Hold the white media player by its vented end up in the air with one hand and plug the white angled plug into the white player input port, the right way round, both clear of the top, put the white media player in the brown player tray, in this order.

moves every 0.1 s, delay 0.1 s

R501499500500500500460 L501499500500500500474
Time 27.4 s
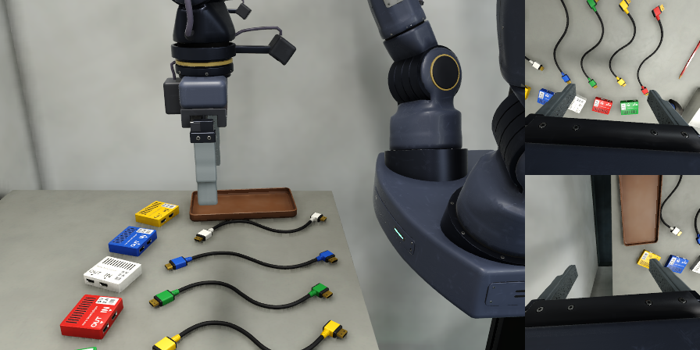C522 R468548500500600500506500400110e543466500 L483552382500600500506500400110e555466365

R504501498500497500460 L498501502500503500500
R508503496500492501460 L495504505500508500500
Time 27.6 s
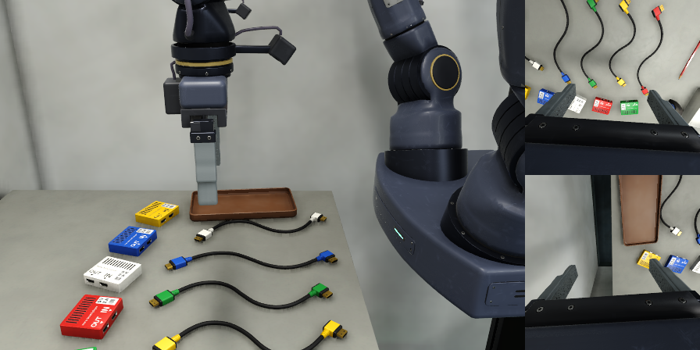C522 R468548500500600500507500400110e543466500 L483552382500600500506500400110e555466365

R515506492499484501500 L488508510500517500500
R523509487499475502460 L481513515500526501500
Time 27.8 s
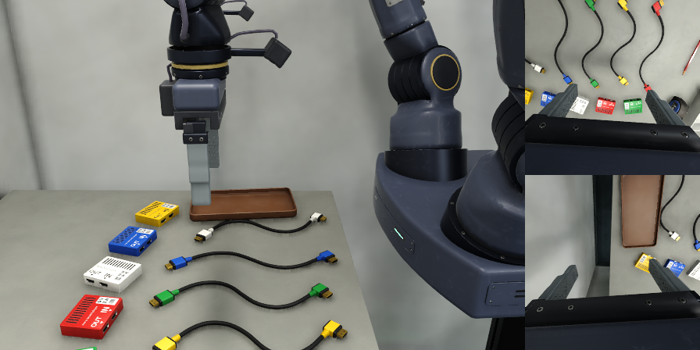C522 R470549499499600500514500401101e544465500 L482554383501600500498500400097e553466365

R529513483499468502460 L475517519500533501500
R533514480499463502460 L473519521500537500500
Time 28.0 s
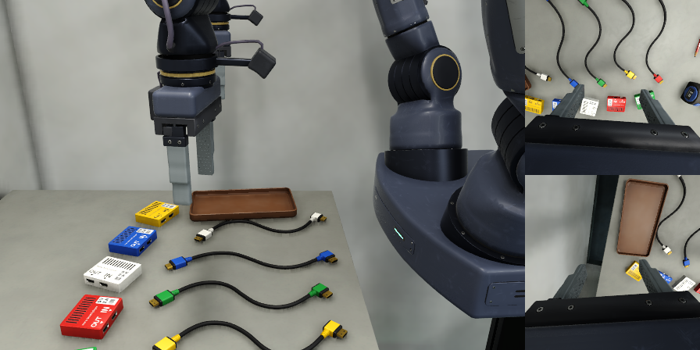C522 R475551496498600499535499406073e548464502 L477557387500600500476500403084e548468366

R534515481498463503467 L472520521500538500500
R536517480497463503500 L472521522500538501500
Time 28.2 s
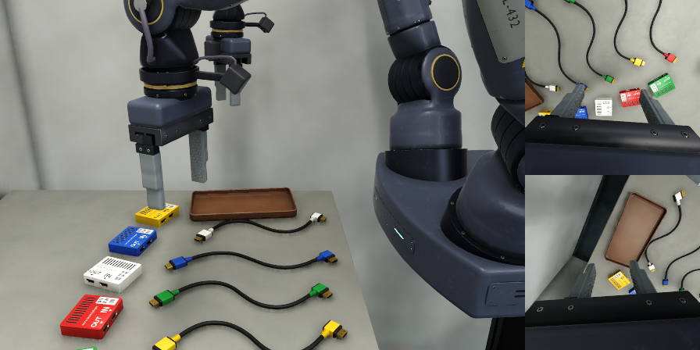C522 R482555491497600497559500419044e553462505 L470561392501600500450500413084e541472367

R538518480495463503500 L472521522500538501500
R539520480493463503500 L471521522500539501500
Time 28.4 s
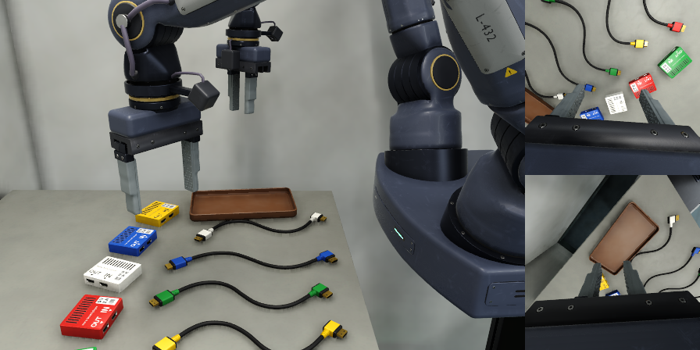C522 R490559487496600494579499439032e557461507 L464566397500600500428500431084e534477369

R539521480491463503500 L471523522500539501500
R540522480490463503500 L471525522500539501500
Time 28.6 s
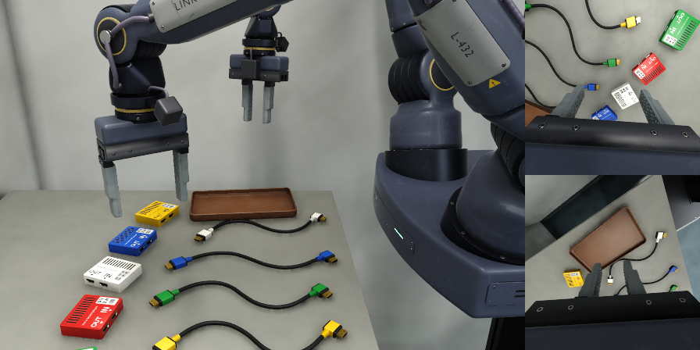C522 R498563483496599487593499463032e561461510 L458571401500600500411500455084e527483371

R538521481490464502500 L472527522500538500500
R536523480491463501500 L472530522500539500500
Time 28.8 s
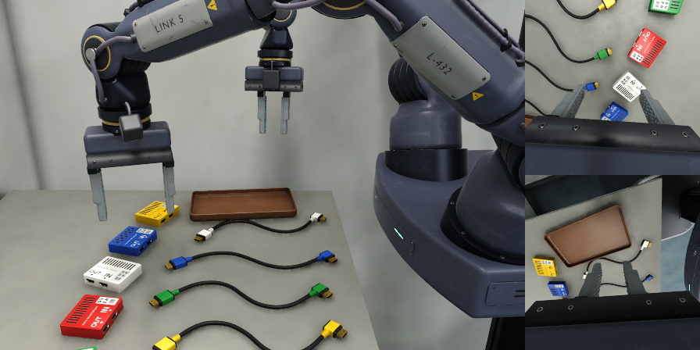C522 R506568479499598479599499489032e564461512 L451576406500600500402500481084e520490374

R530524481493463500500 L474534520500536501500
R527525481495462499500 L477538517500531501500
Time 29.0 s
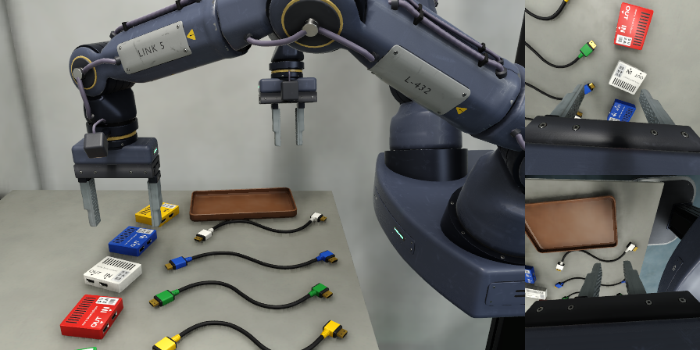C522 R513573474505596473599500516032e563462513 L445583411501600500400501510084e514499377

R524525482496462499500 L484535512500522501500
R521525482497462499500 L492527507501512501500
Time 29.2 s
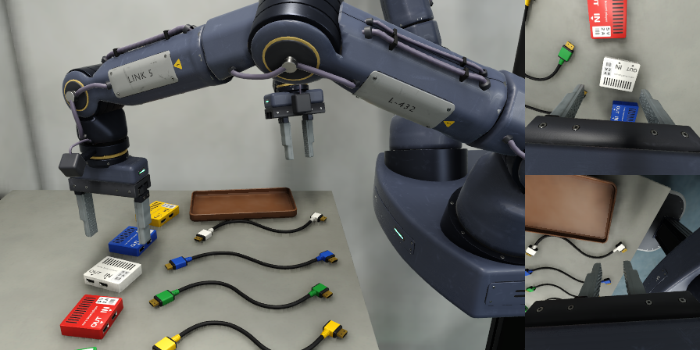C522 R519579470513595473590500543032e557463512 L441592414501600500405501531084e509508381

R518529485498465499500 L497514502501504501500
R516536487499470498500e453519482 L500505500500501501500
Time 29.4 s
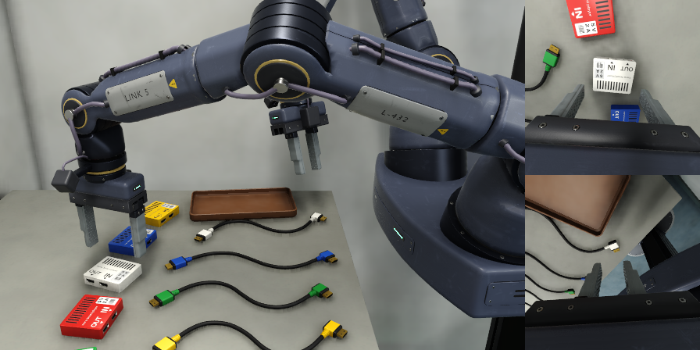C522 R523585467521595476575500566032e549465510 L439597415501600500407500537084e507513383

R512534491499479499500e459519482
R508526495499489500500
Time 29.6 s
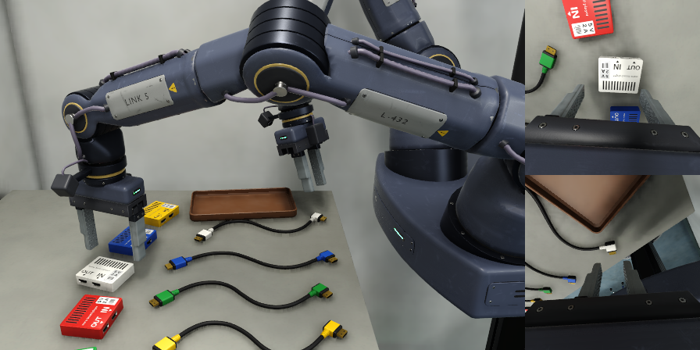C522 R526593464527594480560500580032e539469507 L439598415500600500407500537084e507514383

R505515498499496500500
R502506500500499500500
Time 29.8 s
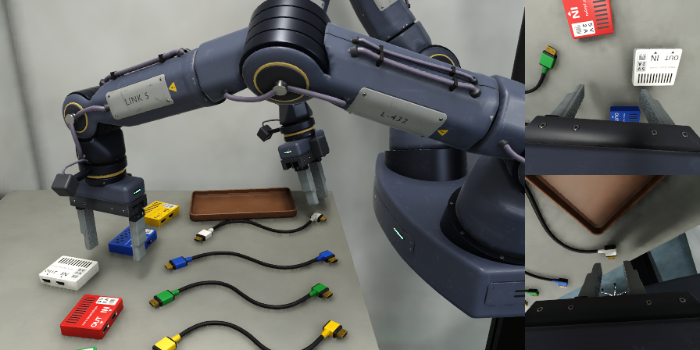C522 R527598464529594481555500584032e533473504 L439598415500600500407500537084e507514383

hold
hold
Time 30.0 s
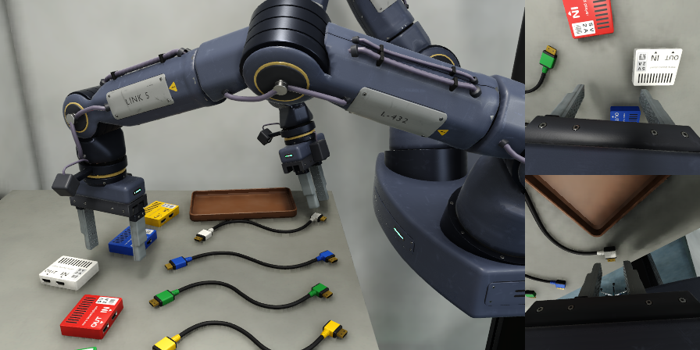C522 R527599464529594481554500584032e531474504 L439597415500600500407500537084e507514383

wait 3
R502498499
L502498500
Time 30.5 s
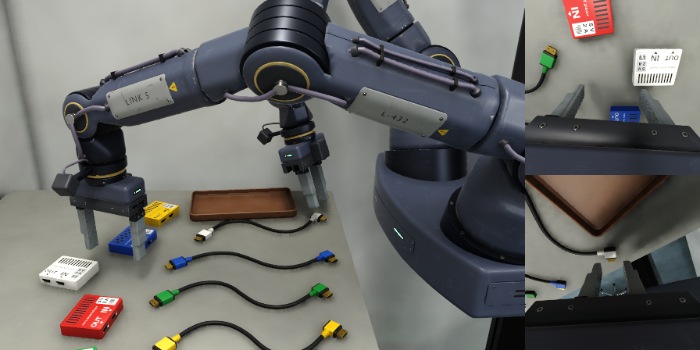C522 R527599464529594481554500584032e531474504 L439597415500600500407500537084e507514383

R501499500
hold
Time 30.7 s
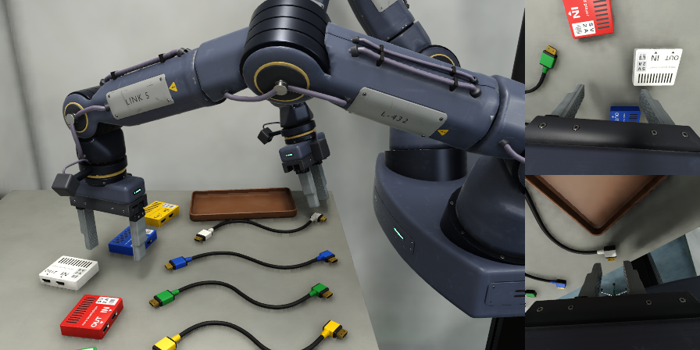C522 R527598463529594481554500584032e531473504 L439597415500600500407500537084e507513383

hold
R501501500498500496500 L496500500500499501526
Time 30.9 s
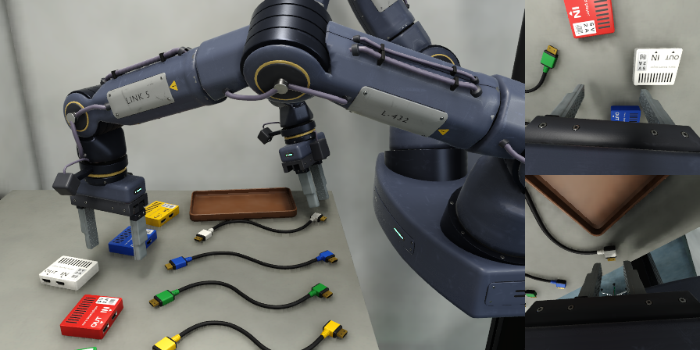C522 R527598464529594481554500584032e531473504 L440597415500600500407500537084e507513383

R500502499495499492500 L491500500500498501500
R499502500493499490500 L485501500501497502500
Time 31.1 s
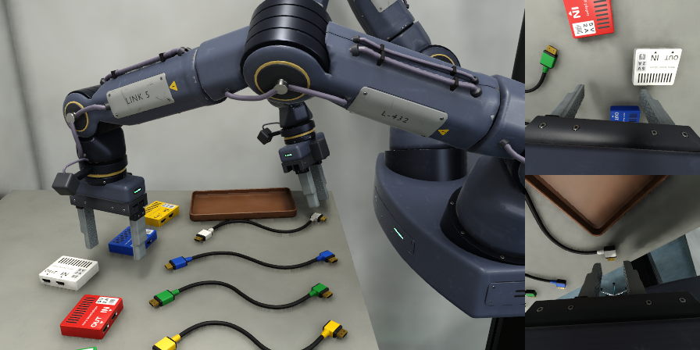C522 R527599464531593480554500584032e530474504 L439597415499600500407499536084e507514384

R499502500492499488500 L481501500501496502500
R499502500492499487500 L479502501501495503500
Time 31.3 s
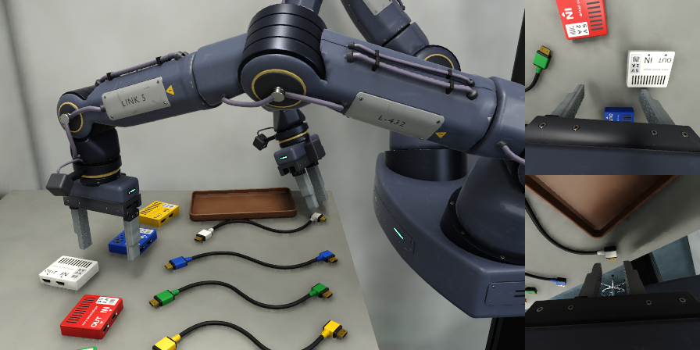C522 R527599464538590476554500584032e527478508 L435597415498600501406498534088e506516385

R499503500492499488500 L480502501501495503500
R499502500493499489500 L484501500501496503500
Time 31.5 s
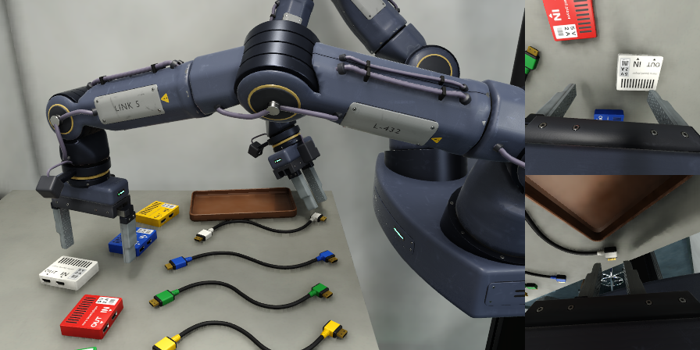C522 R526600464546584471553500585032e524482511 L431598416497600501405496531110e505521388

R499501500494499491500 L489500500
R500501500497499495500 L495499500500499501500
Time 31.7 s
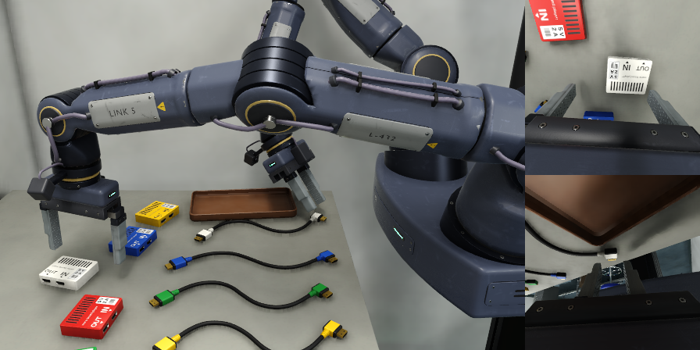C522 R526600464553578467552500585032e520487514 L427599416495600502404494528110e504526391

hold
hold
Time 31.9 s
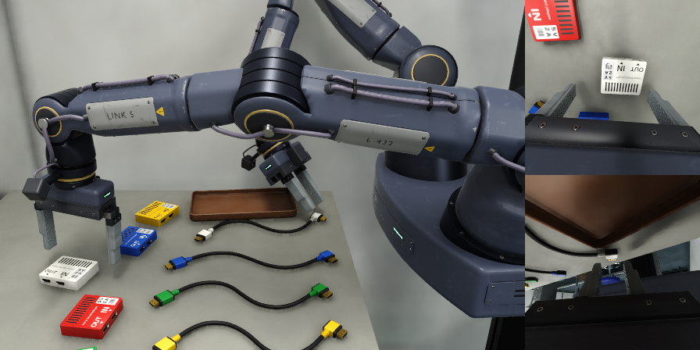C522 R526601464557575465552500586032e519489515 L425599416494600502404494527110e503528393

hold
hold
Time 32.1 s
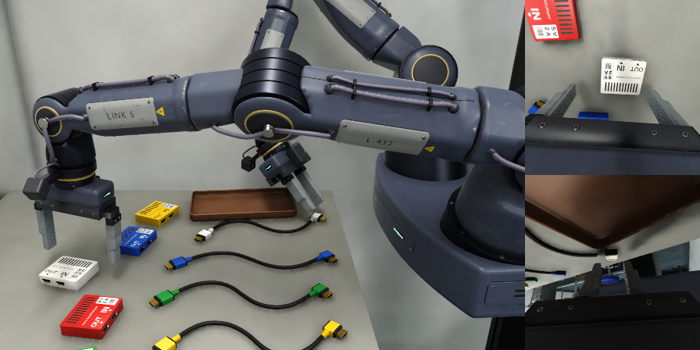C522 R526601464557574465551500586032e518490515 L425599416494600502404494527110e503528393

R501501499 L501504500
R501503499 L501510500
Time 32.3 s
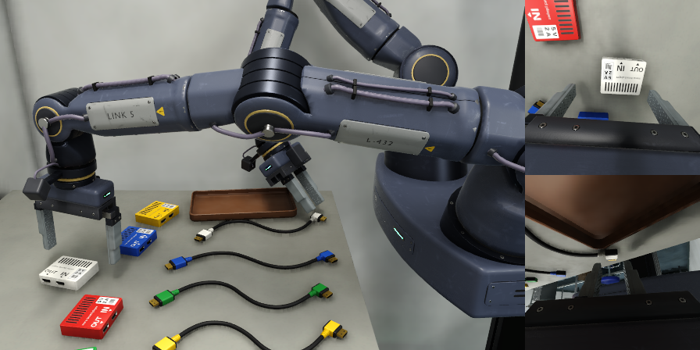C522 R526601464557574466551500586032e518490515 L425599416494600502404494527110e503528393

R501504500 L502515500
R500504500 L502516499
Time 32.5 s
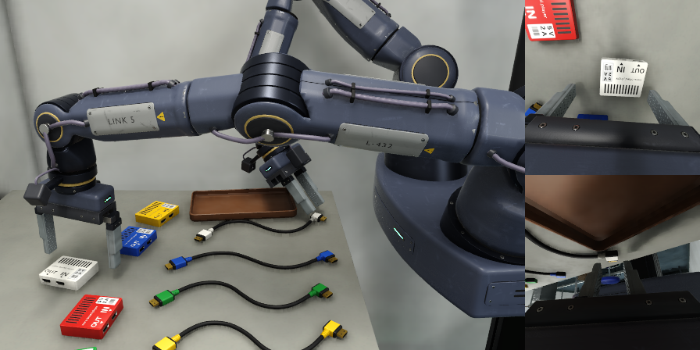C522 R526602464557574466551500586032e518490514 L425602416494600502404494527110e503530393

R500504500 L502511499
R501504500 L501506500500500500465
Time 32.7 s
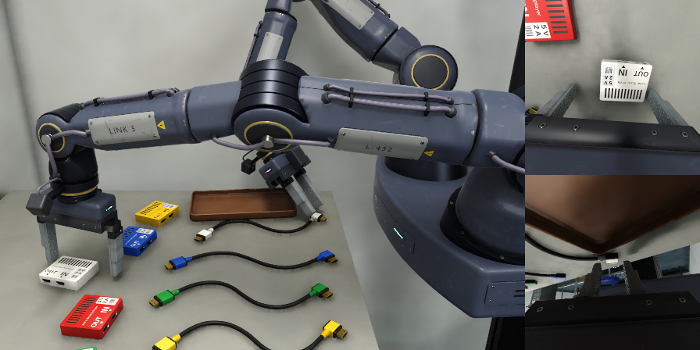C522 R526603464557574466551500586032e517491515 L425605416494600502404494527110e503532394

R501503500500500500500 L502502500
R501503500
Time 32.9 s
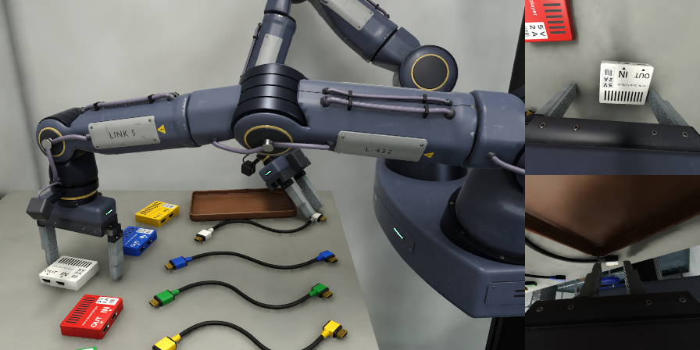C522 R526604464557574466551500586032e517492515 L425606416494600502404494527110e503533394

R501503500 L503498497500500500500
R501502499 L505499496500500499500
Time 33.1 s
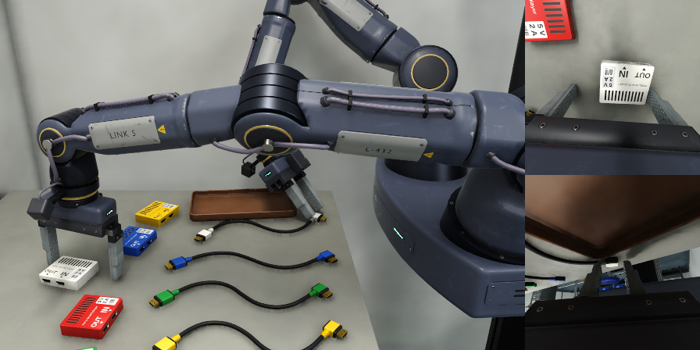C522 R526604464557574465551500586032e516492515 L425606416494600502404494527102e503533394

L507499495499500498500
L508499495499500497500
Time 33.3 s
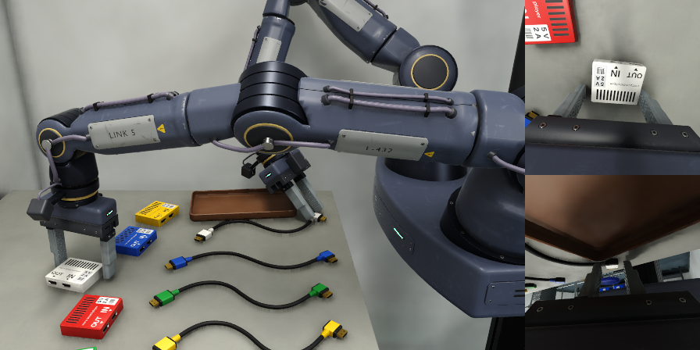C522 R526605464557574465551500586032e516493515 L426606415495600501404495527075e503532393

L508498494499500497500
R501500500500500500468 L507498495499500497500
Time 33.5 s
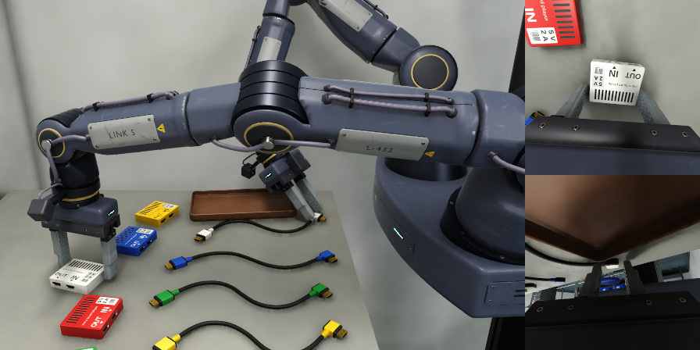C522 R526605464557574465551500586032e516493514 L427606414498600501404498527075e503532393

L505500497
L503503499
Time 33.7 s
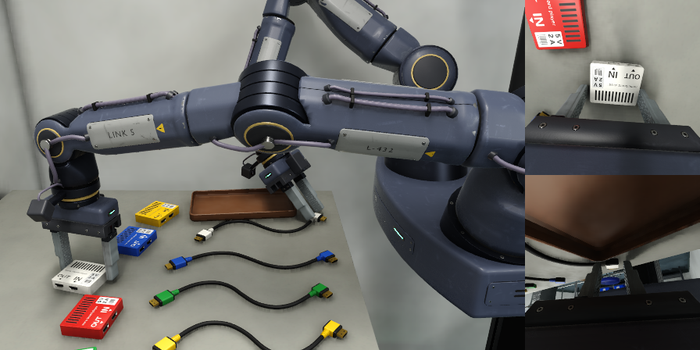C522 R526605464557574465551500586032e516493515 L428606413500600500404500527075e503532392

L502503499
hold
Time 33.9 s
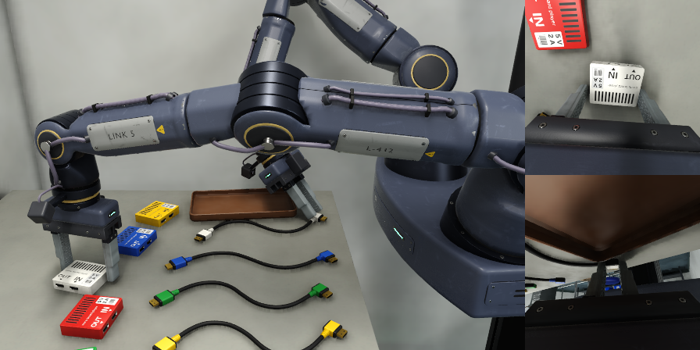C522 R526605464557574465551500586019e516493515 L429607413500600500404500527075e503532392

hold
L502499500500500500460
L502499500500500500460
L502499500500500500460
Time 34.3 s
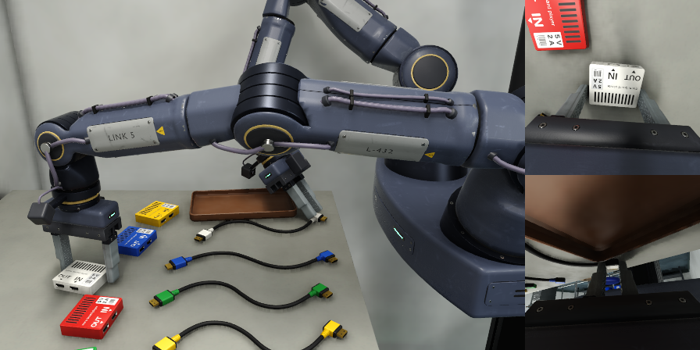C522 R526605464557574465551500586019e516493515 L428607413500600500404500527075e503532392

hold
hold
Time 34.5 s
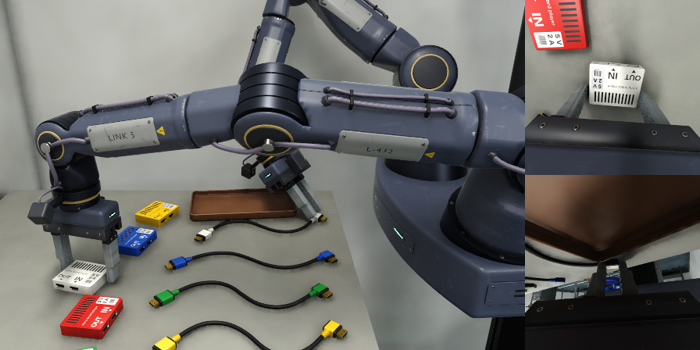C522 R526605464557574465551500586019e516493515 L429607413500600500404500527070e503532392

L501499499501500500490
L501499499501500500490
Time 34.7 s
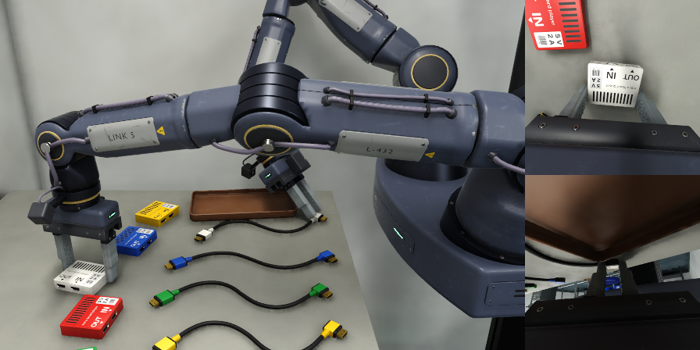C522 R526605464557574465551500586019e516493515 L429607413500600500404500527069e503532392

L502499499500500500490
L502500500
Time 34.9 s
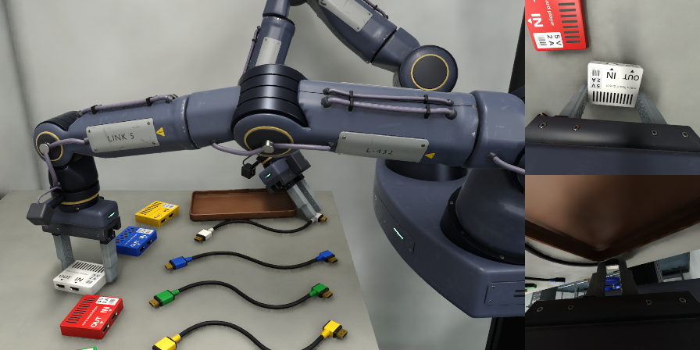C522 R526605464557574465551500586019e516493515 L428607413500600500404500527069e503533392

hold
hold
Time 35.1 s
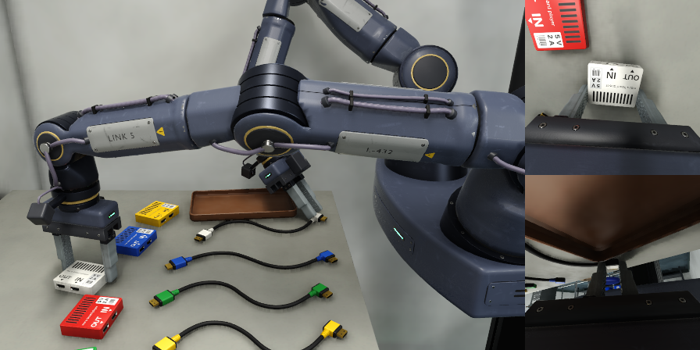C522 R526605464557574465551500586019e516493515 L428607413500600500404500527069e503533393

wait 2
R500496499 L502493500
R500492499 L502486500
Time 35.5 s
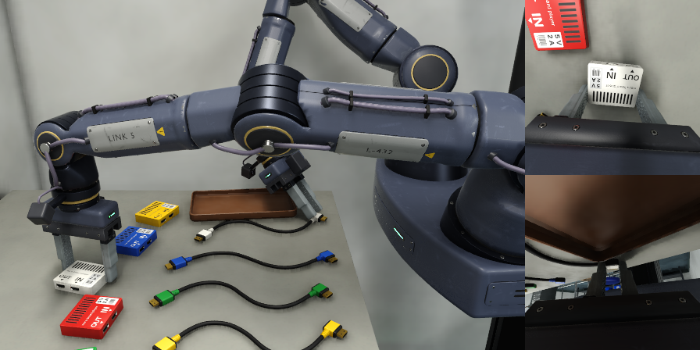C522 R526605464557574465551500586019e516493515 L428607413500600500404500527069e503533393

R500489499 L505474500500502501500
R500488500 L511465501499506501500
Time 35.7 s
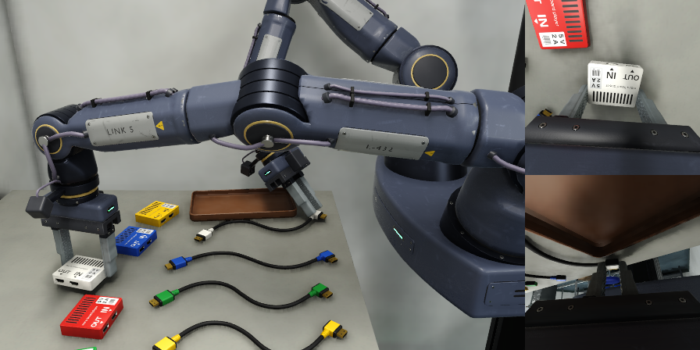C522 R526603464557574465551500586019e517492515 L429603413500600500404500528069e503531392

R500487500 L521461503499514501500
R499486499 L531464506498521501500e514451478
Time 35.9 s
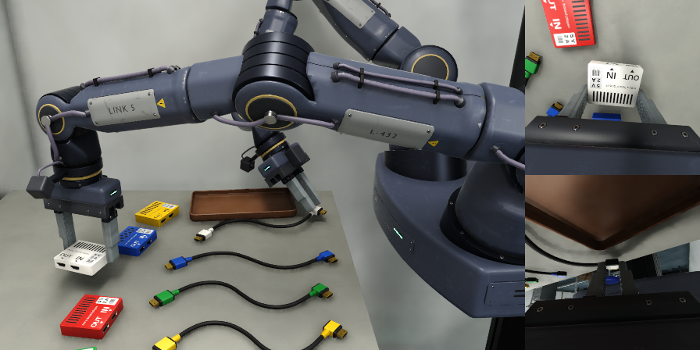C522 R525600464557574466551500586019e518490515 L431595414499600499406500533069e504523390

R494479500 L539466508497525502500
R486470501501499501500e515482496 L543465509497529502500
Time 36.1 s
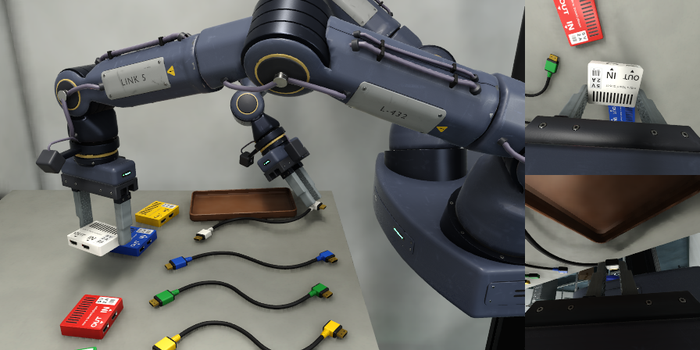C522 R525597464557574466551500586019e520488515 L438588415498600498413499549069e507512385

R475465503501499502500e515482495 L547465511497531502500
R466465505502499503500 L549469511497533502500
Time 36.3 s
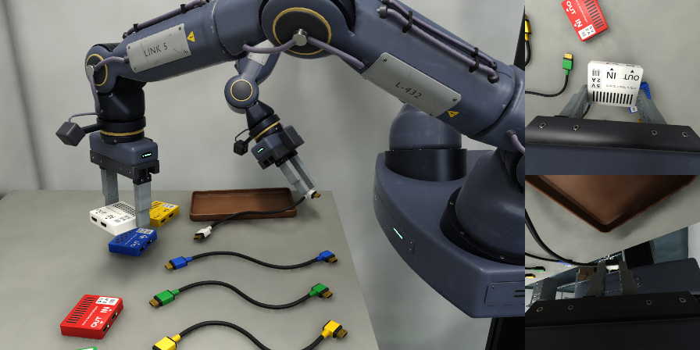C522 R521590464557575467551500586019e523484514 L448581417495600496426499567069e513501380

R459466506502498504500 L551474514498534502500
R456466506502498504500 L553479517498535503500
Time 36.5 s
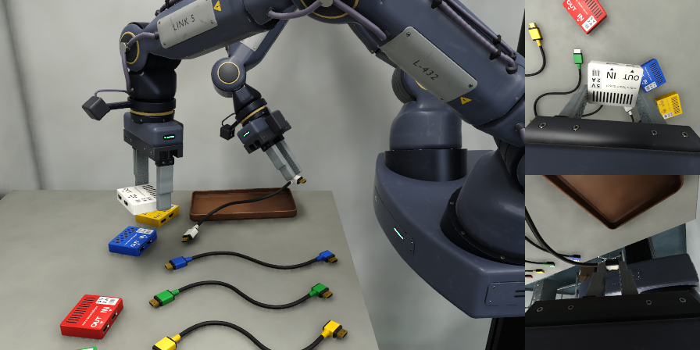C522 R512583466555577468550500586019e526481513 L458574420491600496445499584069e519491376

R457468501503498504500 L554484518499534503500
R456467494503498505500 L556487520499535504500
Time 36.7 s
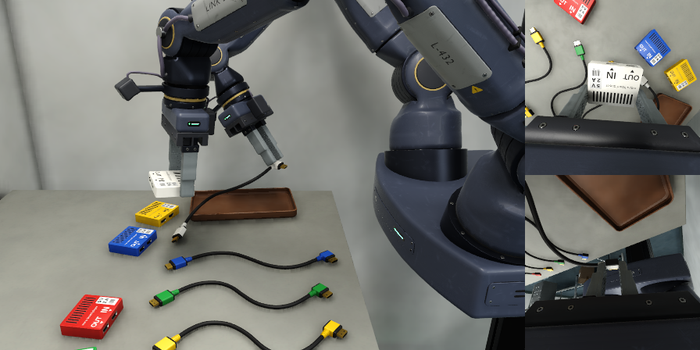C522 R503575467553579470549500587019e527480513 L469571424488599497468499595069e525484373

R459468485503498505500 L555490521499535504500
R462469478503498505500 L554491523499535503500
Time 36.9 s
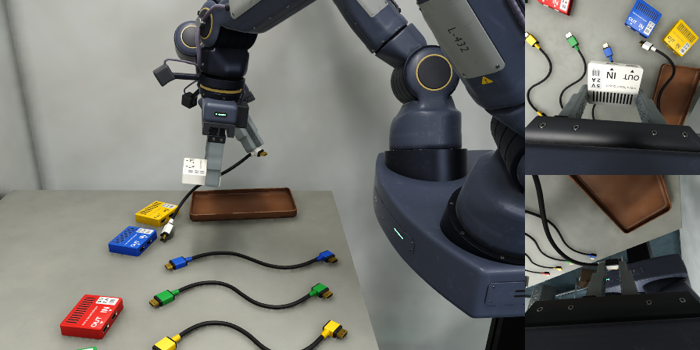C522 R493568465551582473548500588019e526480510 L481568428484599500494499600069e531479371

R473474474502498505500 L548493527500531503500
R488480472502498505500 L541496532501526503500
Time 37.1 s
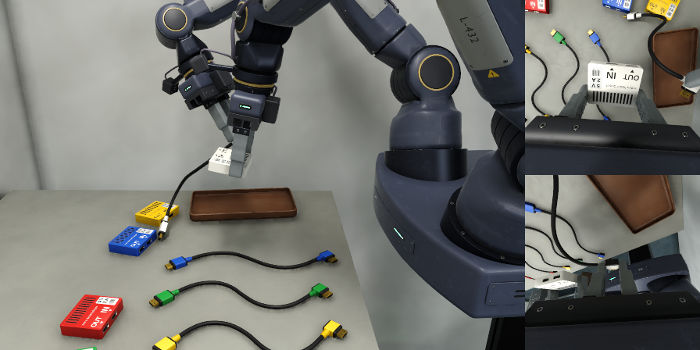C522 R485562460548584475546500589019e523481506 L492566433482598503519500598069e536475369

R501489477 L531498530500520502500
R510497486 L519498522500512501500
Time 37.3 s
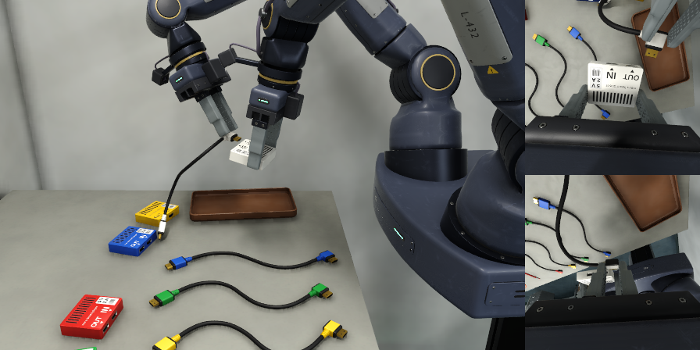C522 R484558454546586477545500589019e522481502 L500566440481598507536500593069e538474370

R510501493 L510499513501506500500
R506501497 L504499506501502500500
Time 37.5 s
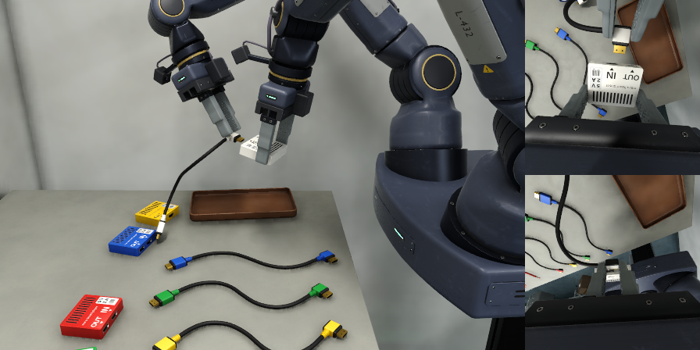C522 R486558452546586477545500589019e523480501 L503566444481598508543501590069e537474372

hold
L500499499500500500500
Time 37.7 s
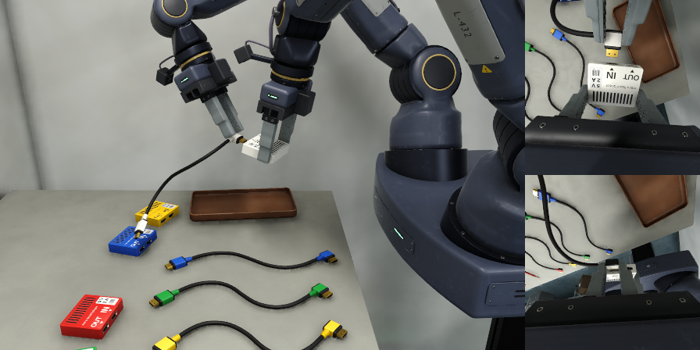C522 R487559451546586477545500589019e523480501 L503566445481598509544500590069e537474373

hold
R501499500500500501500
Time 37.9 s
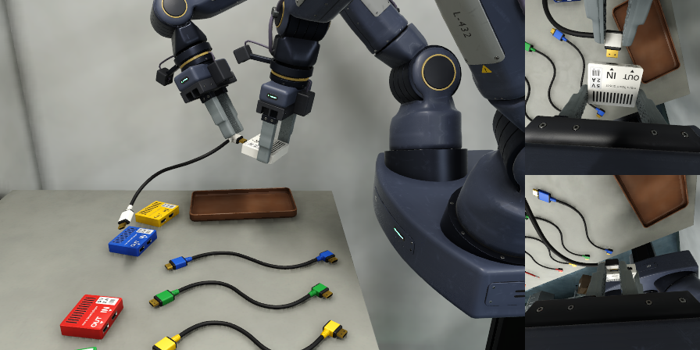C522 R487559451546586477545500589019e523480501 L503566445481598509544500590069e537474373

hold
hold
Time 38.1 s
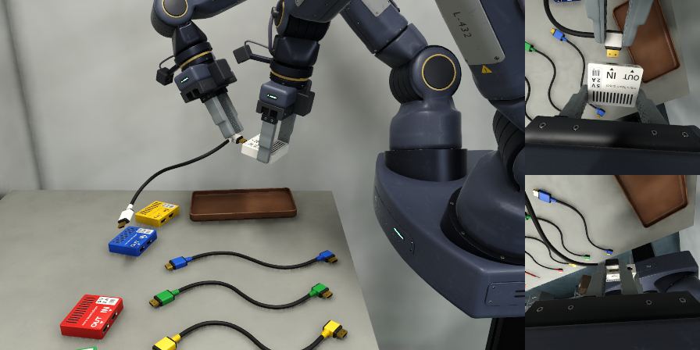C522 R487559451545586477545500589019e523480501 L503566445481598509544500590069e537474373

hold
hold
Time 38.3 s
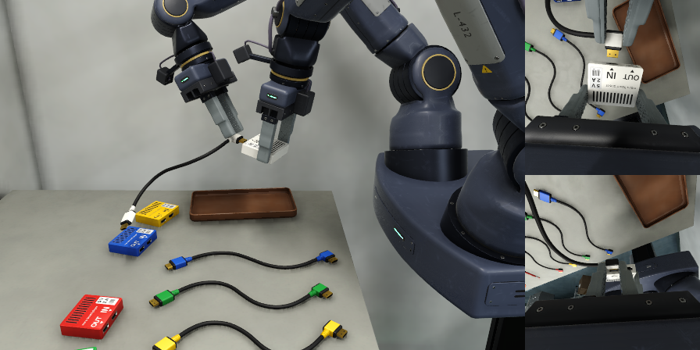C522 R487559451545586477545500589019e524479501 L503566445481598509544500590069e537474373

hold
R504500499
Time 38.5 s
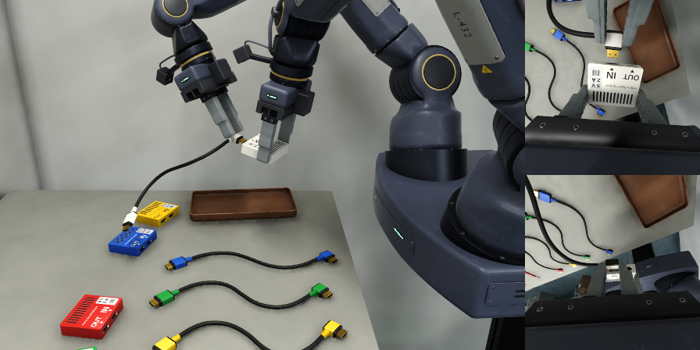C522 R487559451545586477545500589019e524479501 L503566445481598509544500590069e537474373

R506500498
R505500498
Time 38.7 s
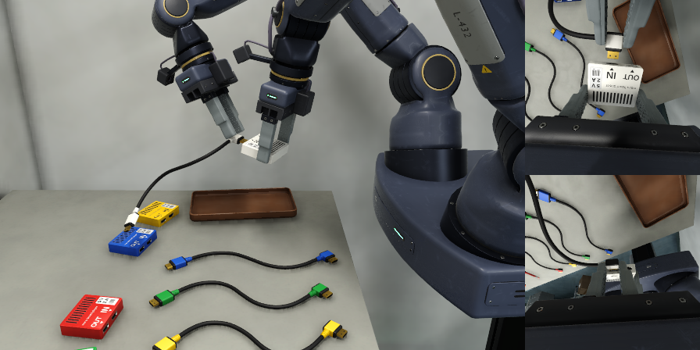C522 R487559451545586477545500589019e524479501 L503566445481598509544500590069e537474373

R504499499
R504500499
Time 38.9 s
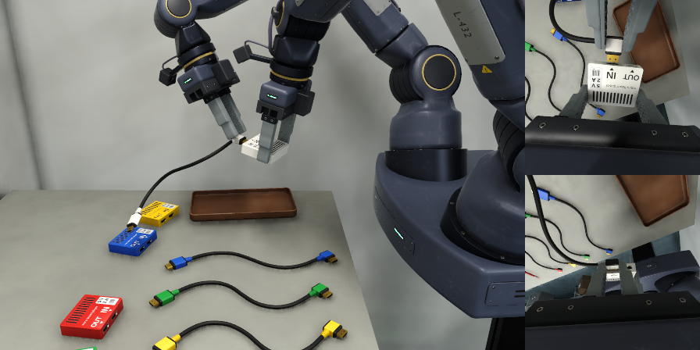C522 R488559451545586477545500589019e524479501 L503566445481598509544500590069e537474373

R504500498
R504500498
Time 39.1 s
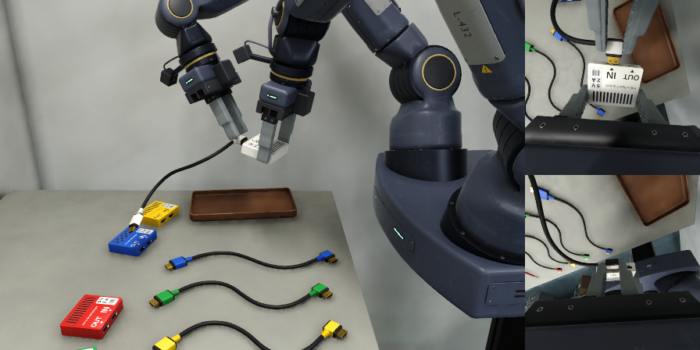C522 R489559451545586477545500589019e524479502 L503566444481598509544500590069e537474373

R505500497
R507500497500500499500
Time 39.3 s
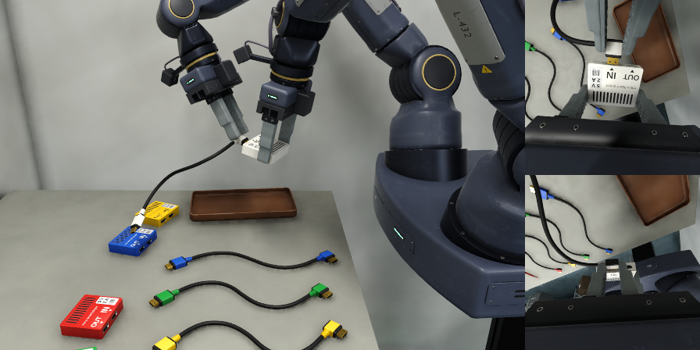C522 R489559450545587477545500589019e525478502 L503566444481598509544500590069e537474373

R507501497
R506500497499500498500 L499499501
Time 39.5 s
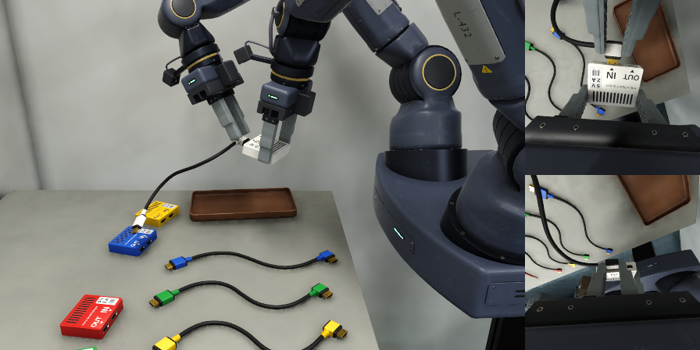C522 R490559450544587478545500589019e525478502 L504566444482598509544500590069e537474373

R505500498
hold
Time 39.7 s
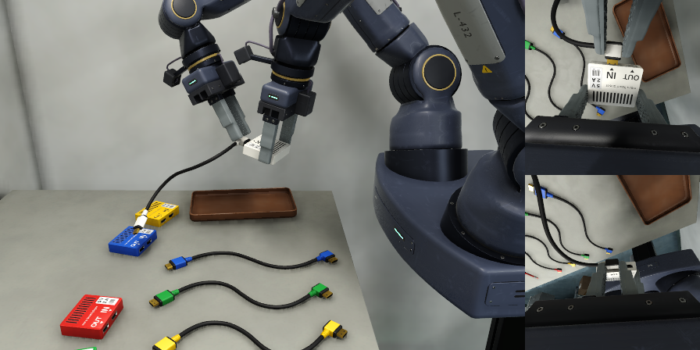C522 R490559450545587477546500589019e525478502 L504566444482598509543500590069e537474373

hold
hold
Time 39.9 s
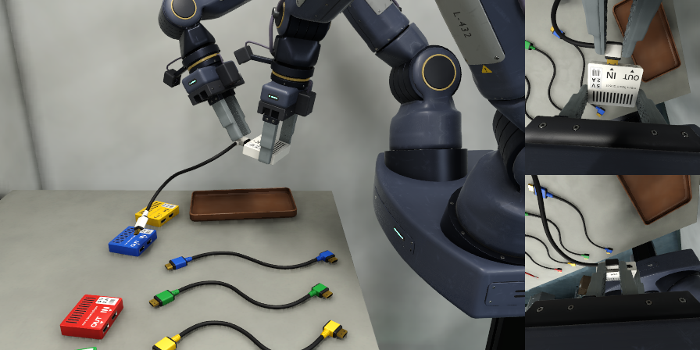C522 R490560450545586477546500589019e525478502 L504566444482598509543500590069e537474373

R507500497
R510501495499499498500
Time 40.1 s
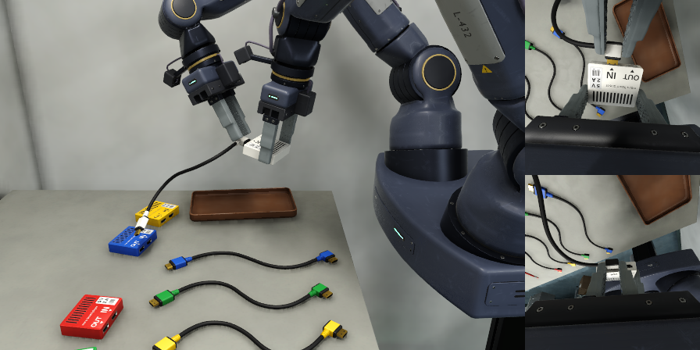C522 R490560450545586477546500589019e525478502 L504566444482598509543500590069e537474373

R512502494499499497500
R513502494498500496500
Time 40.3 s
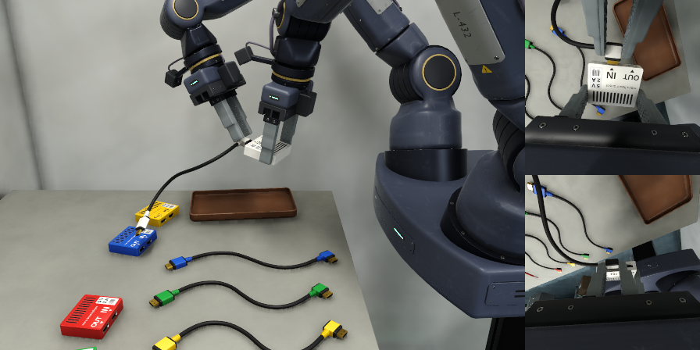C522 R491560450545587477545500589019e525478502 L504566444482598508543500590069e537474373

R514502493
R514502493498499495500
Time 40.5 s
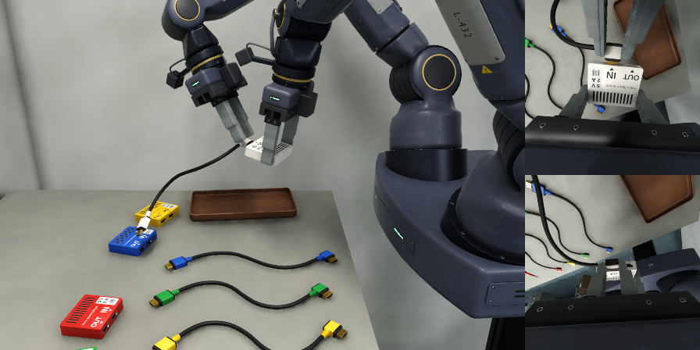C522 R491560449545586476546501589019e526478502 L505566444483598508544500590069e537474372

hold
R512501494499499496500
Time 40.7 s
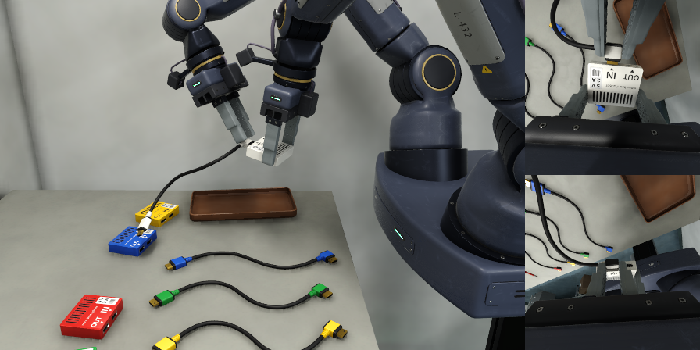C522 R492560449545586476546501589019e526478502 L505566444483598508543500590069e537474372

R508500496499499497500
R504499498500499498500
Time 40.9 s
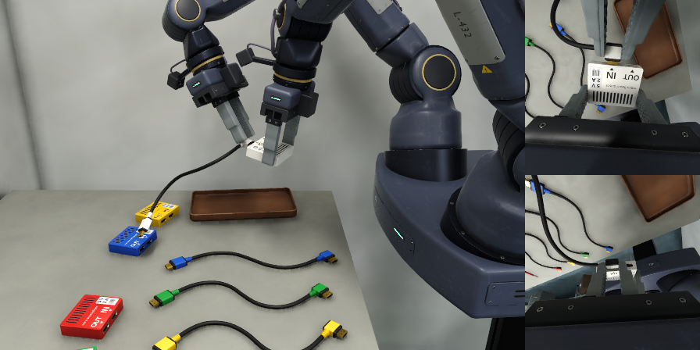C522 R492560449545586476546500589019e526478502 L505566444483598508543500590069e537474372

R500498500500499499500
R497498502500499500500
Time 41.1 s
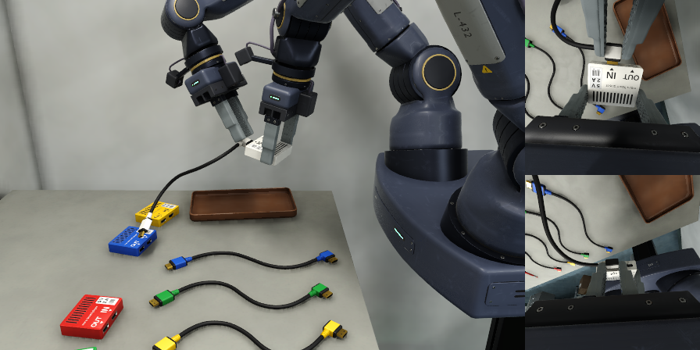C522 R491560450545586477546500589019e525478502 L504566444483598508543500590069e537474372

R499498501500500500500
hold
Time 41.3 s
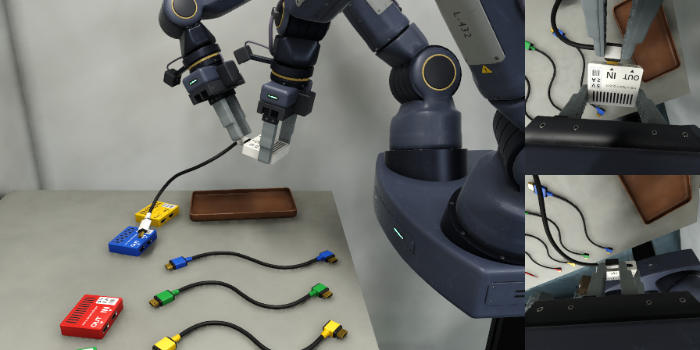C522 R490559450545586477545500589019e525478502 L503566444481598509543500590069e537474373

hold
hold
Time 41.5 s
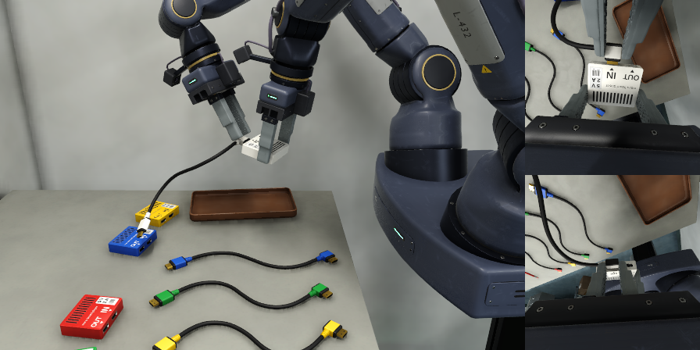C522 R490559450544587477545500589019e525478502 L503566445481598509544500590069e537474373

hold
hold
R506501498500500499500e499500496
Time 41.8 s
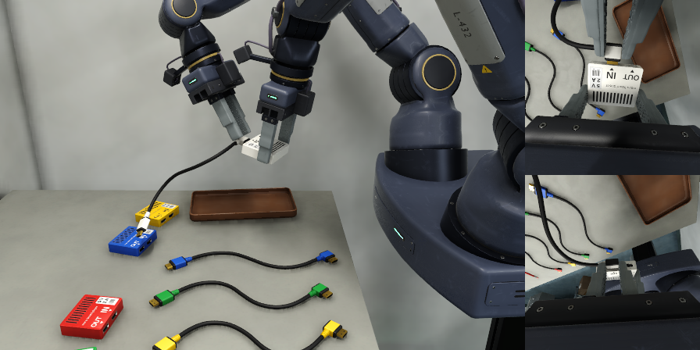C522 R490559450544587477545500589019e525478502 L503566445481598509544500590069e537474373

R510502496499500497500e499500496
R512502494
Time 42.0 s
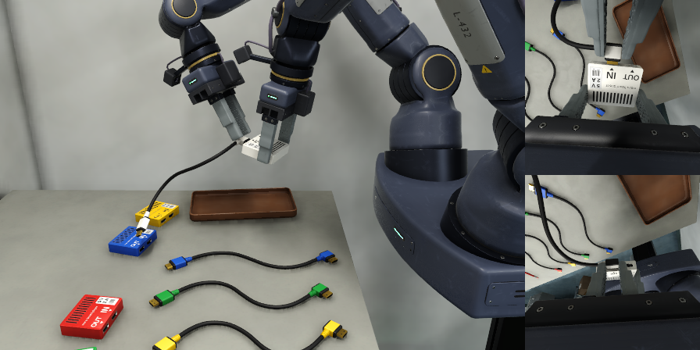C522 R490559450544587477546500589019e525478501 L504566444482598509544500590069e537474373

R513502493498499496500
R517503492498499495500
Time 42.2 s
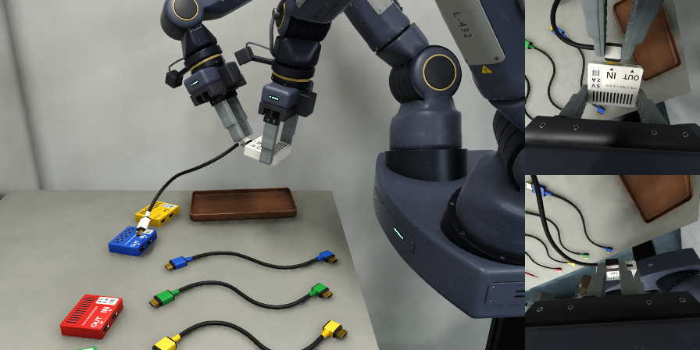C522 R491560450545586477546500589019e526477501 L505566444483598508544500590069e537474372

R520504490498499494500
R519503491
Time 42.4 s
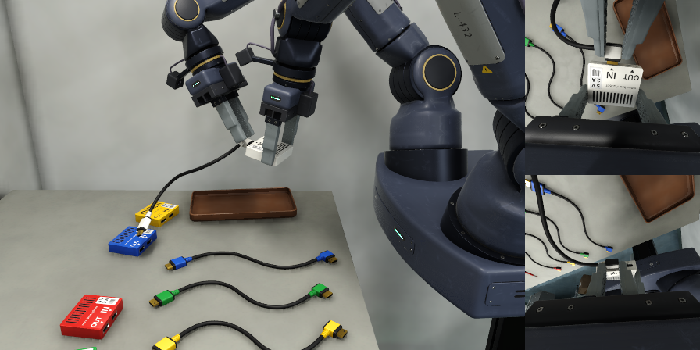C522 R492560449545586476546500589019e526477501 L505566444483598508544500590069e537474372

R516502492498499495500
R508500496499499497500
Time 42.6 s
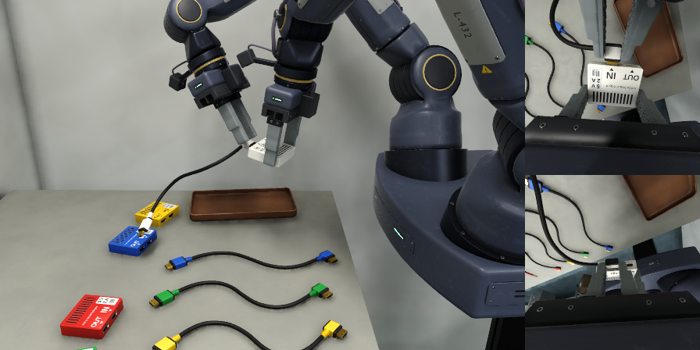C522 R493561449545586476546500589019e526477501 L506567443484598507543500590069e537474372

R500498500500499498500
R497497502500499499500
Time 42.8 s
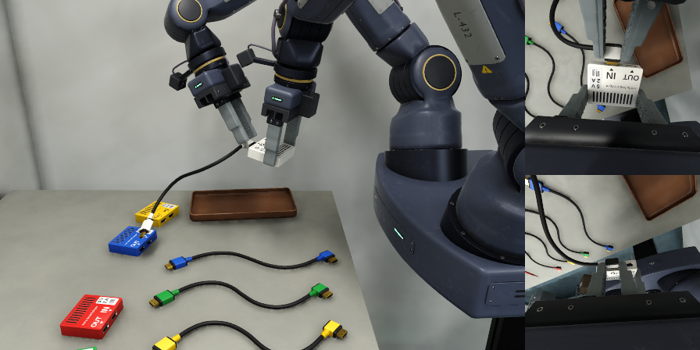C522 R492560449545586476546500589019e526477501 L506566443484598508543500590069e537474372

R496498503501499501500
R498499502
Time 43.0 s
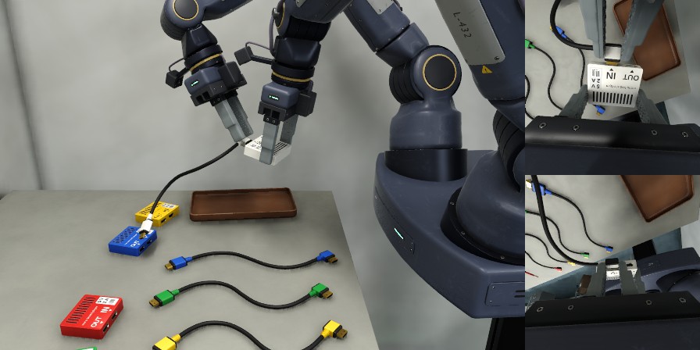C522 R491560449545586477546500589019e526478501 L504566444482598509543500590069e537474373

R500499501
hold
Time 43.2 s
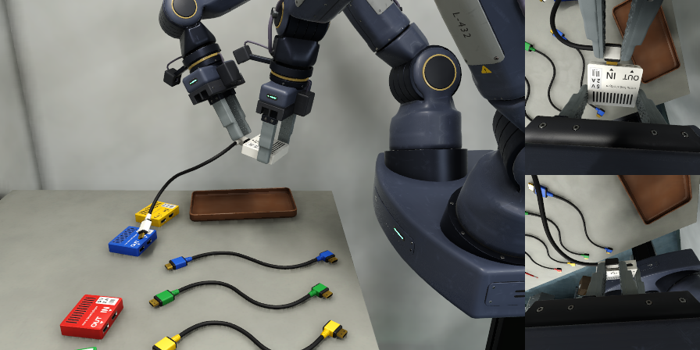C522 R490559450545587478545500589019e525478501 L503566445481598509544500590069e537474373

hold
hold
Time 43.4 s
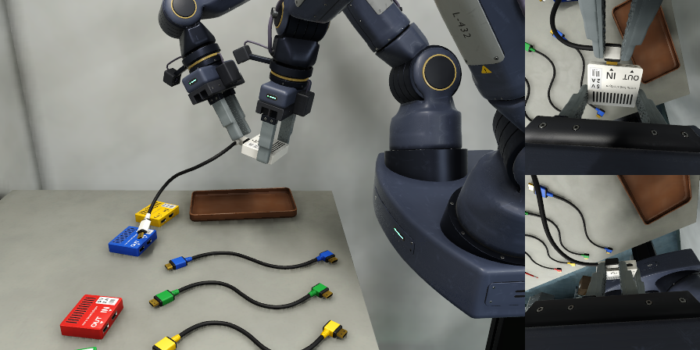C522 R490559450545587477545500589019e525478501 L503566445481598509544500590069e537474373

hold
hold
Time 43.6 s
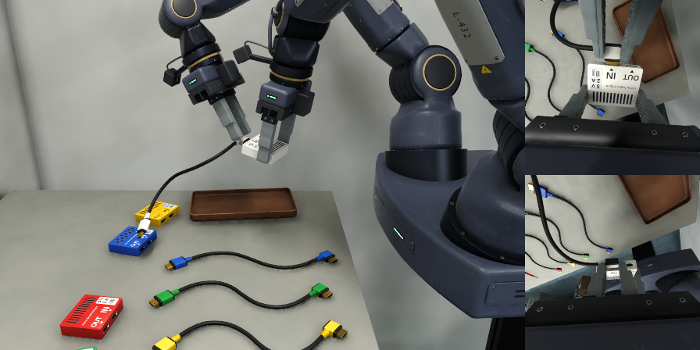C522 R490559450545587477545500589019e525478501 L503566445481598509544500590069e537474373

hold
R501500500499501498500
R502501500498501497500
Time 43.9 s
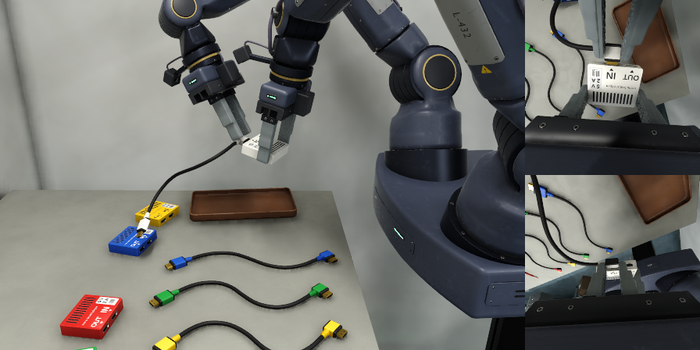C522 R490559450545587477545500589019e525478501 L503566445481598509544500590069e537474373

R504502499498501497500
R506502498499501497500
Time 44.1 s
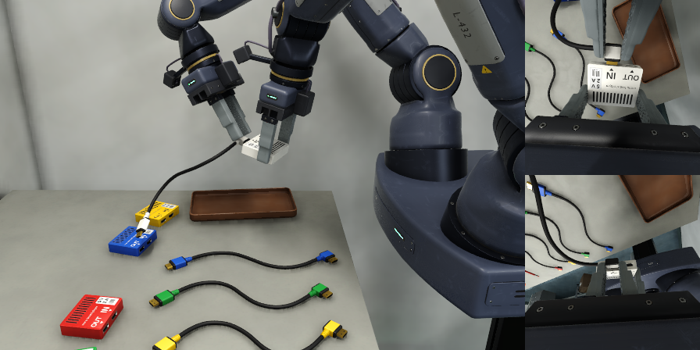C522 R490559450547585476546500589019e525479501 L503566445481598509544500590069e537474373

R508502496499500497500
R510502496499499497500
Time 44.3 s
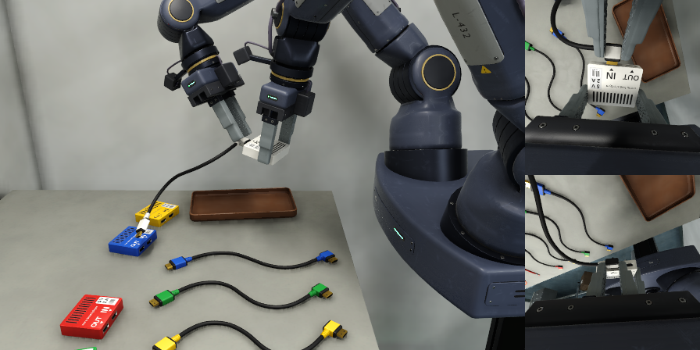C522 R490560450548584474547500588019e524479502 L504566444482598509544500590069e537474373

R511502495498499497500
R512503494498499496500
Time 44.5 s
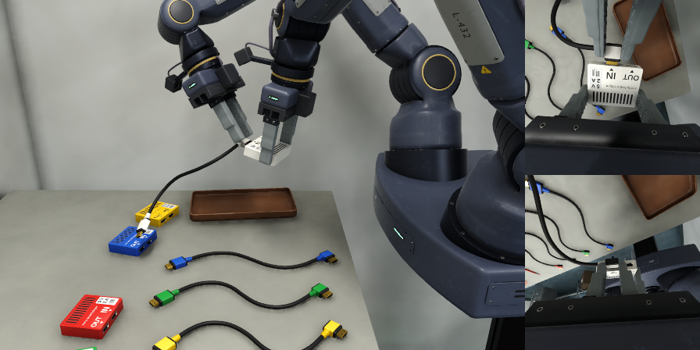C522 R491560449548584474547500588019e524479502 L504566444483598508544500590069e537474373

R513503494498499495500
R512503495
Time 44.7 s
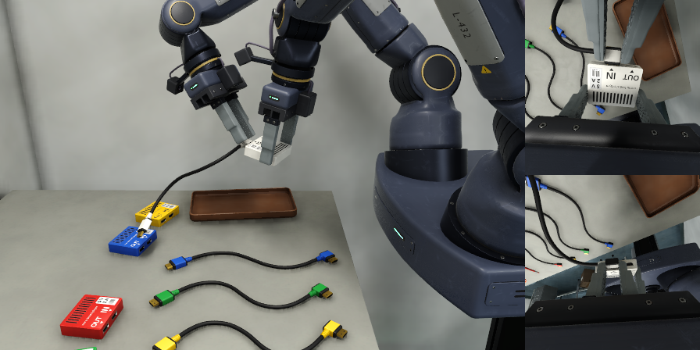C522 R492561449549583473547500588019e524479502 L505566444483598508544500590069e537474373

R512502495
hold
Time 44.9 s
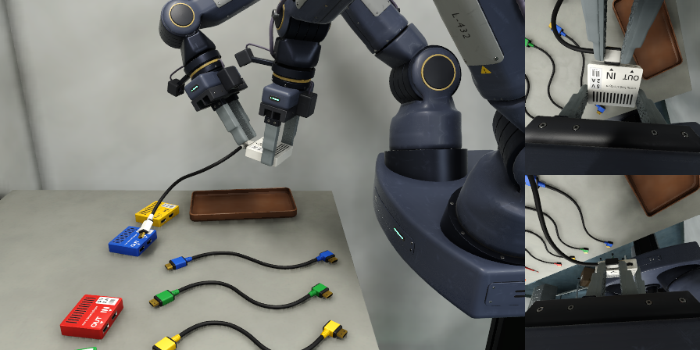C522 R492561449550582473547500588019e524479502 L505567444484598508544500590069e537474373

R510501495499499496500
hold
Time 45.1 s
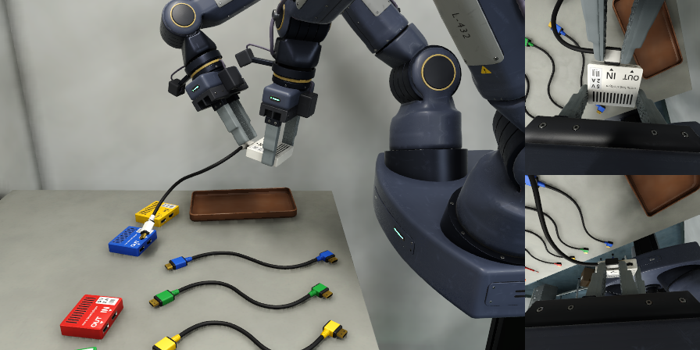C522 R493561449550582473547501588019e524479502 L505567444484598508544500590069e537474373

hold
hold
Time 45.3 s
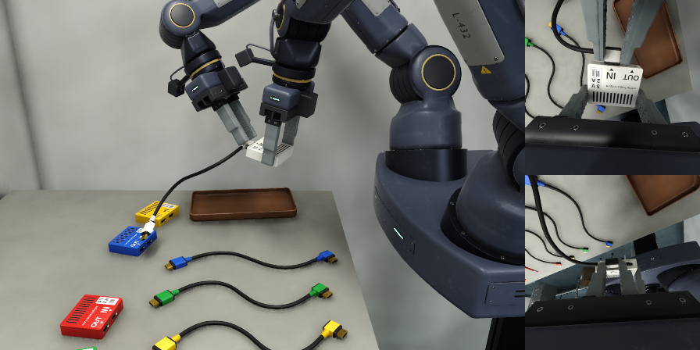C522 R493561449551582473547500588019e524480502 L505567444484598508544500590069e537474373

R506500498500499499500
R501498500501499501500
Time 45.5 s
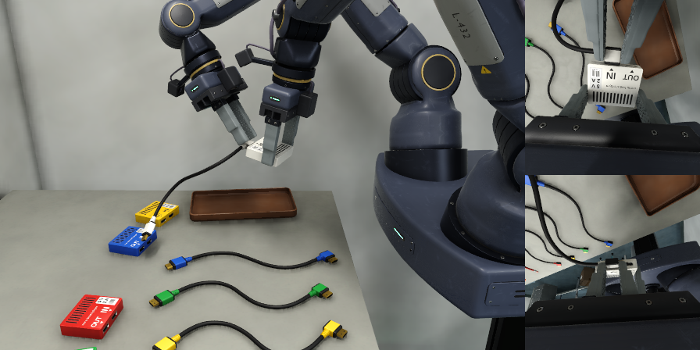C522 R493561449551582473547500588019e524480502 L505567444484598508544500590069e537474373

R497497502502500503500
R495496503502500504500
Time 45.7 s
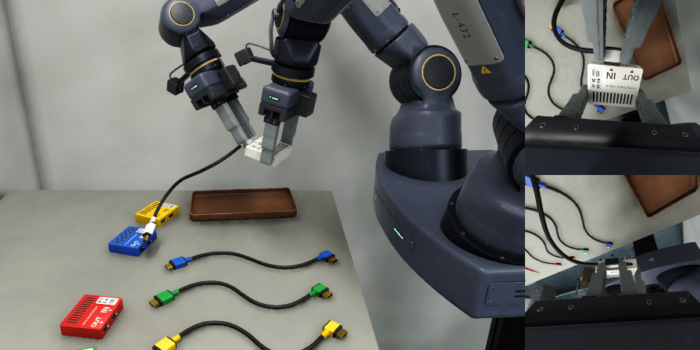C522 R492560449550583474547500588019e524479502 L504566444483598508544500590069e537474373

R496497502
R498499501501500502500
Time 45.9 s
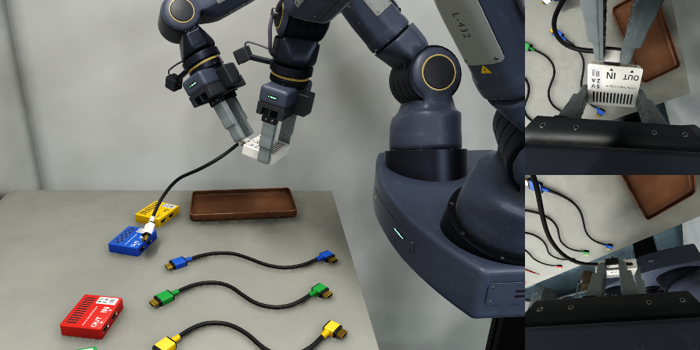C522 R491560450548584475547500588019e525479502 L503566445481598509544500590069e537474373

hold
hold
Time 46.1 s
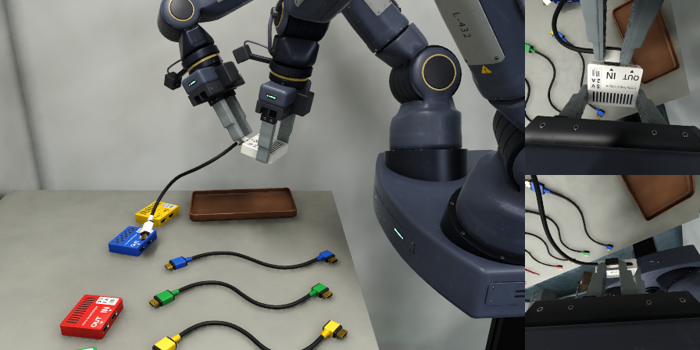C522 R490559450547584475547500588019e525479502 L503566445481598509544500590069e537474373

hold
R501500500
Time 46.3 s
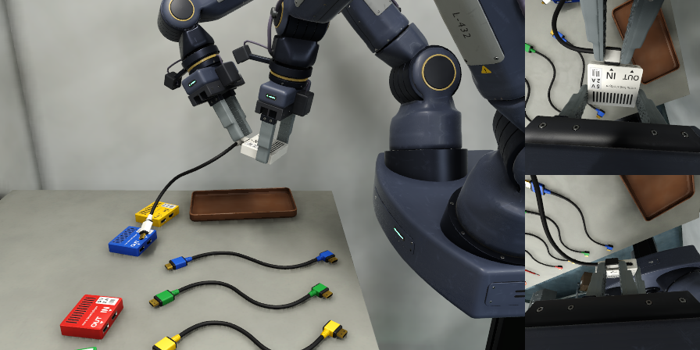C522 R490559450547585475547500588019e525479502 L503566445481598509544500590069e537474373

R502500500501500501517
R502500500
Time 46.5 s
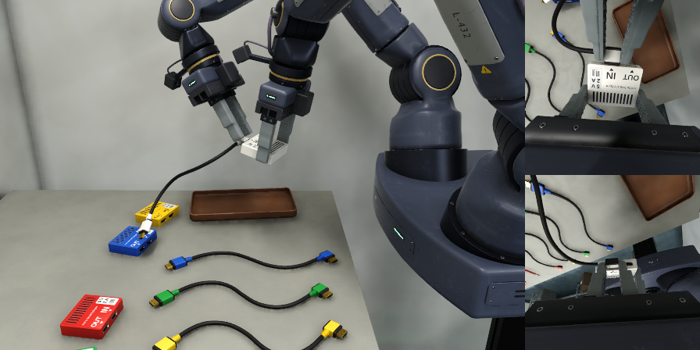C522 R491559450547585475547500588019e525479502 L503566445481598509544500590069e537474373

hold
R501500500500500501500
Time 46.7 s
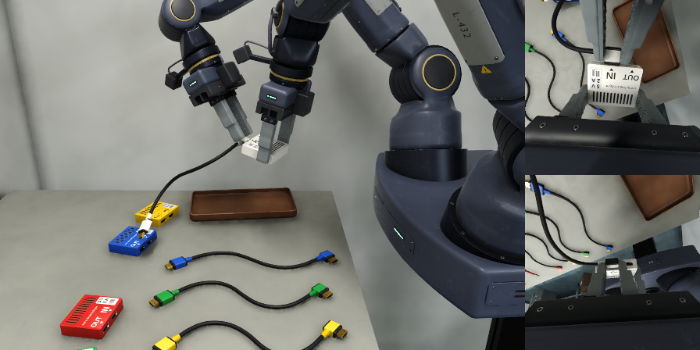C522 R491560450547585476547500588019e525478502 L503566445481598509544500590069e537474373

hold
hold
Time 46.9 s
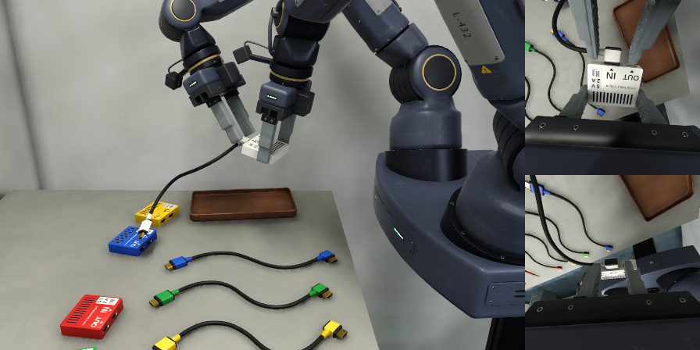C522 R491560450546585476547500588036e525478502 L503566445481598509544500590069e537474373

R501498500
R498493501
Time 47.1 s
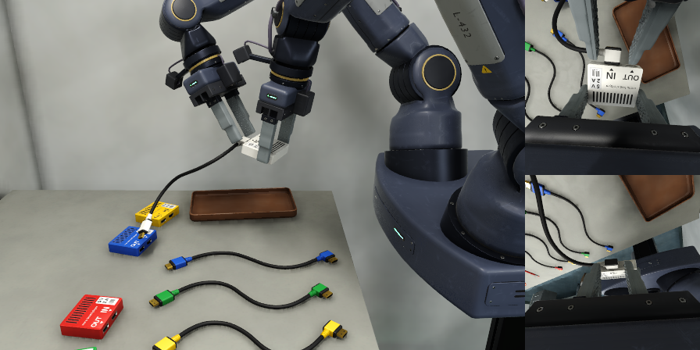C522 R491560450546585475547500588036e525478502 L503566445481598509544500590069e537474373

R494487503
R488478508
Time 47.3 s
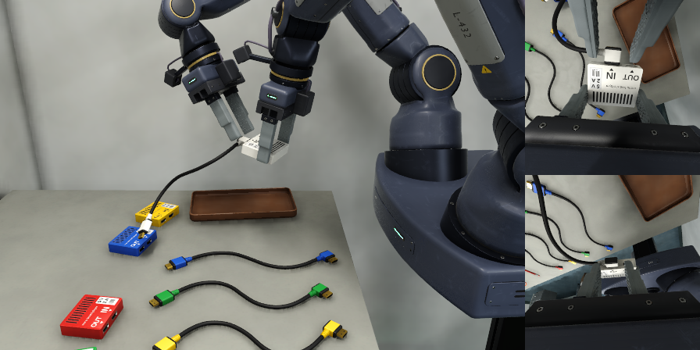C522 R490558450546585476547500588036e525478502 L503566445481598509544500590069e537474373

R481471514501500502524
R473475526503499505500
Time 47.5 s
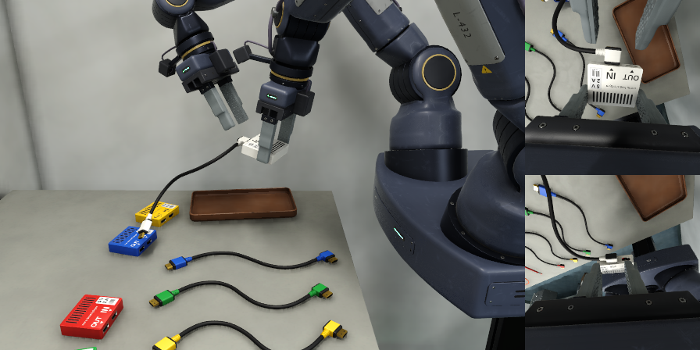C522 R487553452546585476547500588036e525478502 L503566445481598509544500590069e537474373

R466482537505499509540 L501499501
R464488542505499510540 L498499506499503499500
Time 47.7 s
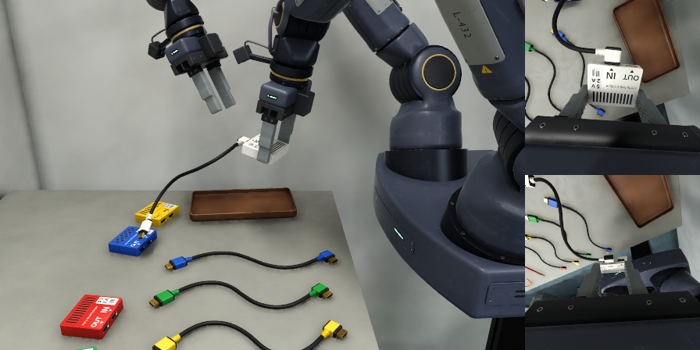C522 R480548459542588478546500589036e525478502 L503566445481598509544500590069e537474373

R463489544506500511540 L493498514498506498500
R463490544506500511540 L487498527497511496500
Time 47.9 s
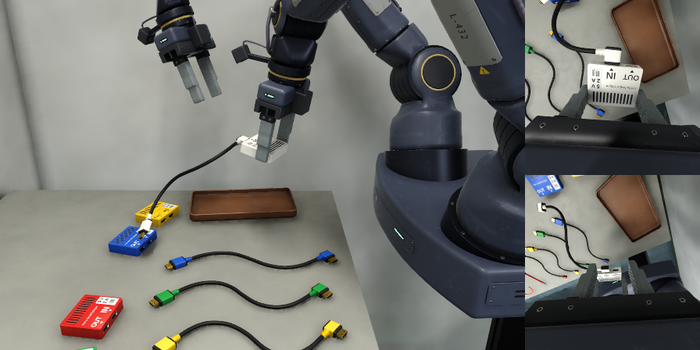C522 R472545468535592482546500589054e525479504 L502566446483598509546500589069e536474373

R464490543506499511540 L481498539496515494500
R467491540505499510535 L477498547495518493500
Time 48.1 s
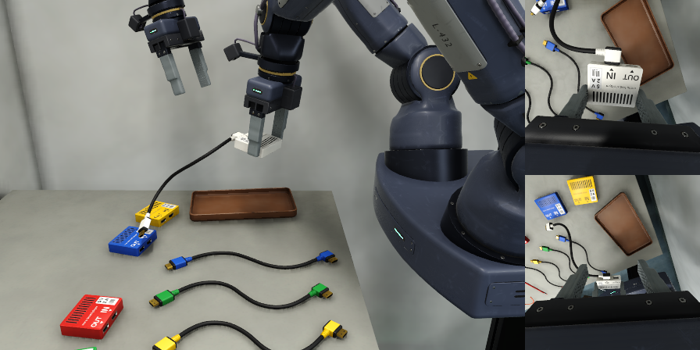C522 R464543477527595486546500589076e524480505 L499565453487599507554501584069e531478377

R471491534504499509500 L476499550494519493500
R479493525504500507500 L483511546494517495500
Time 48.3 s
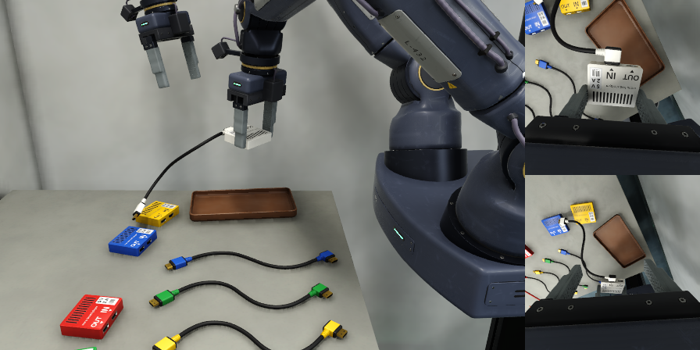C522 R457541486521597489545500589101e522482505 L493565463494600505565500576069e524484386

R488496515503500504500 L492527536496513496500
R495497506 L505542521498507498500
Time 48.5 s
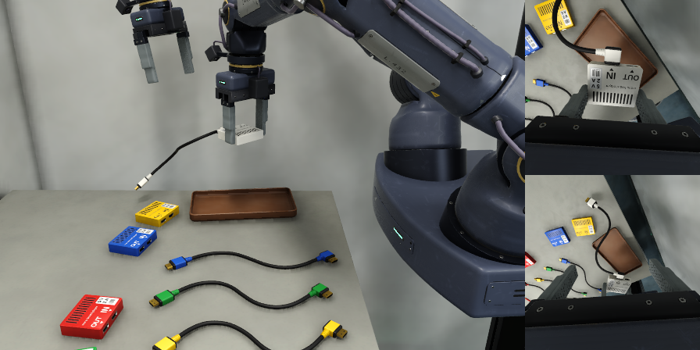C522 R452540491517598491545500589110e521483506 L490569473499600500574501568069e519492398

L515552507e489523510
L520552500
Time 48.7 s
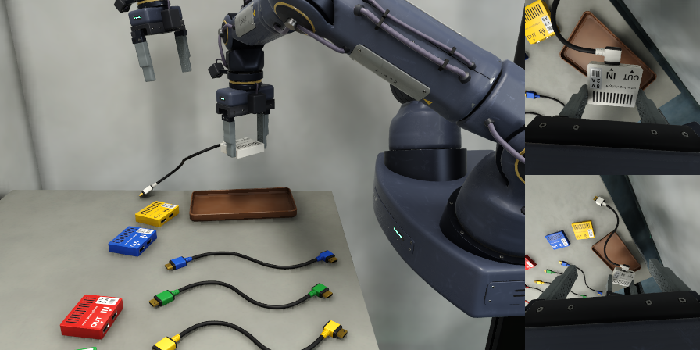C522 R451540492516598492545500589110e520484506 L492579477500600499576501565069e516498405

R502499499500500501500 L519546499501500501500
L514533499
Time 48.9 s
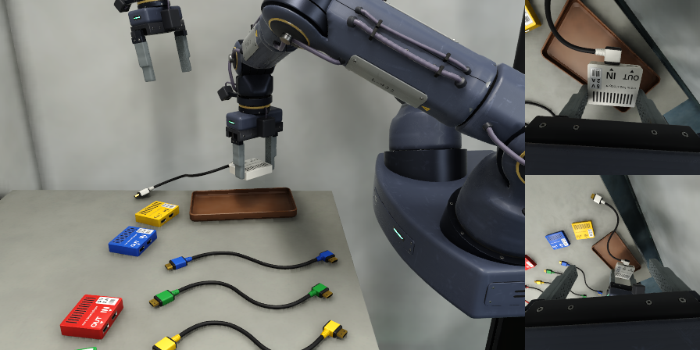C522 R451540492516598492545500589110e520484506 L496590477500600499576501565069e514502406

L510521499
L505509499
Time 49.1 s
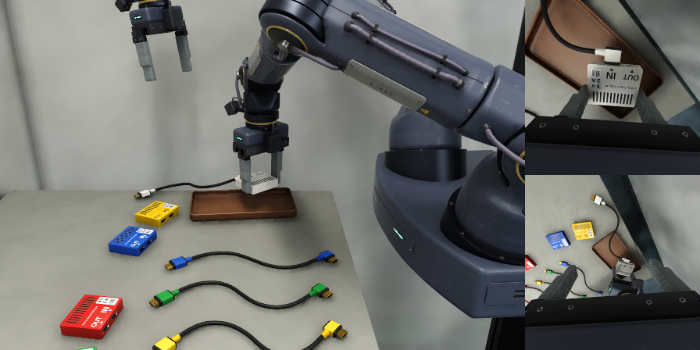C522 R452540492515598492545500589110e521484506 L498597477499600499576501565069e513504407

L502502499
hold
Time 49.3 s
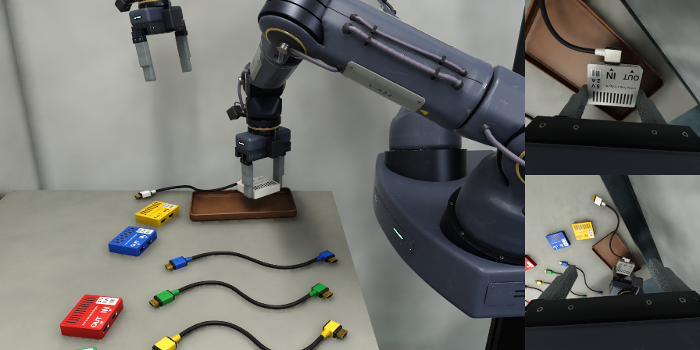C522 R452540492515598492545500589110e521484506 L499598477499600500576501565069e513505408

hold
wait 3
R502499498
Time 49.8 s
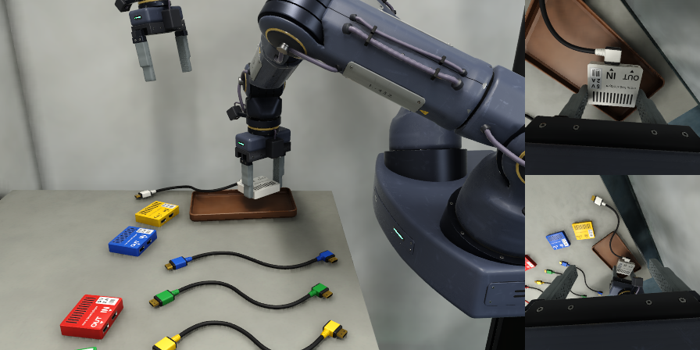C522 R451540492515598492545500589110e521484506 L499598477499600500576501565069e513505408

hold
hold
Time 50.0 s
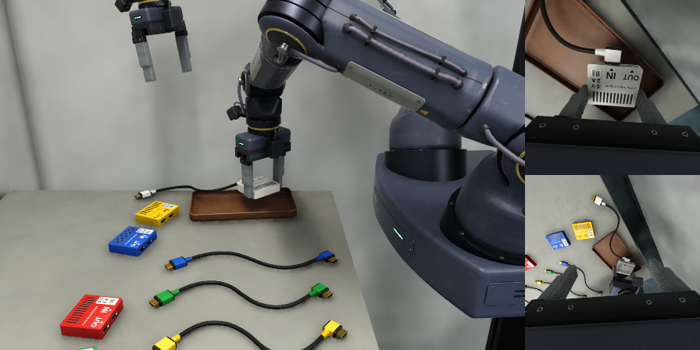C522 R452540492515598492545500589110e521484506 L499598477499600500576501565069e513505408

hold
L500504499
L500510498
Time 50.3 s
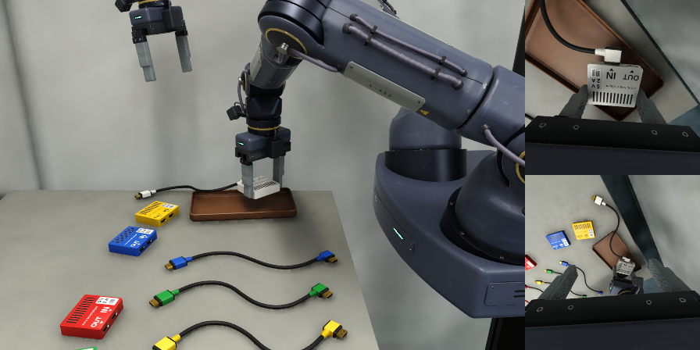C522 R452540491515598492545500589110e521484506 L499598477499600500576501565069e513505408

L500515498
L501515499
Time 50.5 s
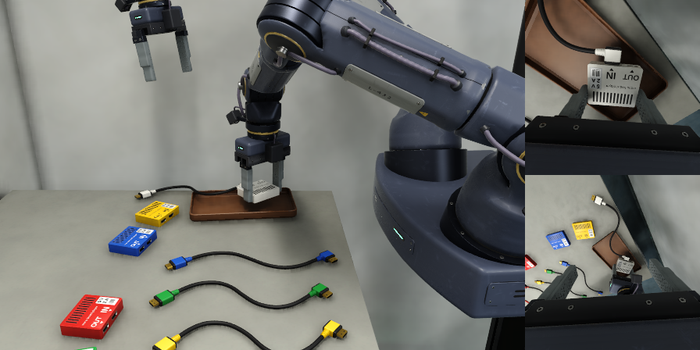C522 R452540491515598492545500589110e521484506 L499601476499600499576501565069e512506408

L501511500
L500506500
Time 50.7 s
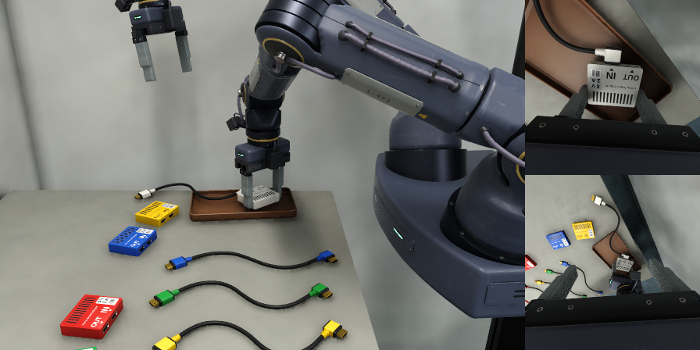C522 R452540491515598492545500589110e521484506 L499605476500600499576501565069e512508409

L500502499
L501500499500501500510
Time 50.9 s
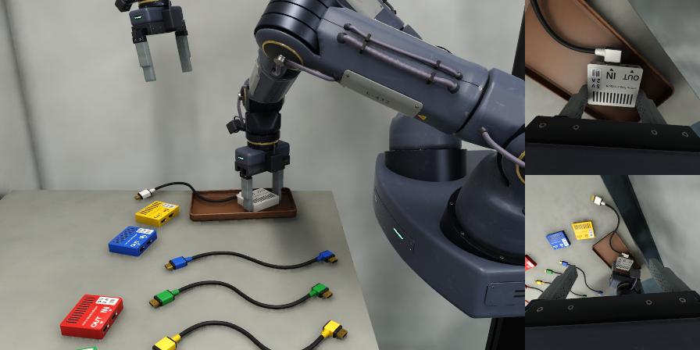C522 R452540491515598492545500589110e521484506 L499606477499600500576501565069e512509409

hold
L501499499500500500500
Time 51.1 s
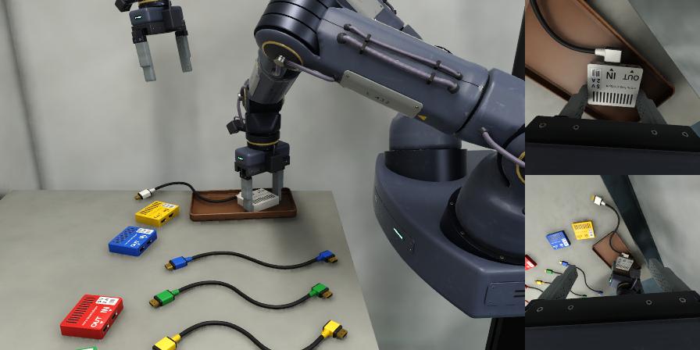C522 R452540491515598492545500589110e521484506 L499606477500600499577501564069e512509409

hold
hold
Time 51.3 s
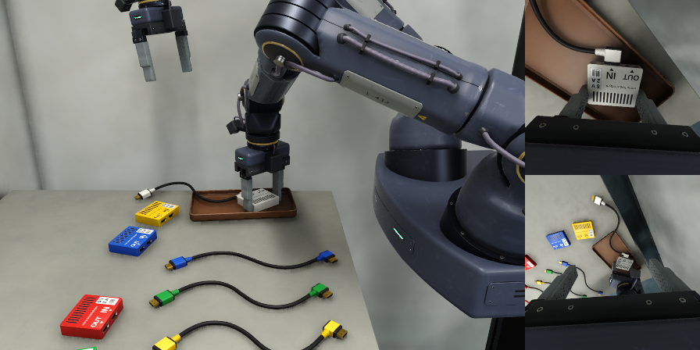C522 R452540491515598492545500589110e521484506 L499606477500600499577501564073e511509409

hold
hold
hold
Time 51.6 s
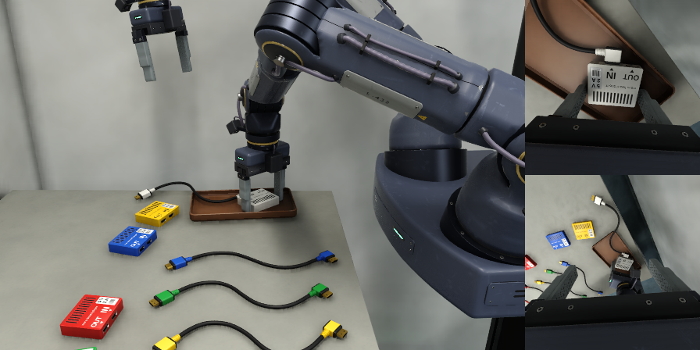C522 R452540491515598492545500589110e521484506 L499606477500600499577501564079e512509409

L501495499
L501490499
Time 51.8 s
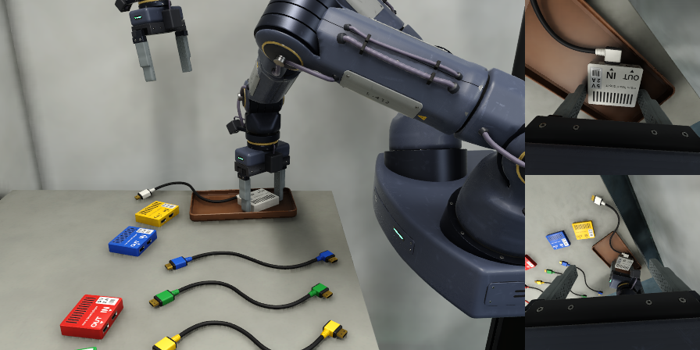C522 R452540491515598492545500589110e521484506 L499606476500600499577501564079e512509409

L501485499
L501479500
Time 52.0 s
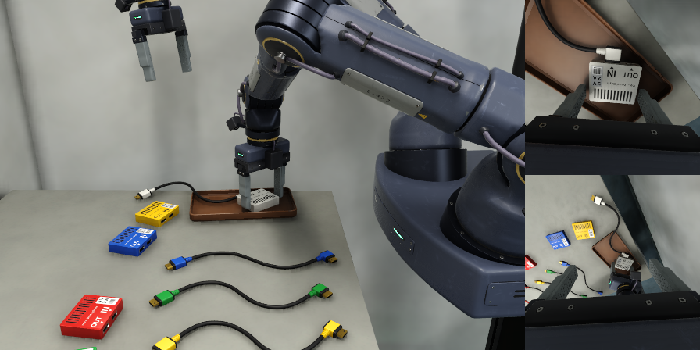C522 R452540491515598492545500589110e521484506 L499603476499600499577501564079e512508409

L501470500
L501463499
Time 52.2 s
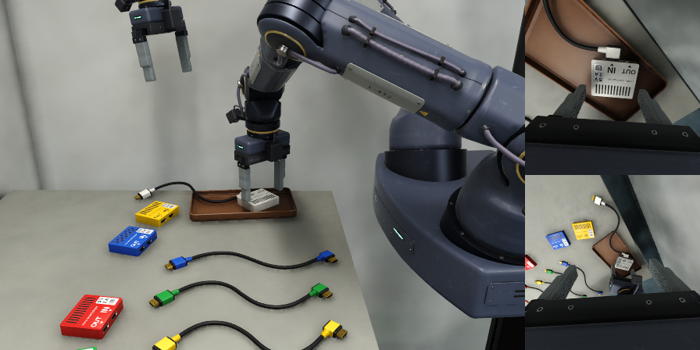C522 R452540491515598492545500589110e521484506 L499598477500600499577501564079e513506408

L501463499
L501466499
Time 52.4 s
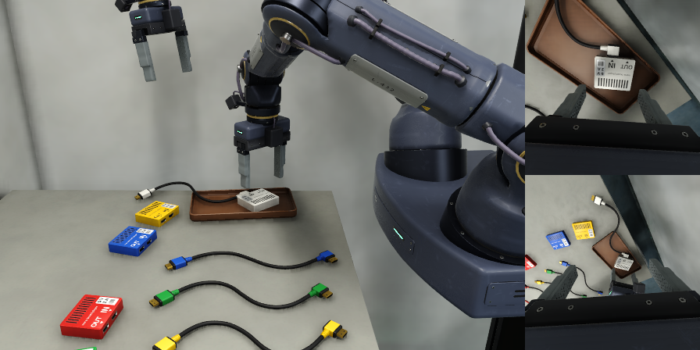C522 R452540491515598492545500589110e521484506 L499590476499600500577501564079e514502406

L502475499
L501484499
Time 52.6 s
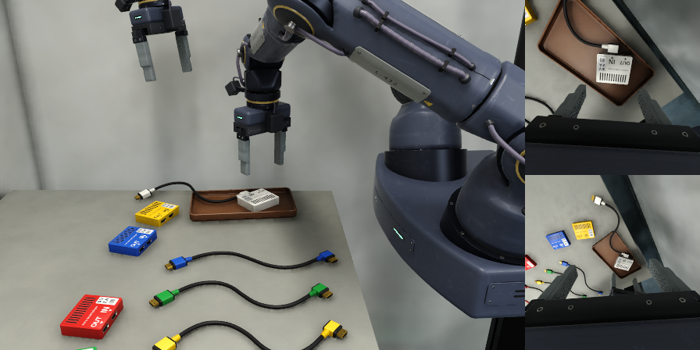C522 R452540491515598492545500589110e521484506 L499584476499600500577501564079e516499405

L501492500
hold
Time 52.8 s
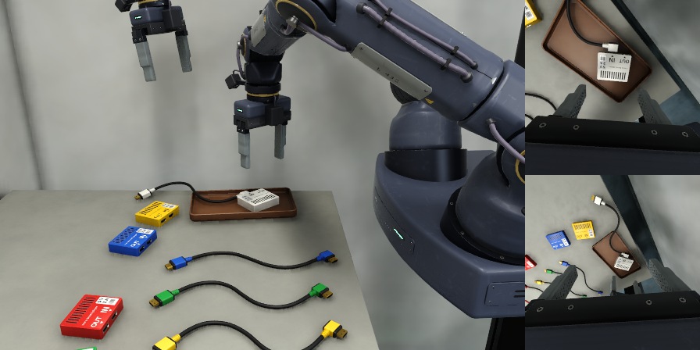C522 R452540491515598492545500589110e521484506 L499581476499600499577501564079e516497405

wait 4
L501500498
hold
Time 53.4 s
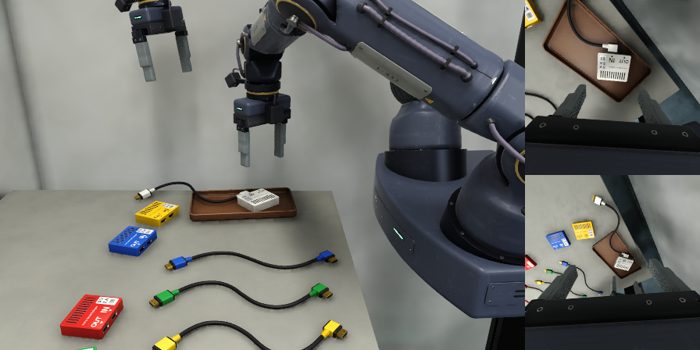C522 R452540491515598492545500589110e521484506 L499581477500600499577501564079e517497405

hold
hold
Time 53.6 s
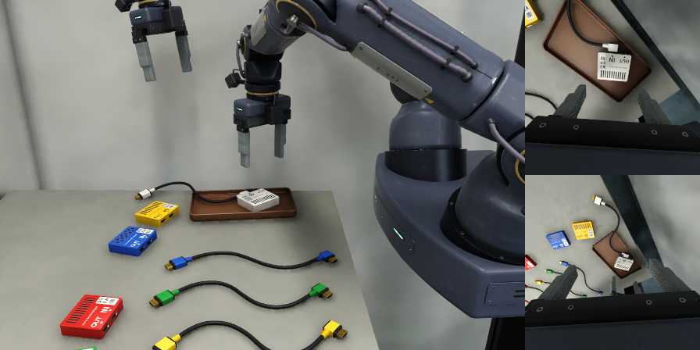C522 R452540491515598492545500589110e521484506 L499581476500600499577501564079e517497405

hold
hold
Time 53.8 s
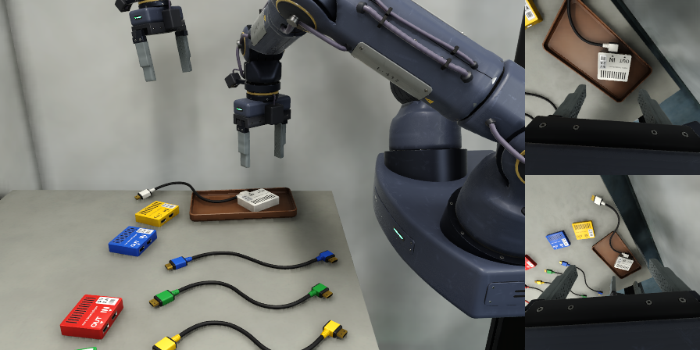C522 R452540491515598492545500589110e521484506 L499581476500600499577501564079e517497404

hold
hold
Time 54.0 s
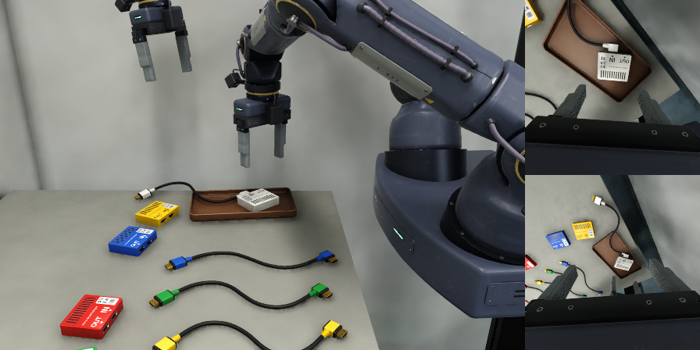C522 R452540491515598492545500589110e521484506 L499581476500600499577501564079e517497405

hold
hold
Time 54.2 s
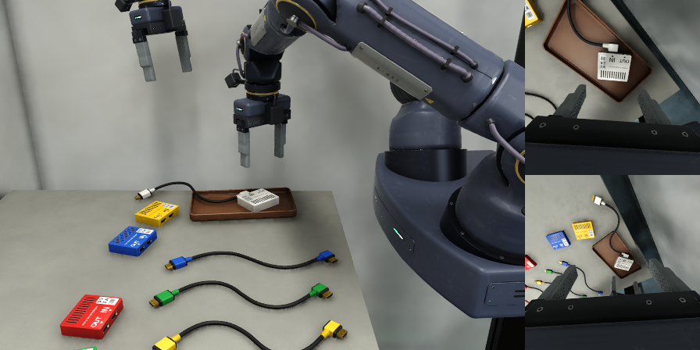C522 R452540491515598492545500589110e521484506 L499581476500600499577501564079e517497405

done
